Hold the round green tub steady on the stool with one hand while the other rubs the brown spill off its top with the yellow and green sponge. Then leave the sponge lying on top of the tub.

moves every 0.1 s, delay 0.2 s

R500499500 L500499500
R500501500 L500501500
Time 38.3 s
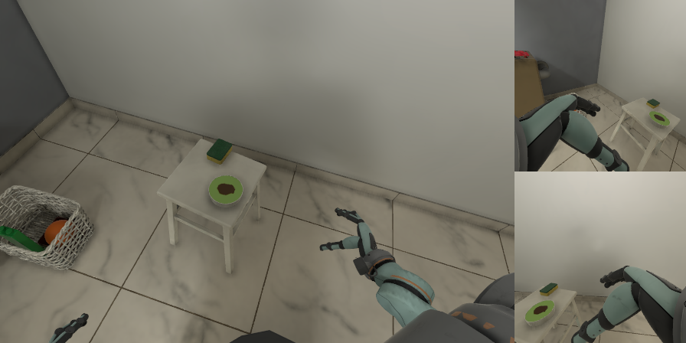C553 R557646320437563544549489586081t513490603i518589604m503590605e593603213 L446641264551563558579494438081t513510603i518411604m503411605e457611151

R500506499e497506499 L500506500e502505501
R500512499e495512498 L500512499e504511501
R500517500499500499500e495516499 L499518499499500500500e504516501
R500521500e495518500 L499521500e503517502
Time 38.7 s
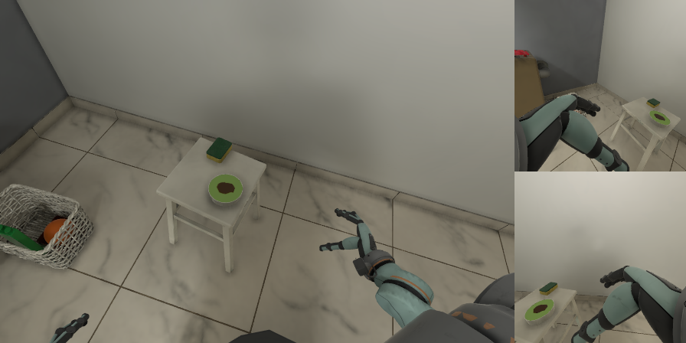C553 R555643319436563544549489586081t513490603i518589604m503590605e591598212 L445638262550563559579494439081t513510603i518411604m503411605e456606150

R500526500e495519501 L500525500e502518502
R500524500e496519501 L500524500500500499500e502518501
R500520500e497517501 L500521500e501517501
R500518499e497515501 L500519500e501516501
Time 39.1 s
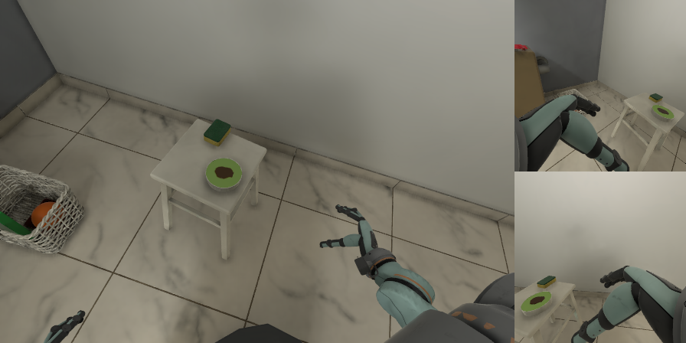C555 R563645313437564543549489587081t513490603i518589604m503590605e597598206 L453640256550564558579493439081t513510603i518411604m503411605e465605144

R500519499e497515501 L501519499e501515500
R500518499e498515501 L501517499e501515500
R500517500e498515501 L500517500e501516501
R500518500500500500500e498515502 L500519500e502516501
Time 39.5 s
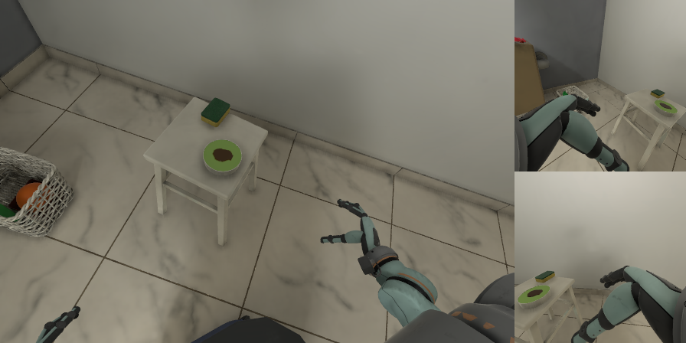C558 R564642305437564544549489587081t513490603i518589604m503590605e596592199 L454637249551564558579492439081t513510603i518411604m503411605e466600137

R499519500e498515502 L500521499500500500500e503515502
R499518499e498514502 L500523499499500499500e502515502
R500517499e498513502 L501526498497500499500e500516502
R500516500e498513502 L501529497496500498500e499516502
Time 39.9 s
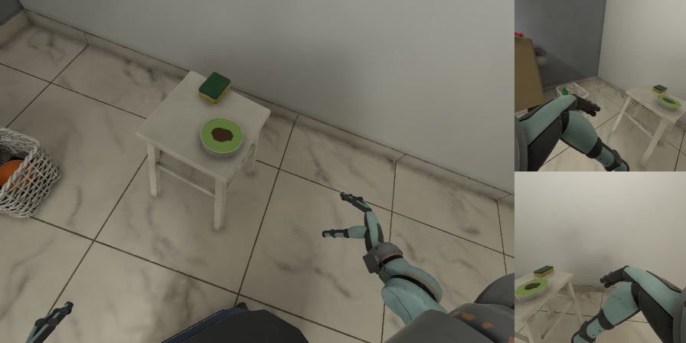C561 R571639299438565544550490586081t513490603i518589604m503590605e601587193 L460635244552564557578492438081t513510603i518411604m503411605e472595133

R500515500e498512502 L501529496496500498500e499515502
R500516499e498512502 L502530496496500498500e499515503
R500515499501500501500e498511502 L502528496497500498500e499515503
R500510500e499509502 L502521497497500498500e499514502
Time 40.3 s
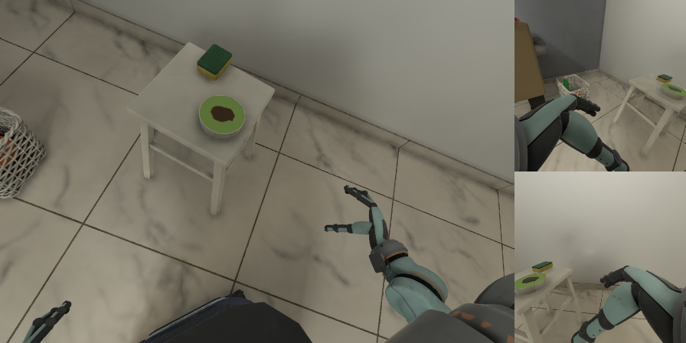C564 R573633290438565545552490585081t513490603i518589604m503590605e601579184 L462633236554566552577487437081t513510603i518411604m503411605e472588127

L501511498e499509502
R500499500501500500500
R500498499
hold
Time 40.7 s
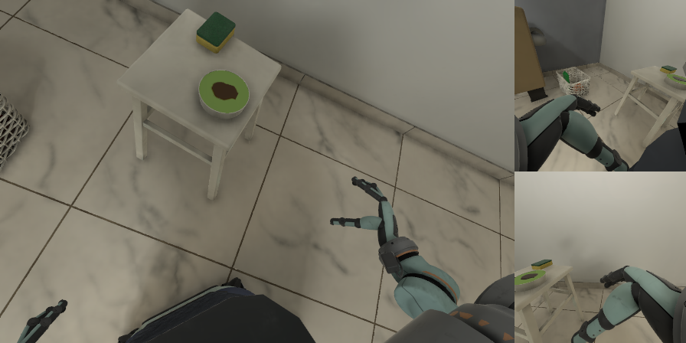C566 R575622282439564547554489584081t513490603i518589604m503590605e600567176 L463627229557566548575482436081t513510603i518411604m503411605e469578122

hold
hold
Rt500499500i500501500
Rt500495498i500506497m500503498
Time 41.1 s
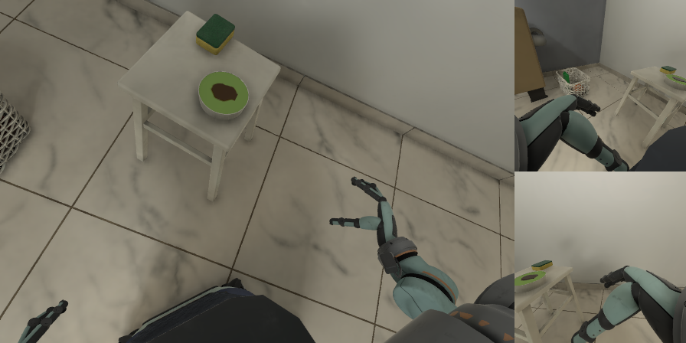C566 R576624283439563547553489584081t513490603i518589604m503590605e601570177 L465630228557566549575482437081t513510603i518411604m503411605e472581122

Rt498488493i500514492m500510494
Rt500483489i500518488m500516490
Rt500484488i500518487m500515490
Rm500511492
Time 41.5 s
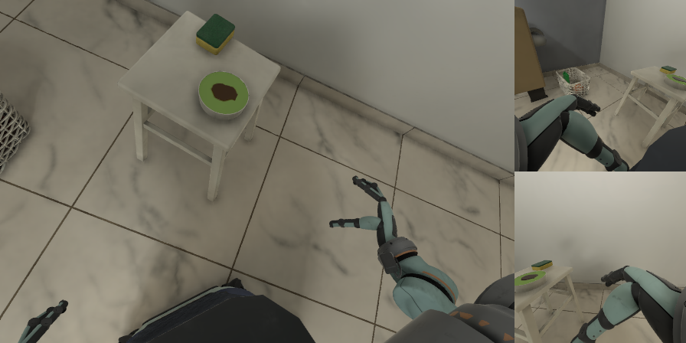C566 R576624283439563547553489584081t512485601i518592603m503592603e601570177 L465630228557566549575482437081t513510603i518411604m503411605e472581121

Rt500495495m500507494
hold
Rt501499499
Rm500501499
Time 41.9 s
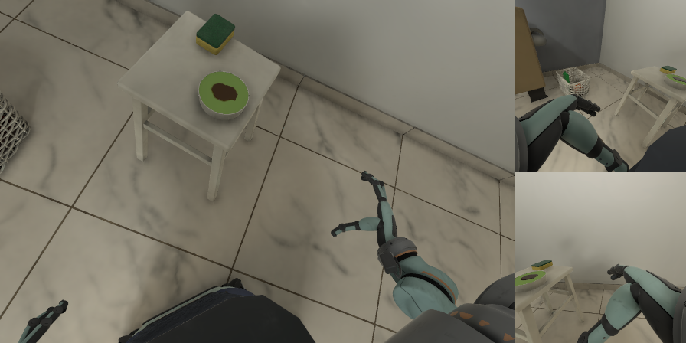C566 R576624283439563547553489584081t512470590i518610590m503609592e601570177 L465630228557566549575482437081t513510603i518411604m503411605e472581121

Li499500500m500510501
Li497500500m500536490
Li496500500m501550470
Li496500500m502540461
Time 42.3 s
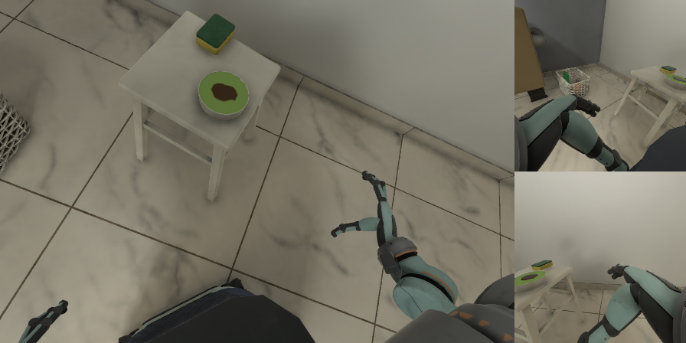C566 R576624283439563547553489584081t513469589i518610590m503610591e601570177 L465630228557566549575482437081t513510603i517411604m503415606e472581121

Lm502520469
hold
Lm500502494
Lm500500495
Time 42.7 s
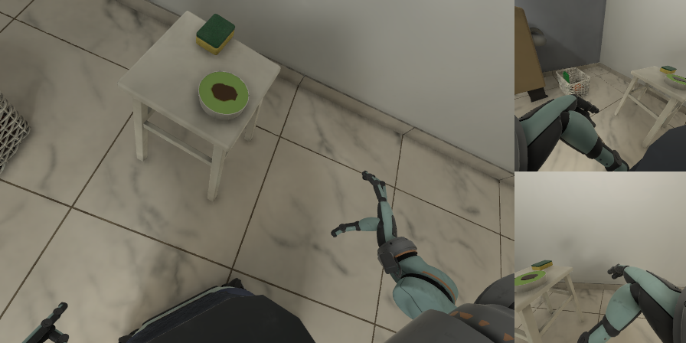C566 R576624283439563547553489584081t513469589i518610590m503610591e601570177 L465630228557566549575482437061t513510603i513412604m505462570e472581121

R499499502t500504504i500494505m500495504 L501499502t500495501i500505501
R496498507 L503498507500502501500t500490501i500511501m500500498
R491498515i500494504 L505497516500504502500t500488501i500512501e506517514
R485498526499500499500t500503503m500497503 L508495528501505502500t500487500i500509499e501529523
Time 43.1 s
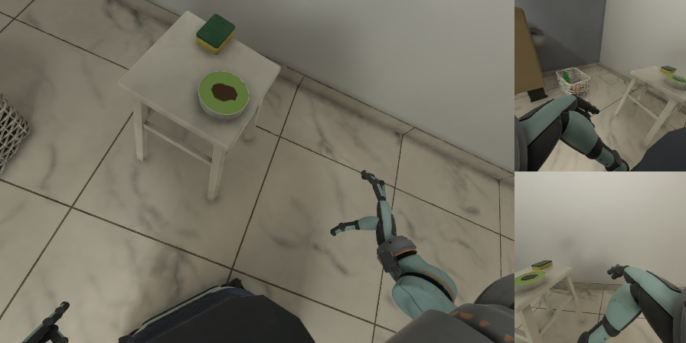C566 R576624284439564547553489584081t513470591i518608592m503608592e601570177 L465630229557567548575482436057t513508604i513416605m505463563e472581122

R480497536498500499500 L511494537501507503500t500488500i500508499e487539530
R476497541498500498500t500501500i500499501m501500500 L512494543500509503500t500488500i500510500e474545538
R474496543498500498500t500506503i500494503m500496501e487546541 L513493545501509504500t500487500i500512500e466545546
R475496543t500501500i500501500m500499500e499538549 L514493546501509504500t500489500i500512500e461541553
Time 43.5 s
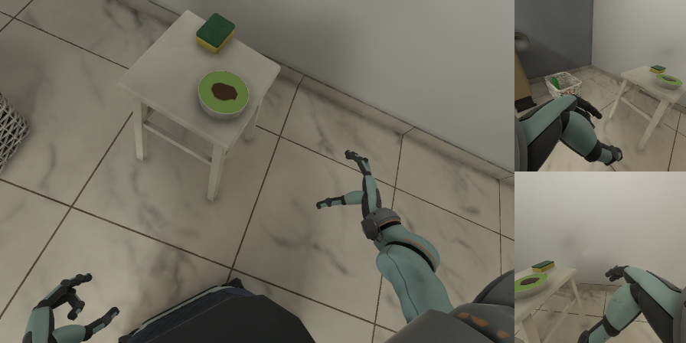C566 R568624297439565545552490585081t513474595i518603595m503605596e597584183 L469628243559568543569486429035t513493604i513428605m505463563e471593131

R475497544499500498500t500507504i500496502m500496502e504531555 L514493547501509504500t500491500i500505500e459535559
R475497544498500498500t500498499i500503498m500502500e497529556 L513493547501509504500t500498500i500505500e464527562
R475498543498500498500i500502499e486528555 L513494546501509503500t500497500e467519565
R475498543498500498500m500502499e480524554 L514495546501510503500t500495499i500508499m500500499e476513564
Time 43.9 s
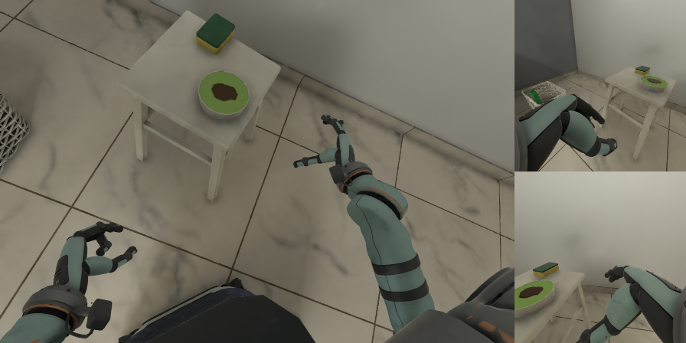C566 R557623316441568543552491585081t513478597i518601597m504602597e595602204 L476626264560572536559490420017t513481605i513440606m505463562e455611154

R475498543e478519553 L514495547501510504500t500499500i500501500m500499500e481506563
R475499543499500498500e476514551 L514495547501509504500t500499500m500500501e479500563
R475500543498500498500e475510551 L514496547501509503500m500500501e484495559
R474500543498500499500e475505550 L514498546501510503500e486490558
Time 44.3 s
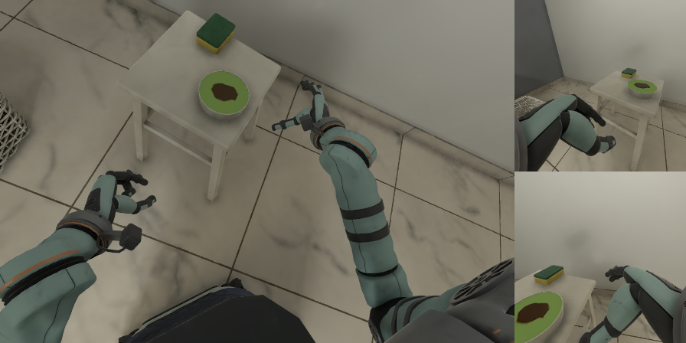C567 R546623336442570541552492585081t513475595i518604595m504604596e588612228 L482625284560575527548494412012t513478604i513444605m505463562e444617182

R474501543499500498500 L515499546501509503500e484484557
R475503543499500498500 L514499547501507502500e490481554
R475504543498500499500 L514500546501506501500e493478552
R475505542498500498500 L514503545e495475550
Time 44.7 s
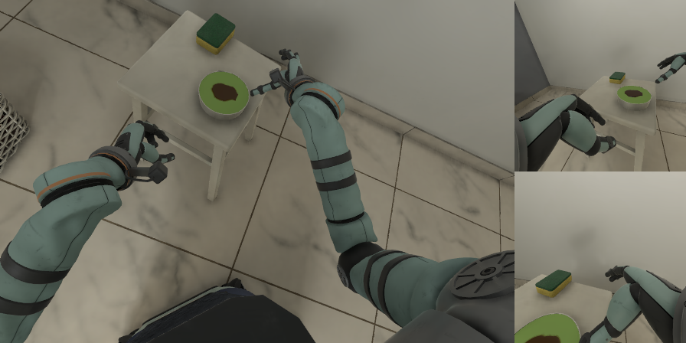C567 R536624353444573539551493586081t513475595i518604595m504604596e577615250 L488625303559578521537497407014t513479605i513443606m505463563e437613209

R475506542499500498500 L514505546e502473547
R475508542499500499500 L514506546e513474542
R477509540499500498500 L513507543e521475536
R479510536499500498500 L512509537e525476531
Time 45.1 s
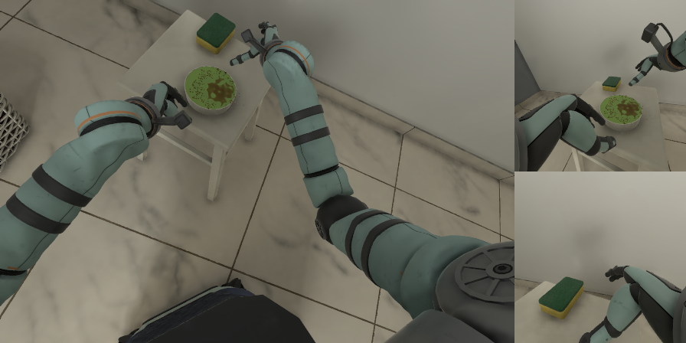C567 R523628375446575537551495586081t513475595i518604595m504604596e566610269 L495627326558579518532498405014t513479605i513442606m505463563e436602231

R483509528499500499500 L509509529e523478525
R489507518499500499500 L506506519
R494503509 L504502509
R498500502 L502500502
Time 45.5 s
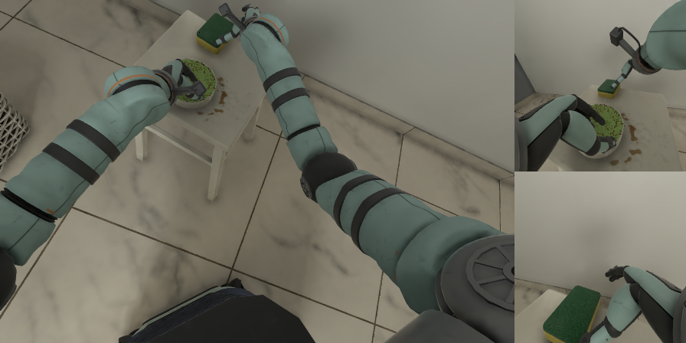C567 R515632390447577535551496586081t513475595i518604595m504604596e556601284 L499631342559579518532498405014t513479605i513442606m505463563e445591245

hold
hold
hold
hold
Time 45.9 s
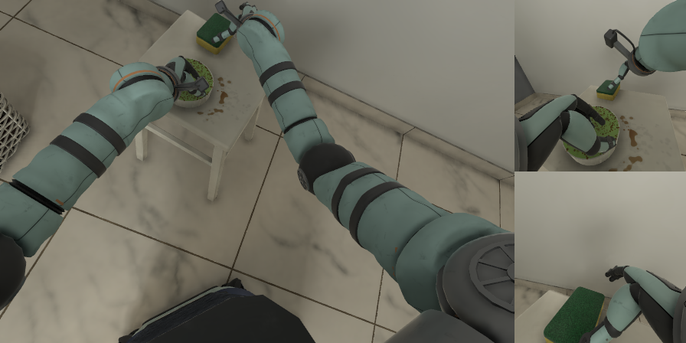C567 R514633392447578535551496586081t513475595i518604595m504604596e554599287 L500632344559579518532498405014t513479605i513442606m505463563e448589247

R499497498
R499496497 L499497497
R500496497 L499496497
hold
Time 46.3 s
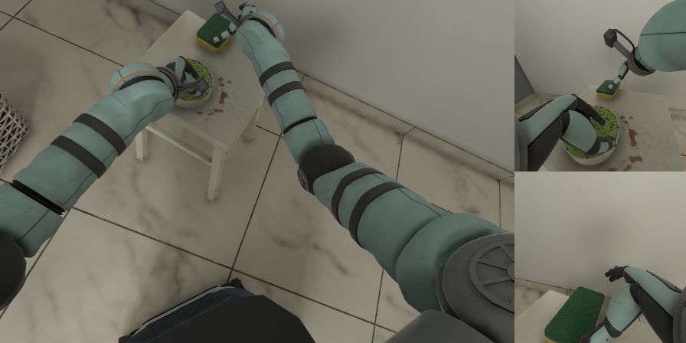C567 R514633392447578535551496586081t513475595i518604595m504604596e554599287 L500632343559579518532498405014t513479605i513442606m505463563e448589247

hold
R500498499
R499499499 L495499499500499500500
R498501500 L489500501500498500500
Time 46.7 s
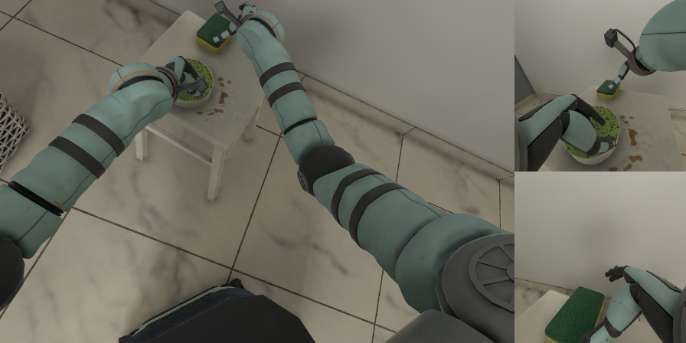C567 R514633391447578535551496586081t513475595i518604595m504604596e554599287 L500632343559579518532498405014t513479605i513442606m505463563e448589247

R497504500 L479501504500496500500
R496507500 L471502506501494500500
R496508501 L469503506501494500500
R496509502 L472504505500495500500
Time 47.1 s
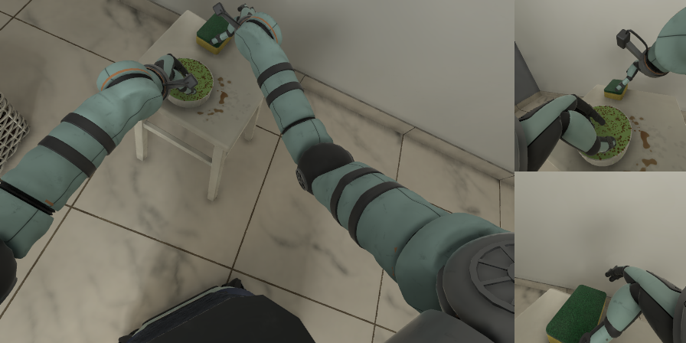C567 R513635392447578535551496586081t513475595i518604595m504604596e553599287 L493633345558579521536498407014t513479605i513442606m505463563e446589246

R496508501 L480505503
R496507501 L489505501
R496506501 L495505499
R497504500t500503502i500496503m500498502 L499505499
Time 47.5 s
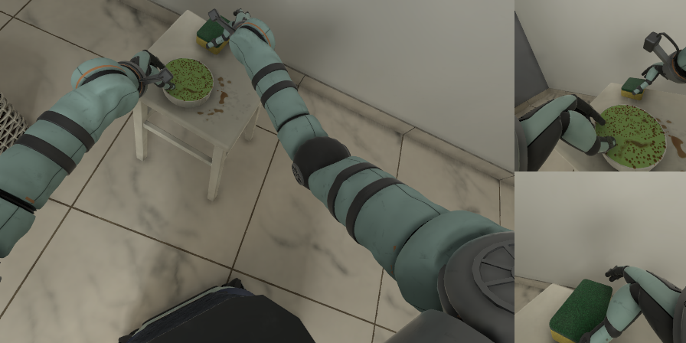C567 R511640393447578535551496586081t513475595i518604595m504604596e551597289 L483636348557579524541498409014t513479605i513442606m505463563e442589246

R498502500t500505503i500494504m500496503 L500505498
R498503500i500494504m500496503 L501506498t499500500i499499500
Rm500495503 L501507498
R499501500 L501508498
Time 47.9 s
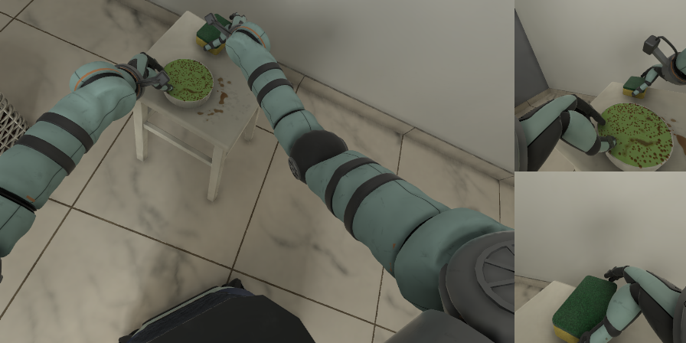C566 R509643394447577535551496586081t513477596i518601597m504603597e549595291 L482637348557578525541499409013t514479605i514443605m505463563e443589247

Rt500502501 Lt497500500
Ri500499500m500501500 Li498498500
Rt499502501i500496502m500499501
Rt499499499i500498501 Lt496500500i497498501
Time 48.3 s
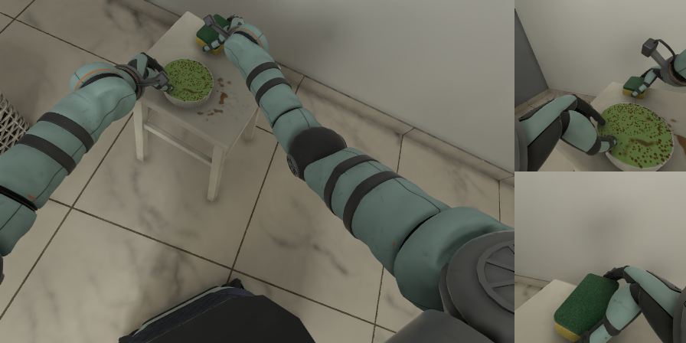C566 R509644395447578535551496586081t513480598i518597599m504598600e548595293 L481638349557578525541499409013t515479604i514444605m505463563e443589248

Rt499506503i500493504m500492504 Lt497499500i498497501
Rt500511506i500490505m500488505 Lt498495499i499502500m500500499
Rt500511506i500490504m500488504 Lt499490498i500507499m500500497
Ri500492503m500490502 Lt499491498i500506499
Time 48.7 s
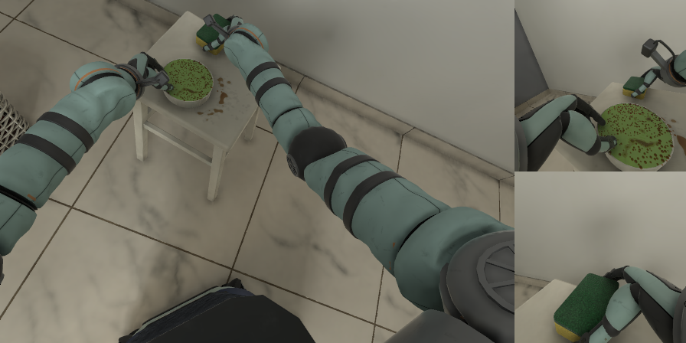C566 R509644395447578535551496586081t513480598i518594601m504596601e548595292 L481637349557578525541500409013t515479605i513444605m505463563e443589248

Rt500503501i500498501m500496500 Lt499495499i500504499m500500497
Ri500496501m500496500 Lt498501500m500500497
Rt500507502i500495501m500499500 Lt499503501i499501500
Rt500511504i500492502m500498501 Lt498505501i498500500m500500498
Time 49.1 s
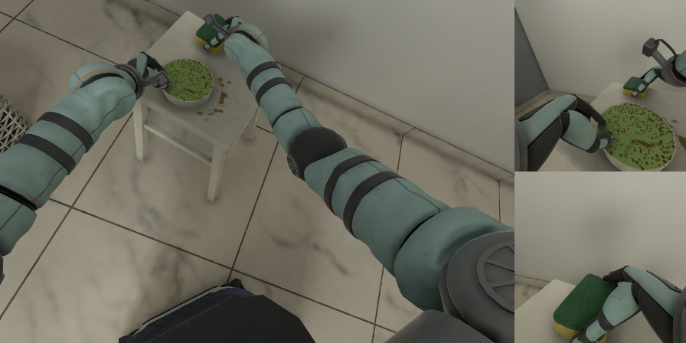C566 R509644395447578535551496586081t513486602i518587605m504585605e548595292 L481638349557578526542500409005t515471603i514445604m505463560e443588248

Rt500515504i500491502m500497501
Rt500517504i500488501m500493500 Lt498506501i498499501m500500501
R500499500 Li499499501m500500502
hold
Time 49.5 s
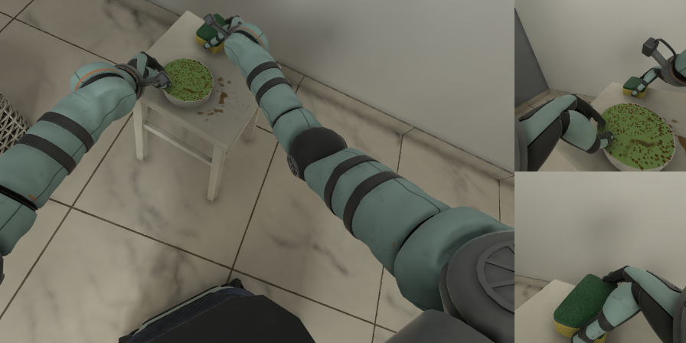C566 R509644395447578535551496586079t513491604i518583606m504584606e548595292 L481638349557578526542500409006t514472603i514445604m505463557e443589248

Rt499512502i500493500m500496500 Lm500500502
Rt499509502i500495500m500497500 Lt498504501
R500496499t499505501i500497500m500498500
R500492499t499503501i500498500m500499500 Li498498501m500500501
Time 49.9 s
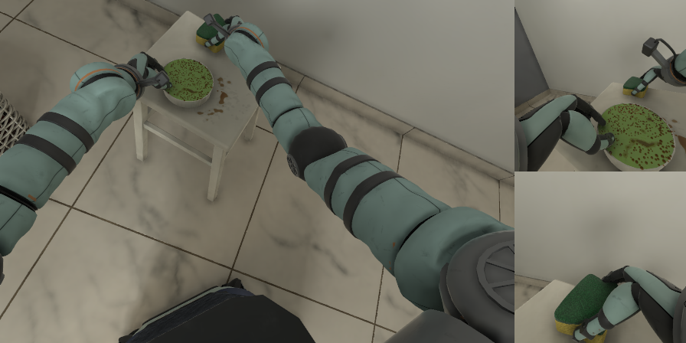C566 R509644395447578535551496586070t514495605i518578606m504580605e548594292 L481638349557578526542500409008t515474603i514445605m505463559e443589248

R502490496500497500500t499503500i500498500
R504489491500492500500t500502500i500498500m500499500 Lm500500501
R506492486500488500500i500498500m500499500
R506496484500485500500t500503501i500498500
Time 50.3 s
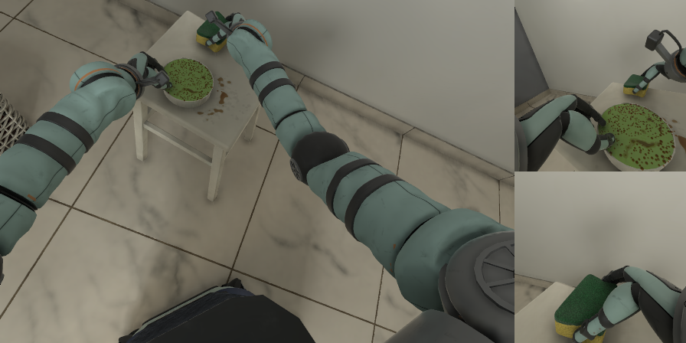C566 R510641393446578533548496588073t513493604i518579605m504580605e550596291 L481637349557578526542500409008t515475604i514445605m505463561e443588248

R506499484500482500500
R506500484500482501500
R506500483500482501500
R507500483500482500500t500509502i500495501m500497500
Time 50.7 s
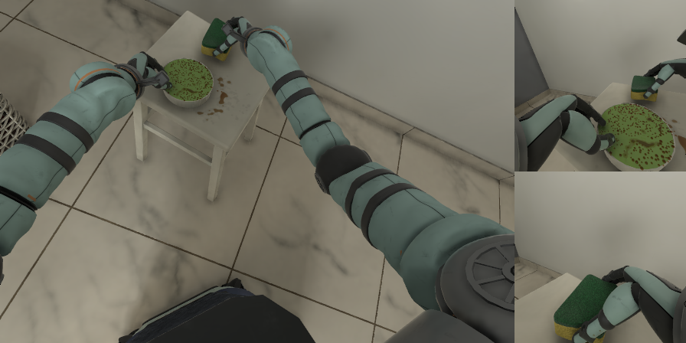C566 R511639387441578522529496596076t512491604i518580605m504580605e562599288 L481637349557578526542500409009t514475604i514445605m505463561e443589248

R507500483499482500500t500513502i500492501m500496500
R506499484499481500500t500515503i500491501m500495500
R507500484499482500500t500510502i500494501m500496500
R507500484500482500500t500505501i500496500m500498500
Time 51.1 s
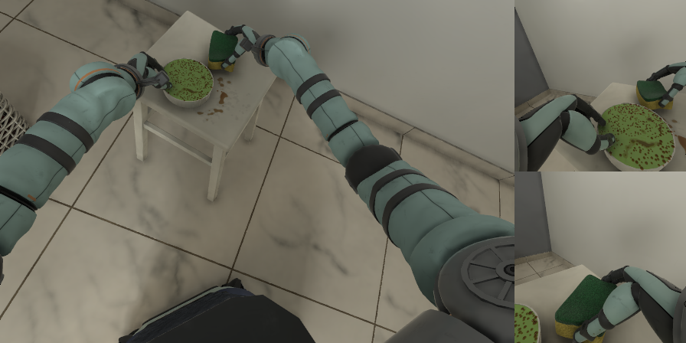C566 R514640379437578505502496600073t512494604i518579605m504580605e575597289 L481637349557578526542500409009t514475604i514445605m505463561e443589248

R506499484500482501500t500503500i500498500
R505499484499482501500t500502500i500499500m499499500
R506499481499485500500t500502500
R508499476500491500500
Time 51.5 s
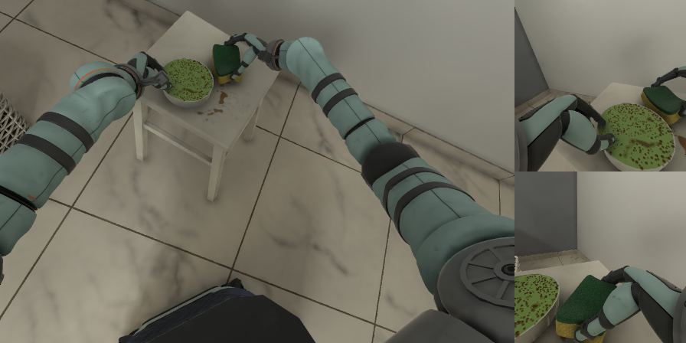C566 R517640370439578485472496596071t512495605i518578605m504579605e581594289 L481638349557578526542500409009t514475604i514445605m505463561e443589248

R508499477500496500500t501503501i500498500m500499500
R505500483e513501492
R502500491t501504501
R500499496t500504501i500498500
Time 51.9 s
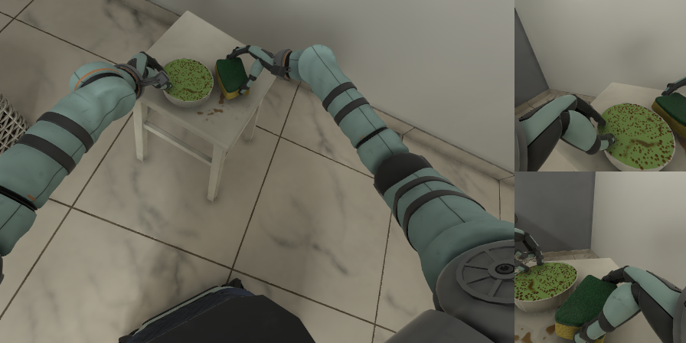C566 R520640362441578478460495592074t512493604i518579605m503580605e587595285 L481637349557578526542500409009t514475604i514445605m505463561e443589248

hold
hold
hold
hold
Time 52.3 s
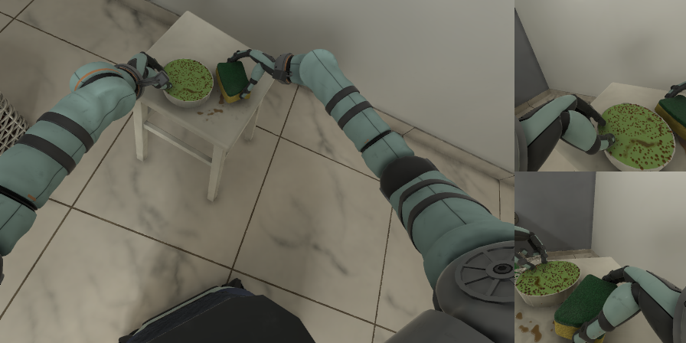C566 R521640359441578478460496592076t513492604i518580605m504580605e590595284 L481638349557578526542500409009t514475604i514445605m505463561e443589248

R500500500
R500501501
hold
hold
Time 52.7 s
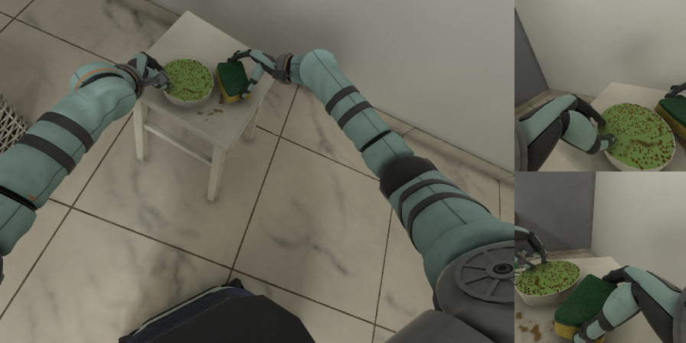C566 R521640359441578478460496592076t513491604i518580605m504581605e589595284 L481638349557578526542500409009t514475604i514445605m505463561e443589248

hold
R500499500
hold
hold
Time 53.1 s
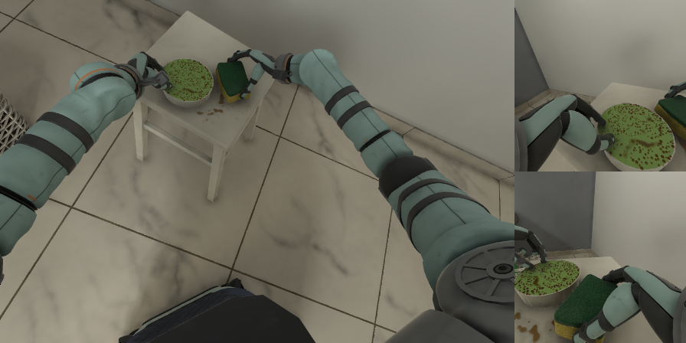C566 R521640360441578478460496592076t513491604i518580605m504581605e589595284 L481638349557578526542500409009t514475604i514445605m505463561e443589248

hold
R498503500
R497507499 L501506497
R495509499 L501505497
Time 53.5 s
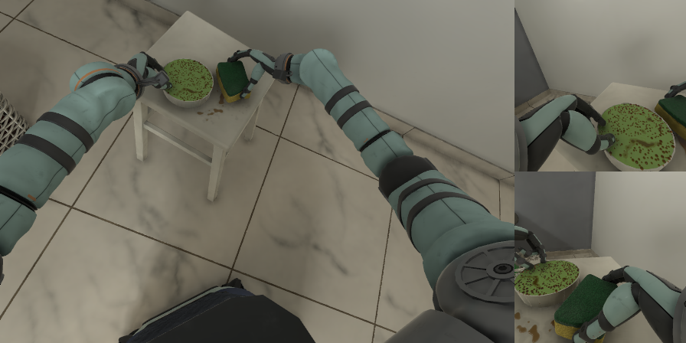C566 R521641360441578478460496592076t513491604i518580605m504581605e589595284 L481638349557578526542500409009t514475604i514445605m505463561e443589248

R493508497 L501504496
R496504490 L501503496
R501501483 L501503497
R503501480 Li499499500
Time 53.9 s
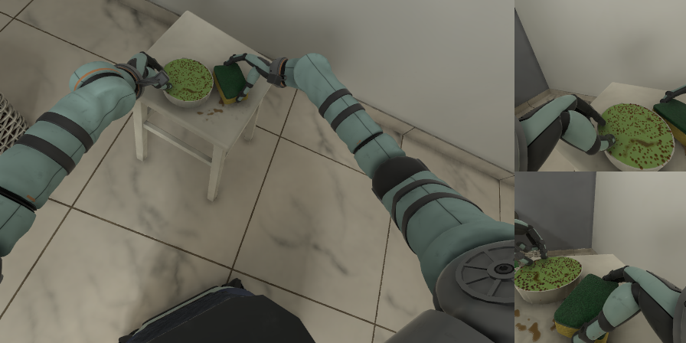C567 R519644359441577478460496592078t513490603i518581605m504581605e587596284 L481637349557578525542499409010t514476604i514444605m505463561e443589247

R503501479
R502500478
R500500479
R496500480
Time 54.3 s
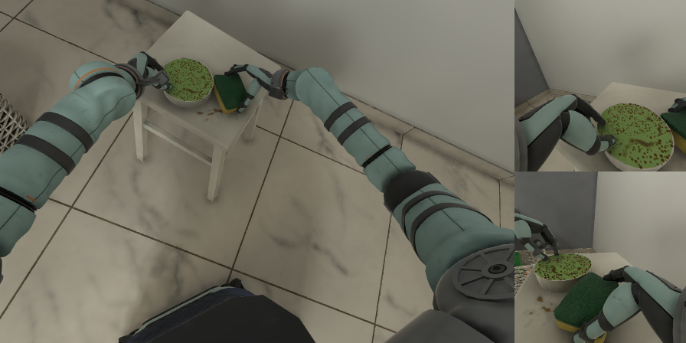C567 R520644350441578478460496592077t513491604i518581605m504581605e592597278 L481637349557578525542499409011t514477604i514444605m505463561e443589247

R494501481
R492501483
R491501484
R490500483
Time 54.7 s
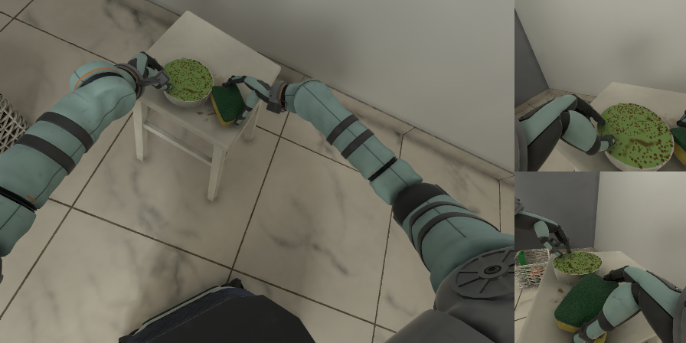C567 R519644343441578478461496592077t513491604i518581605m504581605e597598273 L481637349557578525541499409011t514477604i514444605m505463561e443589247

R489500483
R489501484
R490501484
R496500486
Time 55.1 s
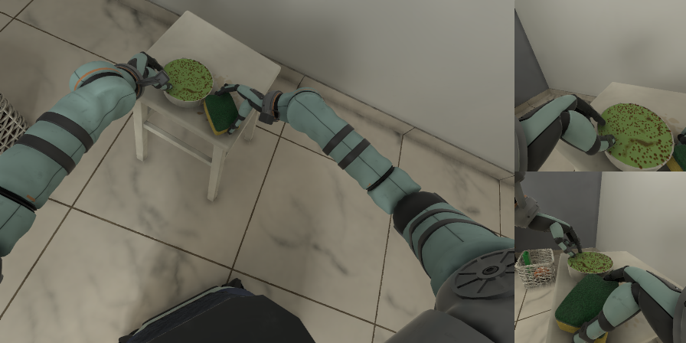C567 R514644336441578478461496592077t513491604i518581605m504581605e597600270 L481637349557578525542499409011t514477604i514444605m505463561e443589247

R502500489
R503500493
hold
hold
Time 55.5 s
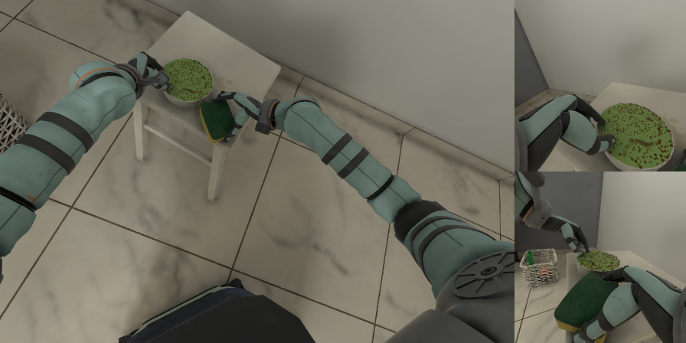C567 R513644331441578478460496592077t513492604i518581605m504581605e598601266 L481637349557578525542499409011t514477604i514444605m505463561e443589247

hold
hold
hold
hold
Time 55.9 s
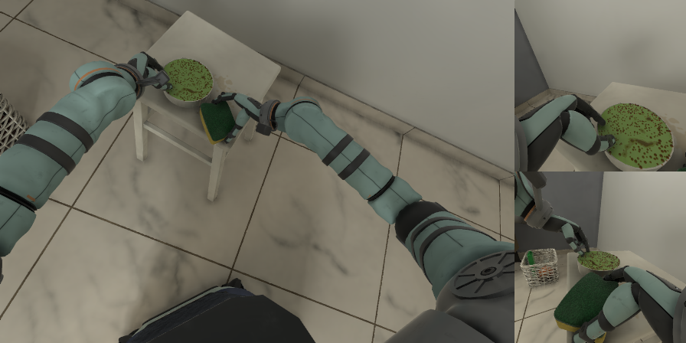C567 R513644331441577478460496592077t513492604i518581605m504581605e599601266 L481637349557578525541499409011t514477604i514444605m505463561e443589247

hold
R500495499
R500487499
R500475500
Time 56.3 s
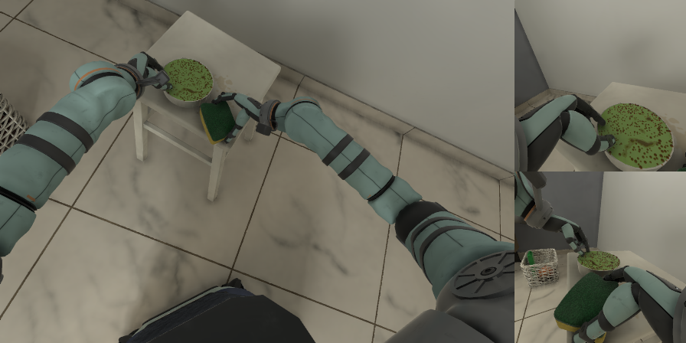C567 R513644331441577478460496592077t513492604i518581605m504581605e599601266 L481637349557578525542499409011t514477604i514444605m505463561e443589247

R497466503
R488471514
R478481526
R472491533
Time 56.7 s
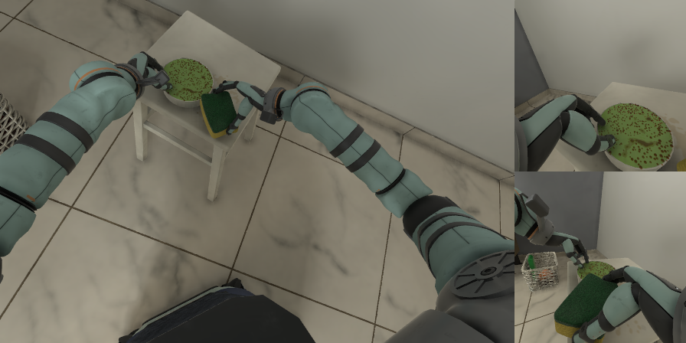C567 R513634331441578478460496592077t513491604i518581605m504581605e601598268 L481637349557578525542499409011t514477604i514444605m505463561e443589247

R470498534
R472500532
R475500529
R482500521
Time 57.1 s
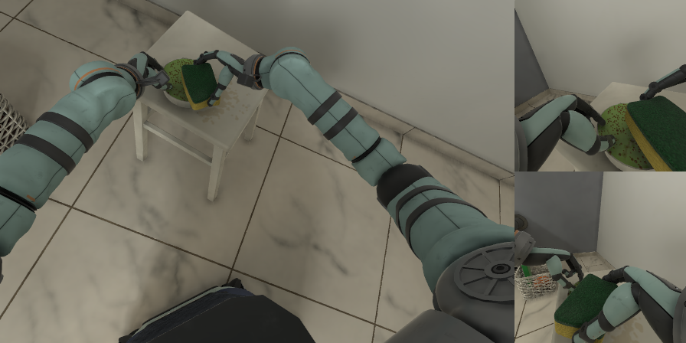C567 R500630347441577477460496592077t513491604i518581605m504581605e589597281 L481637349557578525541499409011t514477604i514444605m505463561e443589247

R489500512
R494499505
hold
R500499499
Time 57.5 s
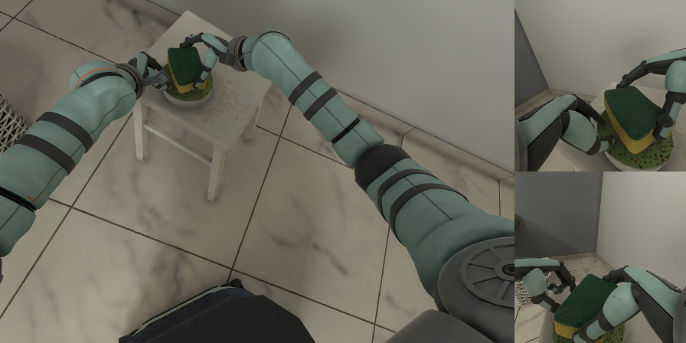C567 R493630355441577477460496592077t513491604i518581605m504581605e579596288 L481637349557578525542499409011t514477604i514444605m505463561e443589247

hold
hold
hold
R500505499
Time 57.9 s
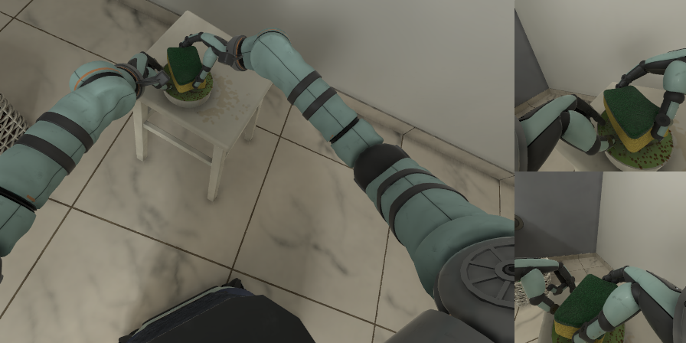C567 R493630355441578478460496592077t513491604i518581605m504581605e578596288 L481637349557578525541499409011t514477604i514444605m505463561e443589247

R500510500
R500510500
R499508499
R500506499
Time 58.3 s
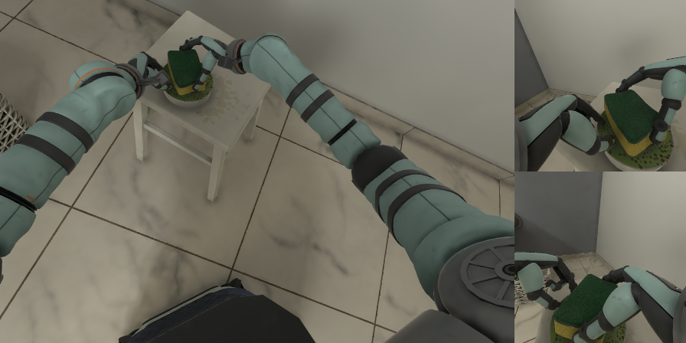C567 R493634355441578478460496592077t513491604i518581605m504581605e577596288 L481637349557578525541499409011t514477604i514444605m505463561e443589247

R501505500
R504503504
R508501508
R510501510
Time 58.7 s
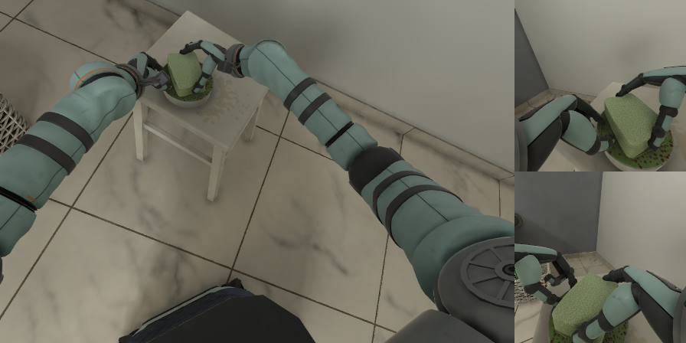C566 R493636355441577478460496592077t514491604i518581605m504580605e576597288 L481637349557578525542499409011t514477604i514444605m505463561e443589247

R511501510
R511500510
R510500509
R503500508
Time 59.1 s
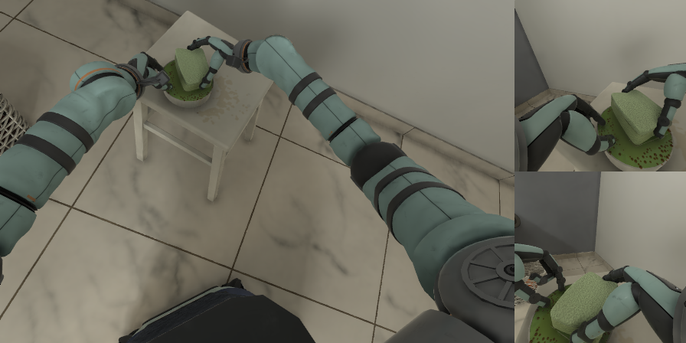C566 R498636360441577478460496592077t515490604i518581605m504580605e576596289 L481637349557578525542499409011t514477604i514444605m505463561e443589247

R495499507
R489499505
R485499504
R486499503
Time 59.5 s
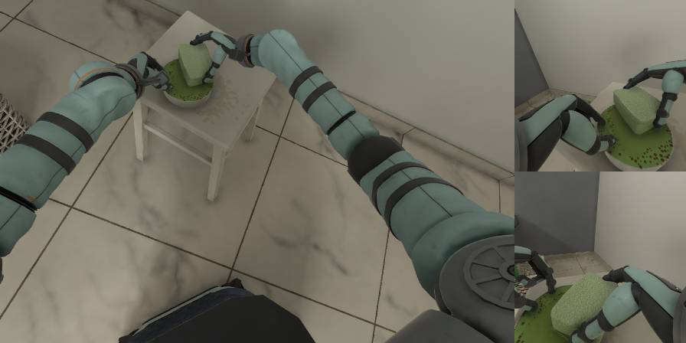C567 R498636363441577478460496592078t515490603i518581605m504580605e575594291 L481637349557578525542499409011t514477604i514444605m505463561e443589247

R488500500
R486500496
R485499494
R489499494
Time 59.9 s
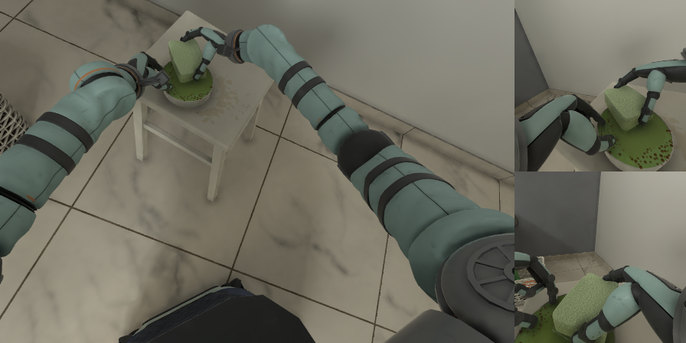C567 R493636364441578478460496592078t514490603i518581605m504580605e570594293 L481637349557578525542499409011t514477604i514444605m505463561e443589247

R495500493
R501500490
R504500487
R505500486 Lt499499500
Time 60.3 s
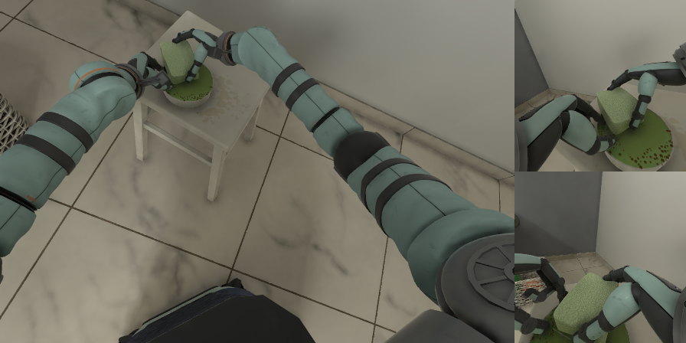C567 R489636362441578478460496592077t513490603i518581605m504580605e568594292 L481637349557578525542499409011t514477604i514444605m505463561e443589247

R506500486
R507499485
R507500485
R506500484
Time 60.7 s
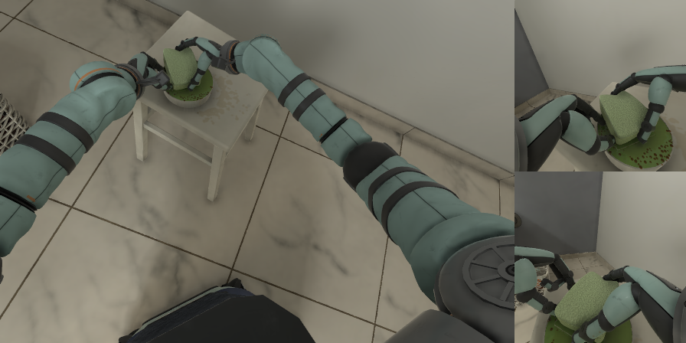C567 R491636356441578478461496592077t513492604i518581604m504582605e573596289 L482637349557578525541499409011t514477604i514444605m505463561e443589247

R506500483t499505501i500494501
R507500483t499509502i499492502m501490501e509507488
R507500484t499511502i499490502m500490501
R506501489t499510502i499491501m500494500
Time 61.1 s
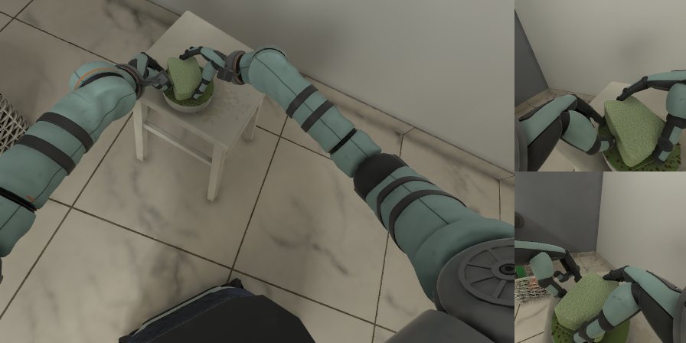C567 R494636350441578478461496592078t514493604i518582604m504584605e579598285 L482637348557578525541499409010t514477604i514447604m505463561e443589247

R506501495t499506501i500494501m500496500
R510501501t499503500i500496500
R513501506t499502500m499498500
R512500509t499502500i500497500
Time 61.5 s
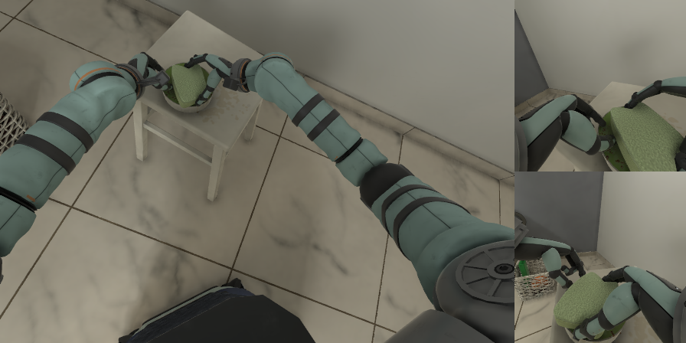C567 R497636347441578478460495592070t514496605i518579605m504580605e583600282 L482637348557578525541499409010t514477604i514447604m505463561e443589247

R510500510
R507500511 Lt498501500
R505500512t498504501
R503501512
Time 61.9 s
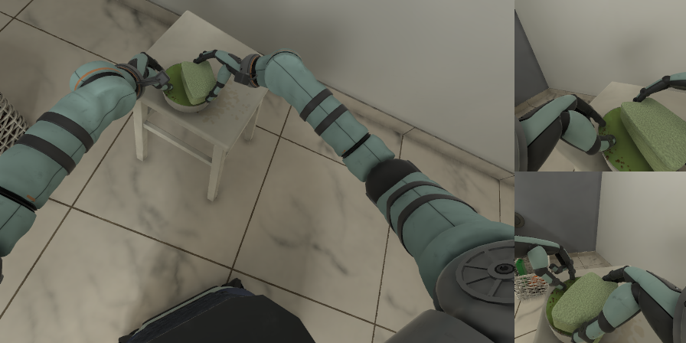C567 R502636351441577478460496592074t514493604i518580605m504579605e584598283 L482637349557578525541499409010t514477604i514447604m505463561e443589247

R501501511
R499500510
R498499509
R499499505
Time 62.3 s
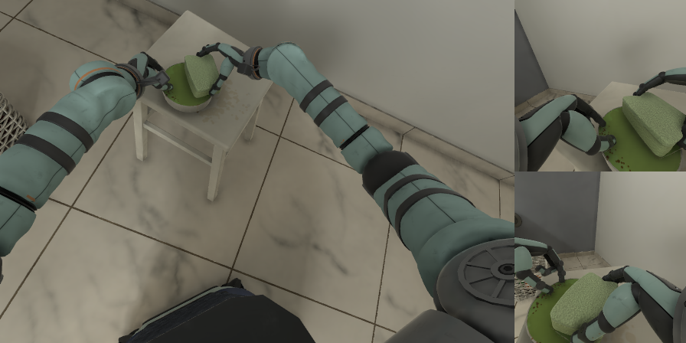C567 R503636356441577478460496592076t514490603i518580605m503579605e582596286 L482637349557578525541499409010t514478604i514447604m505463561e443589247

hold
hold
hold
R498498496501500499500
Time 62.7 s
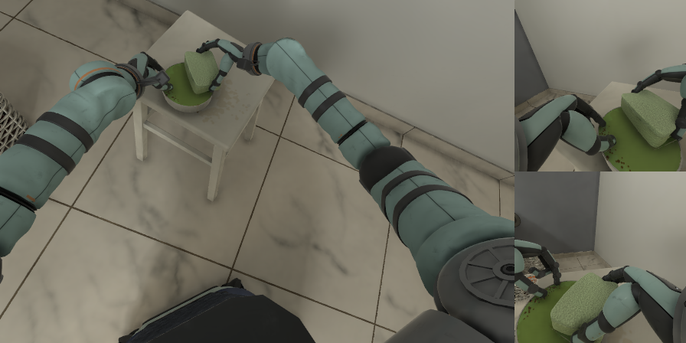C567 R502636358441578478460496592077t514490603i518580605m503579605e581595288 L482637348557578525541499409010t514478604i514447604m505463561e443589247

R497497492 L500504498
R496497487501499498500t499506501
R495498483501498498500
R494499481501498498500
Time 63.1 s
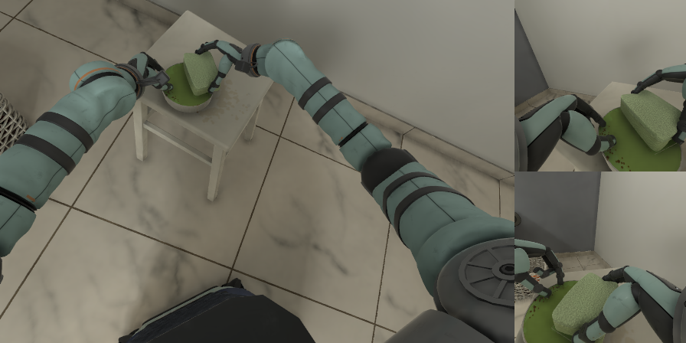C567 R502636356442579478460496592076t513491603i518580605m503580605e581596287 L482637348557578525541499409010t515478604i514447604m505463561e443589247

R494501480501498498500
R495501480500498499500
R496501480500497500500
R495501482500497500500
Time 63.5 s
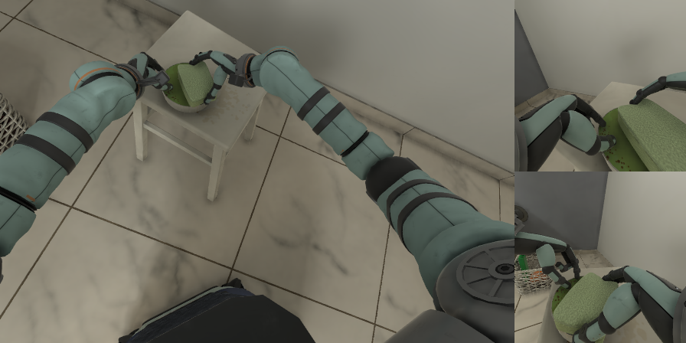C567 R499636348445581478457496590075t513492603i518580605m503580605e584597284 L481637349557578525541499409010t515478604i514447604m505463561e443589247

R494501484500498500500
R493501488500498500500
R492501491499497500500 Lt498499500
hold
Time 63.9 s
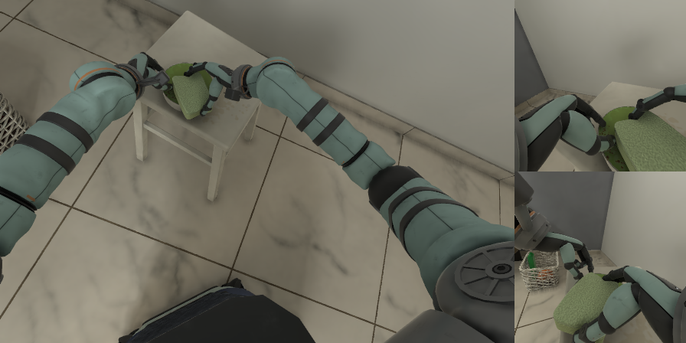C566 R497636341446581477454495589075t513492603i518580605m503581605e586599281 L481637349557578525541499409010t515478604i514447604m505463561e443589247

R499500499
R503500505499499500500
R506499511499498500500
R506498517500497500500
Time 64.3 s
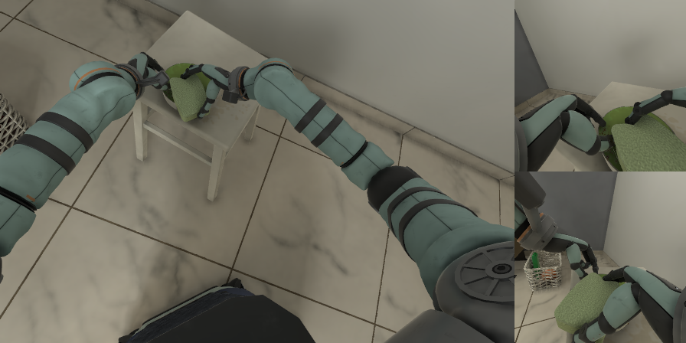C566 R496636340446581475453495588075t513492603i518580605m504581605e586599281 L481637349557578525541499409010t515478604i514447604m505463561e443589247

R505498521500497500500
R503498522500497499500
R501499522500497499500
R499499519500497500500
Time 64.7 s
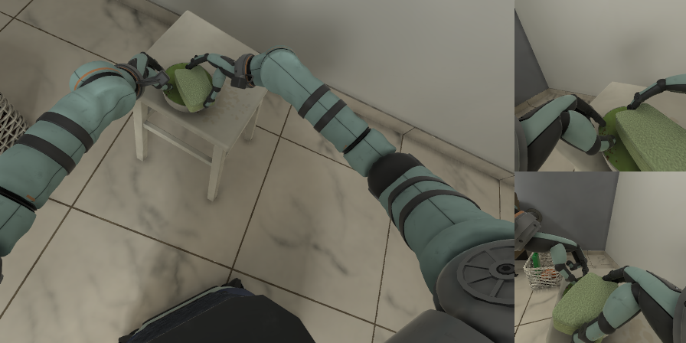C567 R499636348447581472449496586075t514492603i518580605m503580605e585596285 L482637349557578525541499409010t515478604i514447604m505463561e443589247

R498498514501498500500 Lt498501500
R498499507501499500500
hold
R500499500
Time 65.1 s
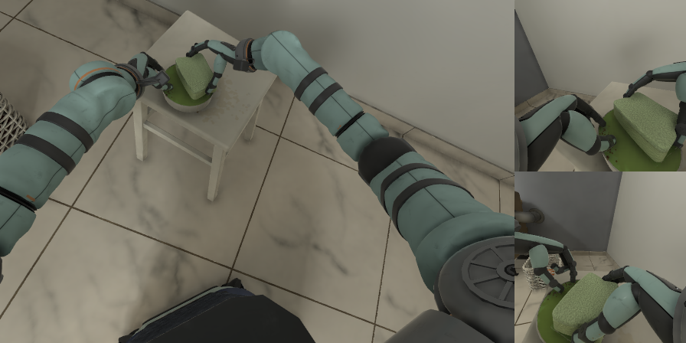C567 R499635355449581471445496584075t514492603i518580605m503580605e579593291 L482637349557578525541499409010t515478604i514447604m505463561e443589247

hold
hold
L500500497499499501500t498502500i499494501m500500501
L501495496499497501500t498505500i499492501
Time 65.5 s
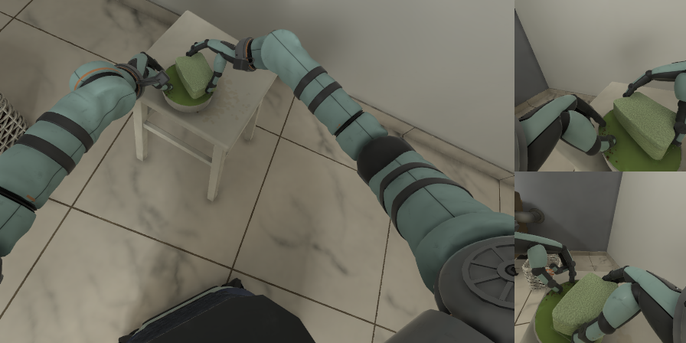C567 R499636355449581471445496584075t514492603i518580605m503580605e578593291 L481637349557578525541499409010t515478604i514447604m505463561e443589247

L506489491500495500500t498507501i499490501
L513485483500493500500t499506500e501513487
L521488477500492500500
L527495473500492500500
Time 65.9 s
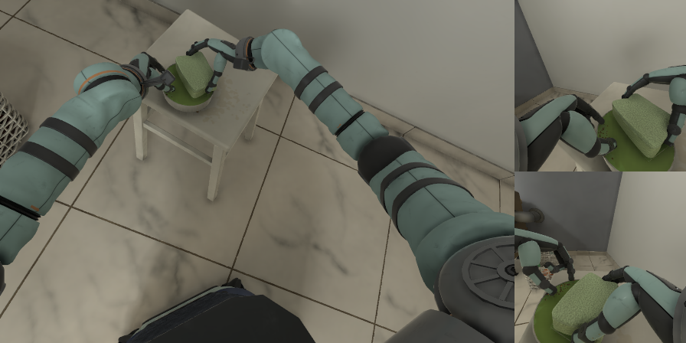C567 R498634356449581471446496584075t514492603i518580605m503580605e578591290 L482634347555579526544498410017t513482604i513440605m505463562e441589245

L527499474500492500500
L524500477500492500500
L518503483500494500500e512507491
L512507489500496500500e502500499
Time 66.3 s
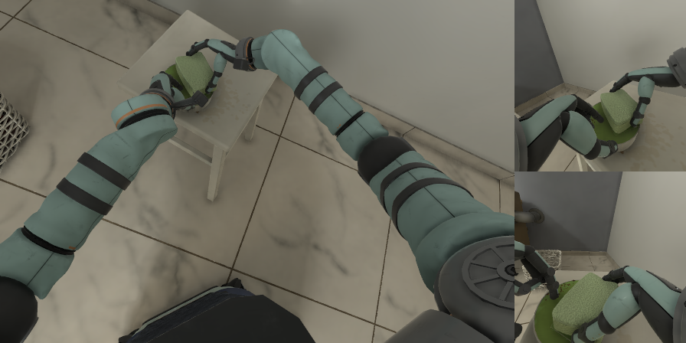C567 R499635355449581471445496584075t514492603i518580605m503580605e579593290 L493633336551579533556499417023t512485604i513436605m505463562e449600236

L506510495500497500500e501498502
L502509498500498500500
L501507499500499500500
L501504499500499499500e499497504
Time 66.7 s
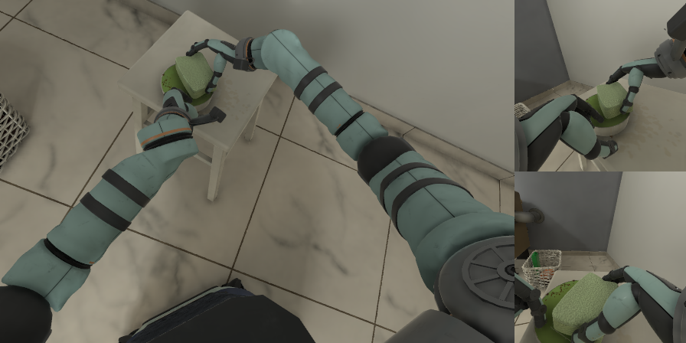C567 R499636355449581471445496584075t514492603i518580605m503580605e579593290 L499636332548579538563499422023t512485604i513436605m505463562e452602233

Le498497505
hold
L500503500499500500500
hold
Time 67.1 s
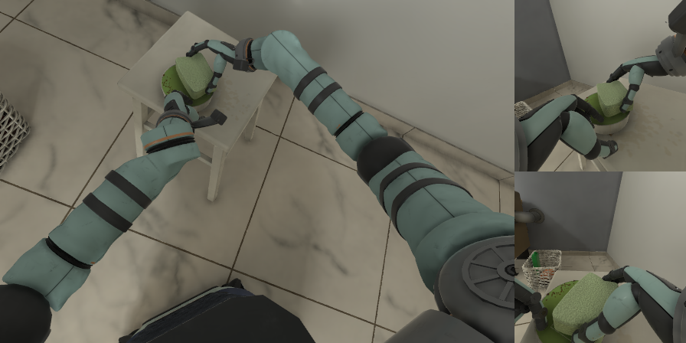C566 R499636355449581471445495584075t514492603i518580605m503580605e578593291 L499637332548578539564499423023t512485604i513436605m505463562e452602234

R498499500
R493499502500499500500 Li498500500
R487499503500498500500
R483500502500497500500
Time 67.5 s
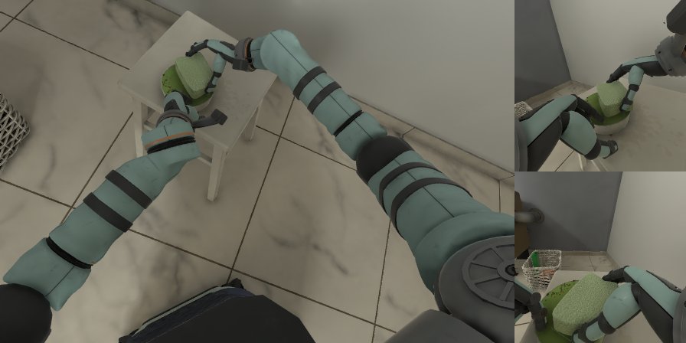C567 R498636356449581471445496583075t514492603i518580605m503580605e578593291 L499637332548579539564500423023t512485604i513436605m505463562e452602234

R481500501500496500500
R481500499500496500500
R483500495501497500500
R485500493501498500500
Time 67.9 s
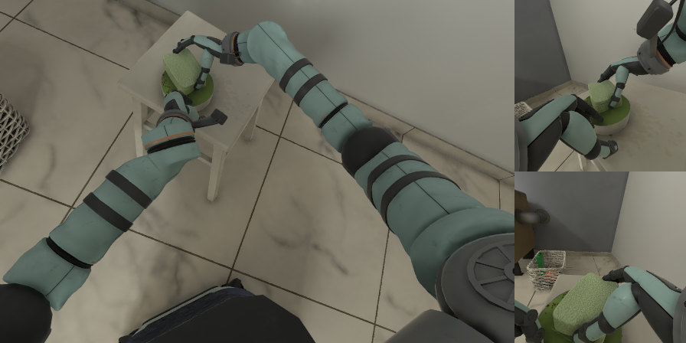C567 R491636356451581467441496580075t514492603i518580605m503580605e571592294 L499637332548579539564500423023t512485604i513436605m505463562e452602234

R487500491500498500500
R490500491500498500500
R493499492
R499499495500499500500
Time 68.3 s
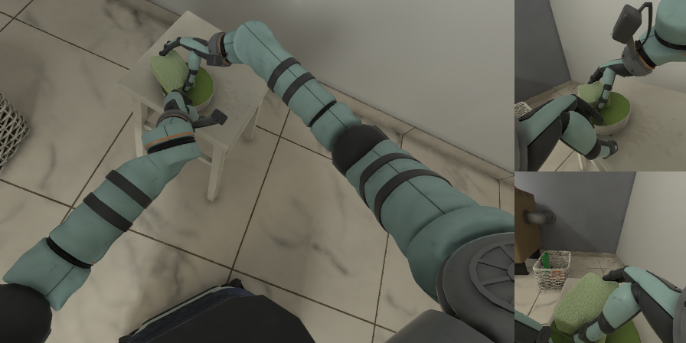C567 R485637354452581466437496578075t513492603i518580605m503580605e567593294 L499637332548579539564500423023t512485604i513436605m505463562e452602234

R504500499
R508499503
R512498506
R515498507501501500500
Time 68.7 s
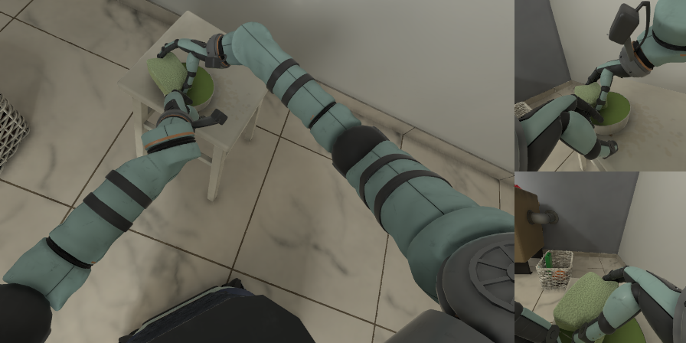C567 R485637352453581465436496577075t514492603i518580605m503580605e567593294 L499637332548579539564500423023t512485604i513436605m505463562e452602234

R517498506501502500500
R518498505500502500500
R519497504500502500500
R518494503500503500500
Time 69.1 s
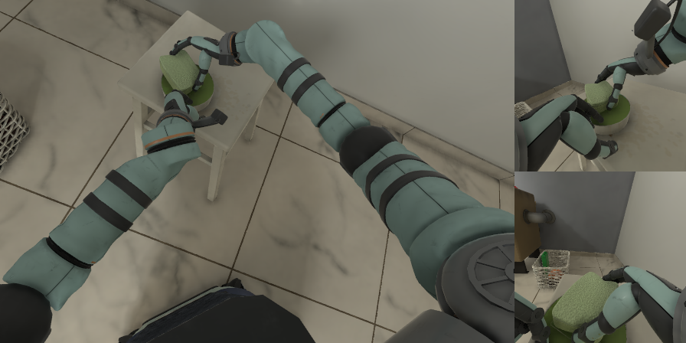C567 R492636355452581466438496578075t514492603i518580605m503580605e570592294 L499637332548579539564500423023t512485604i513436605m505463562e452602234

R516493502
R511492502500501500500
R507492501
hold
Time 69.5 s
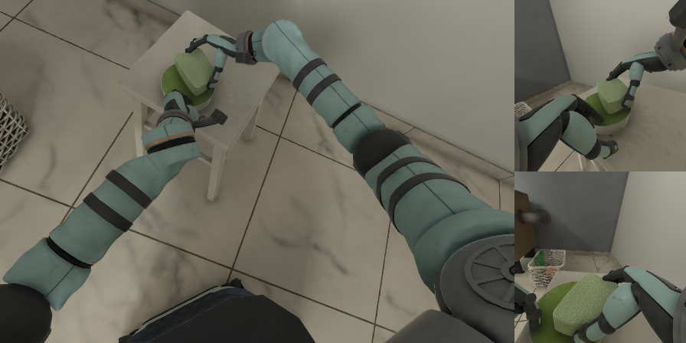C567 R499634357451581468440496580075t513492603i518580605m503580605e576592293 L499637332548579539564500423023t512485604i513436605m505463562e452602234

R500497500
hold
hold
hold
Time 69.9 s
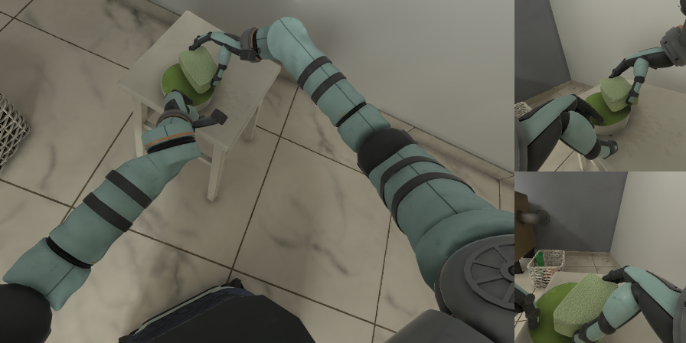C567 R500633358451581468441496580075t513492603i518580605m503580605e578591293 L499637332548579539564500423023t512485604i513436605m505463562e452602234

hold
hold
R500498498 Li498500501
hold
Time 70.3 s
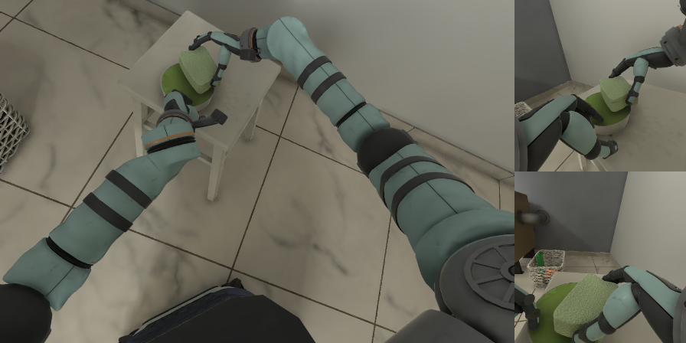C567 R500633358451581468441496580075t513492603i518580605m503580605e577591293 L499637332548579539564500423023t512485604i513436605m505463562e452602234

hold
Li499500500
hold
R498499499500500501500
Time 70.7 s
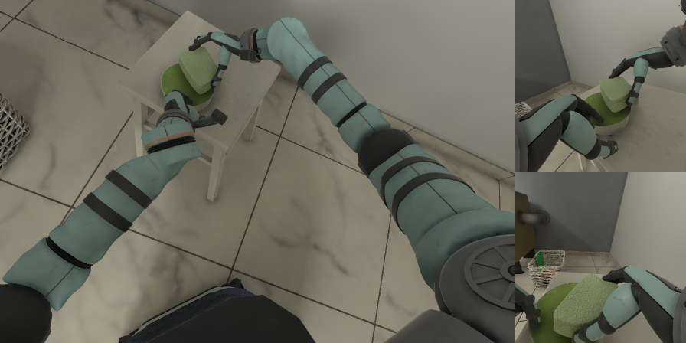C567 R500633357451581468441496580075t513492603i518580605m503580605e578591293 L499637332548579540564500423023t512485604i512437606m505463562e452602234

R496499498499500501500
R494500495499500501500
R490500493499500502500
R489502493499500502500
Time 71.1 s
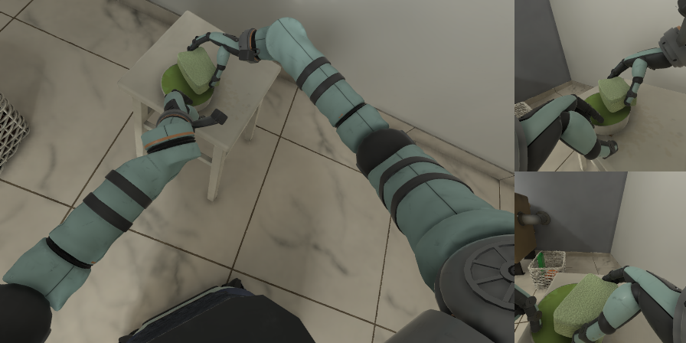C567 R499633357450580467441496580075t513492603i518580605m503580605e577591293 L499637332548579540564500423023t512485604i513437606m505463562e452602234

R490504494499500502500 Li499499499
R493505496
R497504498499500501500
R500503499
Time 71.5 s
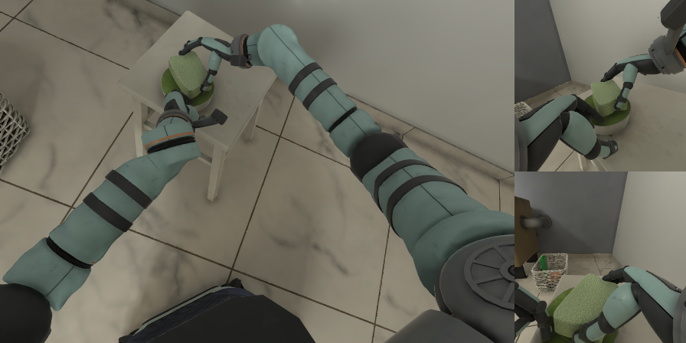C567 R495634354448578466441495580075t513492603i518580605m503580605e575593292 L499637332548579540564500423023t512485604i513437606m505463562e452602234

R500501499
hold
hold
Rt499503501i499499500m500501500 Li498500501
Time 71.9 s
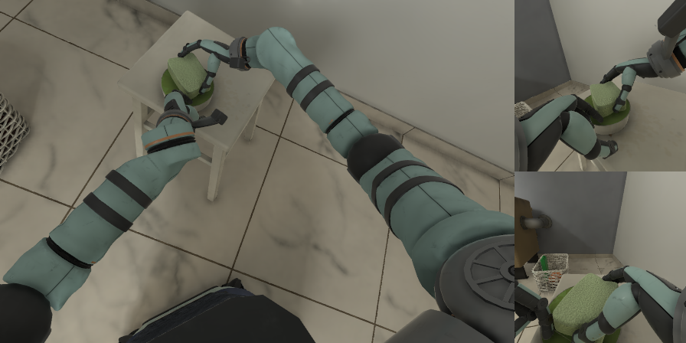C567 R495636354447577465441496580075t514492603i518580605m503580605e574594292 L499637332548579539564500423023t512485604i513436605m505463562e452602234

Rt498495499i500508498m500509498
Rt498489495i500517494m500517495
Rt500488494i500518493m500519493
Rt500490494i500515493m501515494
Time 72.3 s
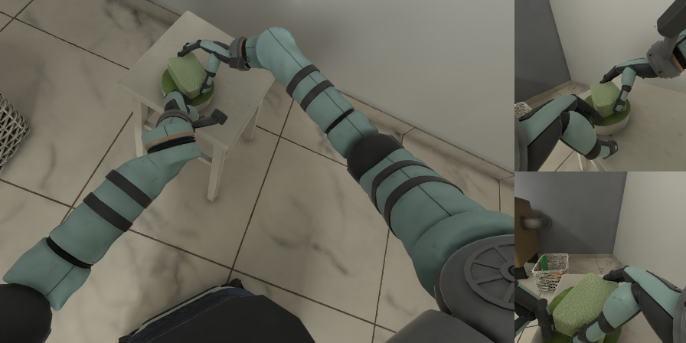C567 R495636354447577465441496580081t513488602i518585604m503585604e574594292 L499637332548579539564500423023t512485604i512436605m505463562e452602234

Rt497493494i500508496m500508496 Li499500500
Rt498496495i500502499m500502499
hold
R501496499t499493492i500506495m500506495 L500501499
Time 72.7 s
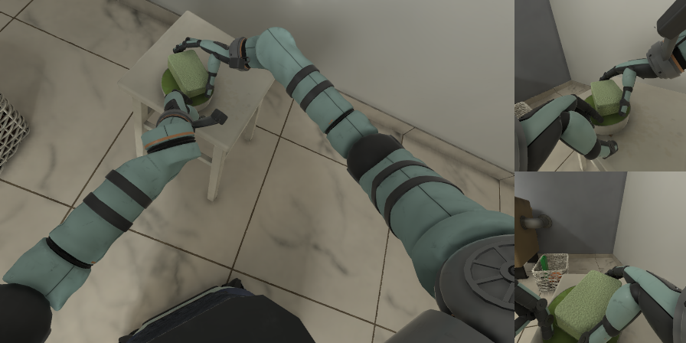C567 R495636354447577465441496580081t513476596i518602597m503602598e574594292 L499637332548579539564500423023t512485604i512436605m505463562e452602234

R502492500t500493493m500507495 L500496498
R505485500t500493493 L499488493
R509476500t501497498m500503498 L498478484
R516469499t502500502 L496473475t500505500i500495500
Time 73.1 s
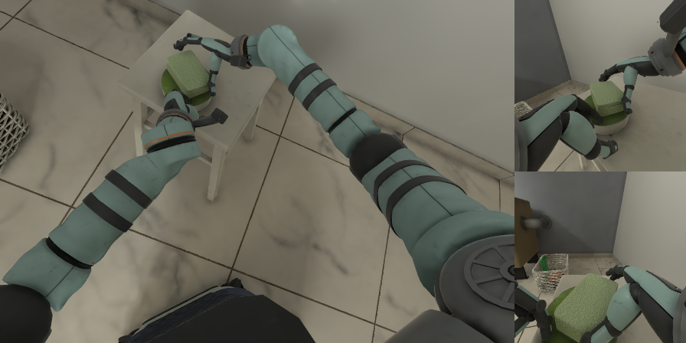C567 R495634354447577465441496581081t511470588i518607593m503607594e575593291 L499636331548579539564499423023t512485604i512436605m505463562e452602233

R525468498t501501502 L494472467t500511500i501489500e486510483
R528472497t501502502 L494474465t500514500i501486500e477506488
R527478496 L494478468e477503491
R522484496t500501501 L496483474e485502493
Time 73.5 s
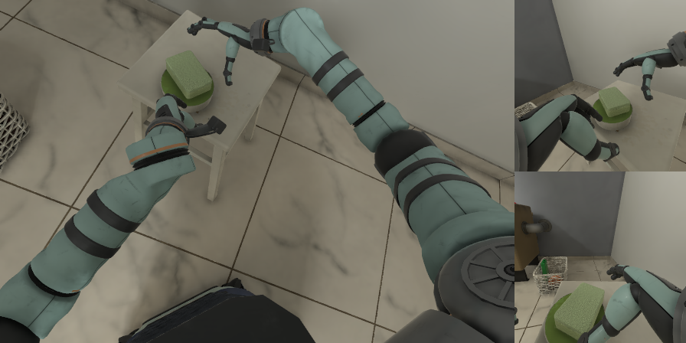C567 R504621354447578466441495581081t513469590i518608592m503609593e584589292 L497624319548579539564499423032t512491604i512429606m505463562e449606226

R515489497 L498488483e490500496
R508494498 L499493491e494499500
L499497496
hold
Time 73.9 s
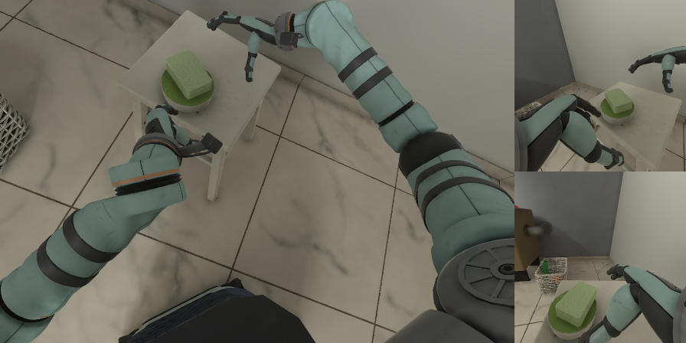C567 R513615353447578466441495581081t513470591i518608592m503609593e593585290 L495618310548579539564499423045t512500604i513422606m505463562e442608222

hold
hold
hold
hold
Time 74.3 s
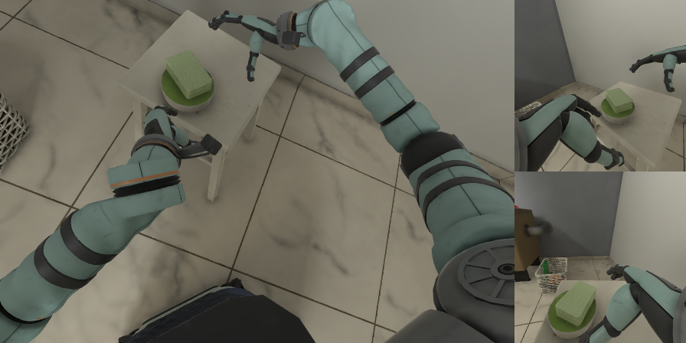C567 R513615353447577465441496580081t513471591i518608592m503609593e594585290 L495618310548579538564499423045t512500604i513422605m505463562e441608222

L500499500
hold
L500499499
R500498499
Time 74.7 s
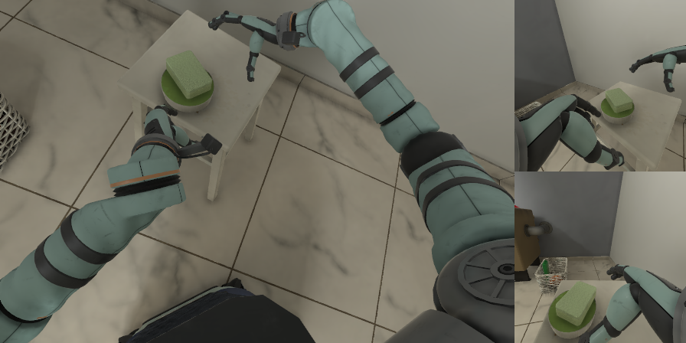C567 R513615353447577465441496580081t513471591i518608592m503609593e594585290 L495618310548579538564499423045t512500604i513422605m505463562e441608222

hold
hold
hold
hold
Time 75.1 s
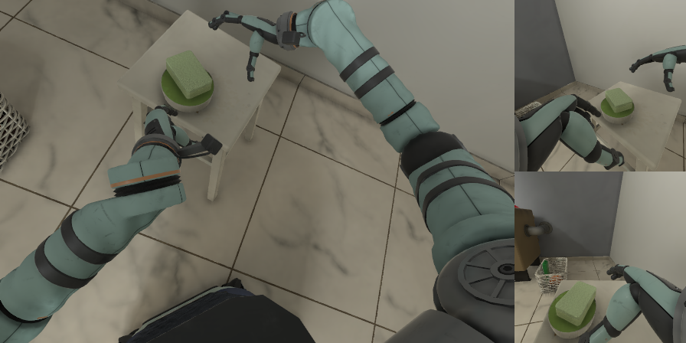C567 R513615353447577465441496580081t513471591i518608592m503609593e594585290 L495618310548579538564499423045t512500604i513422605m505463562e441608222

hold
hold
hold
hold
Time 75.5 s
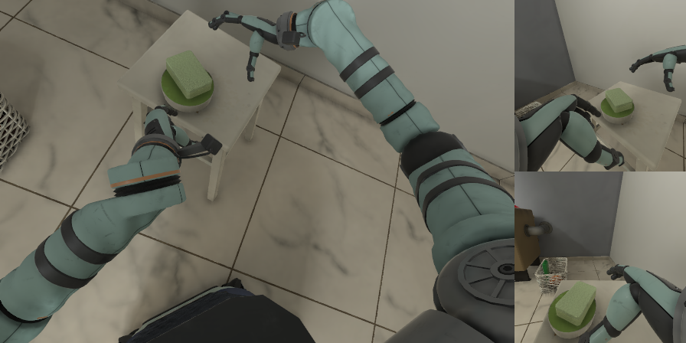C567 R513615353447577465441496580081t513471591i518608592m503609593e594585290 L495618310548579538564499423045t512500604i513422605m505463562e441608222

hold
hold
hold
hold
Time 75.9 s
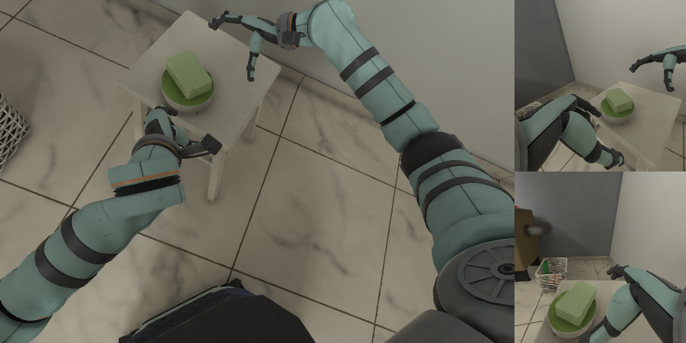C567 R513615353447577465441496580081t513471591i518608592m503609593e594585290 L495618310548579538564499423045t512500604i513422605m505463562e441608222

hold
hold
hold
hold
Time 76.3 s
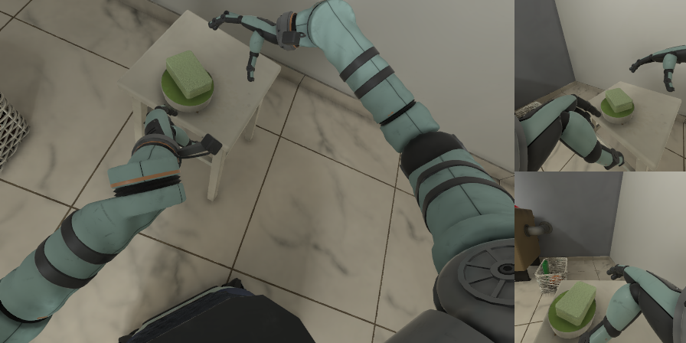C567 R513615353447577465441496580081t513471591i518608592m503609593e594585290 L495618310548579538564499423045t512500604i513422605m505463562e441608222

done
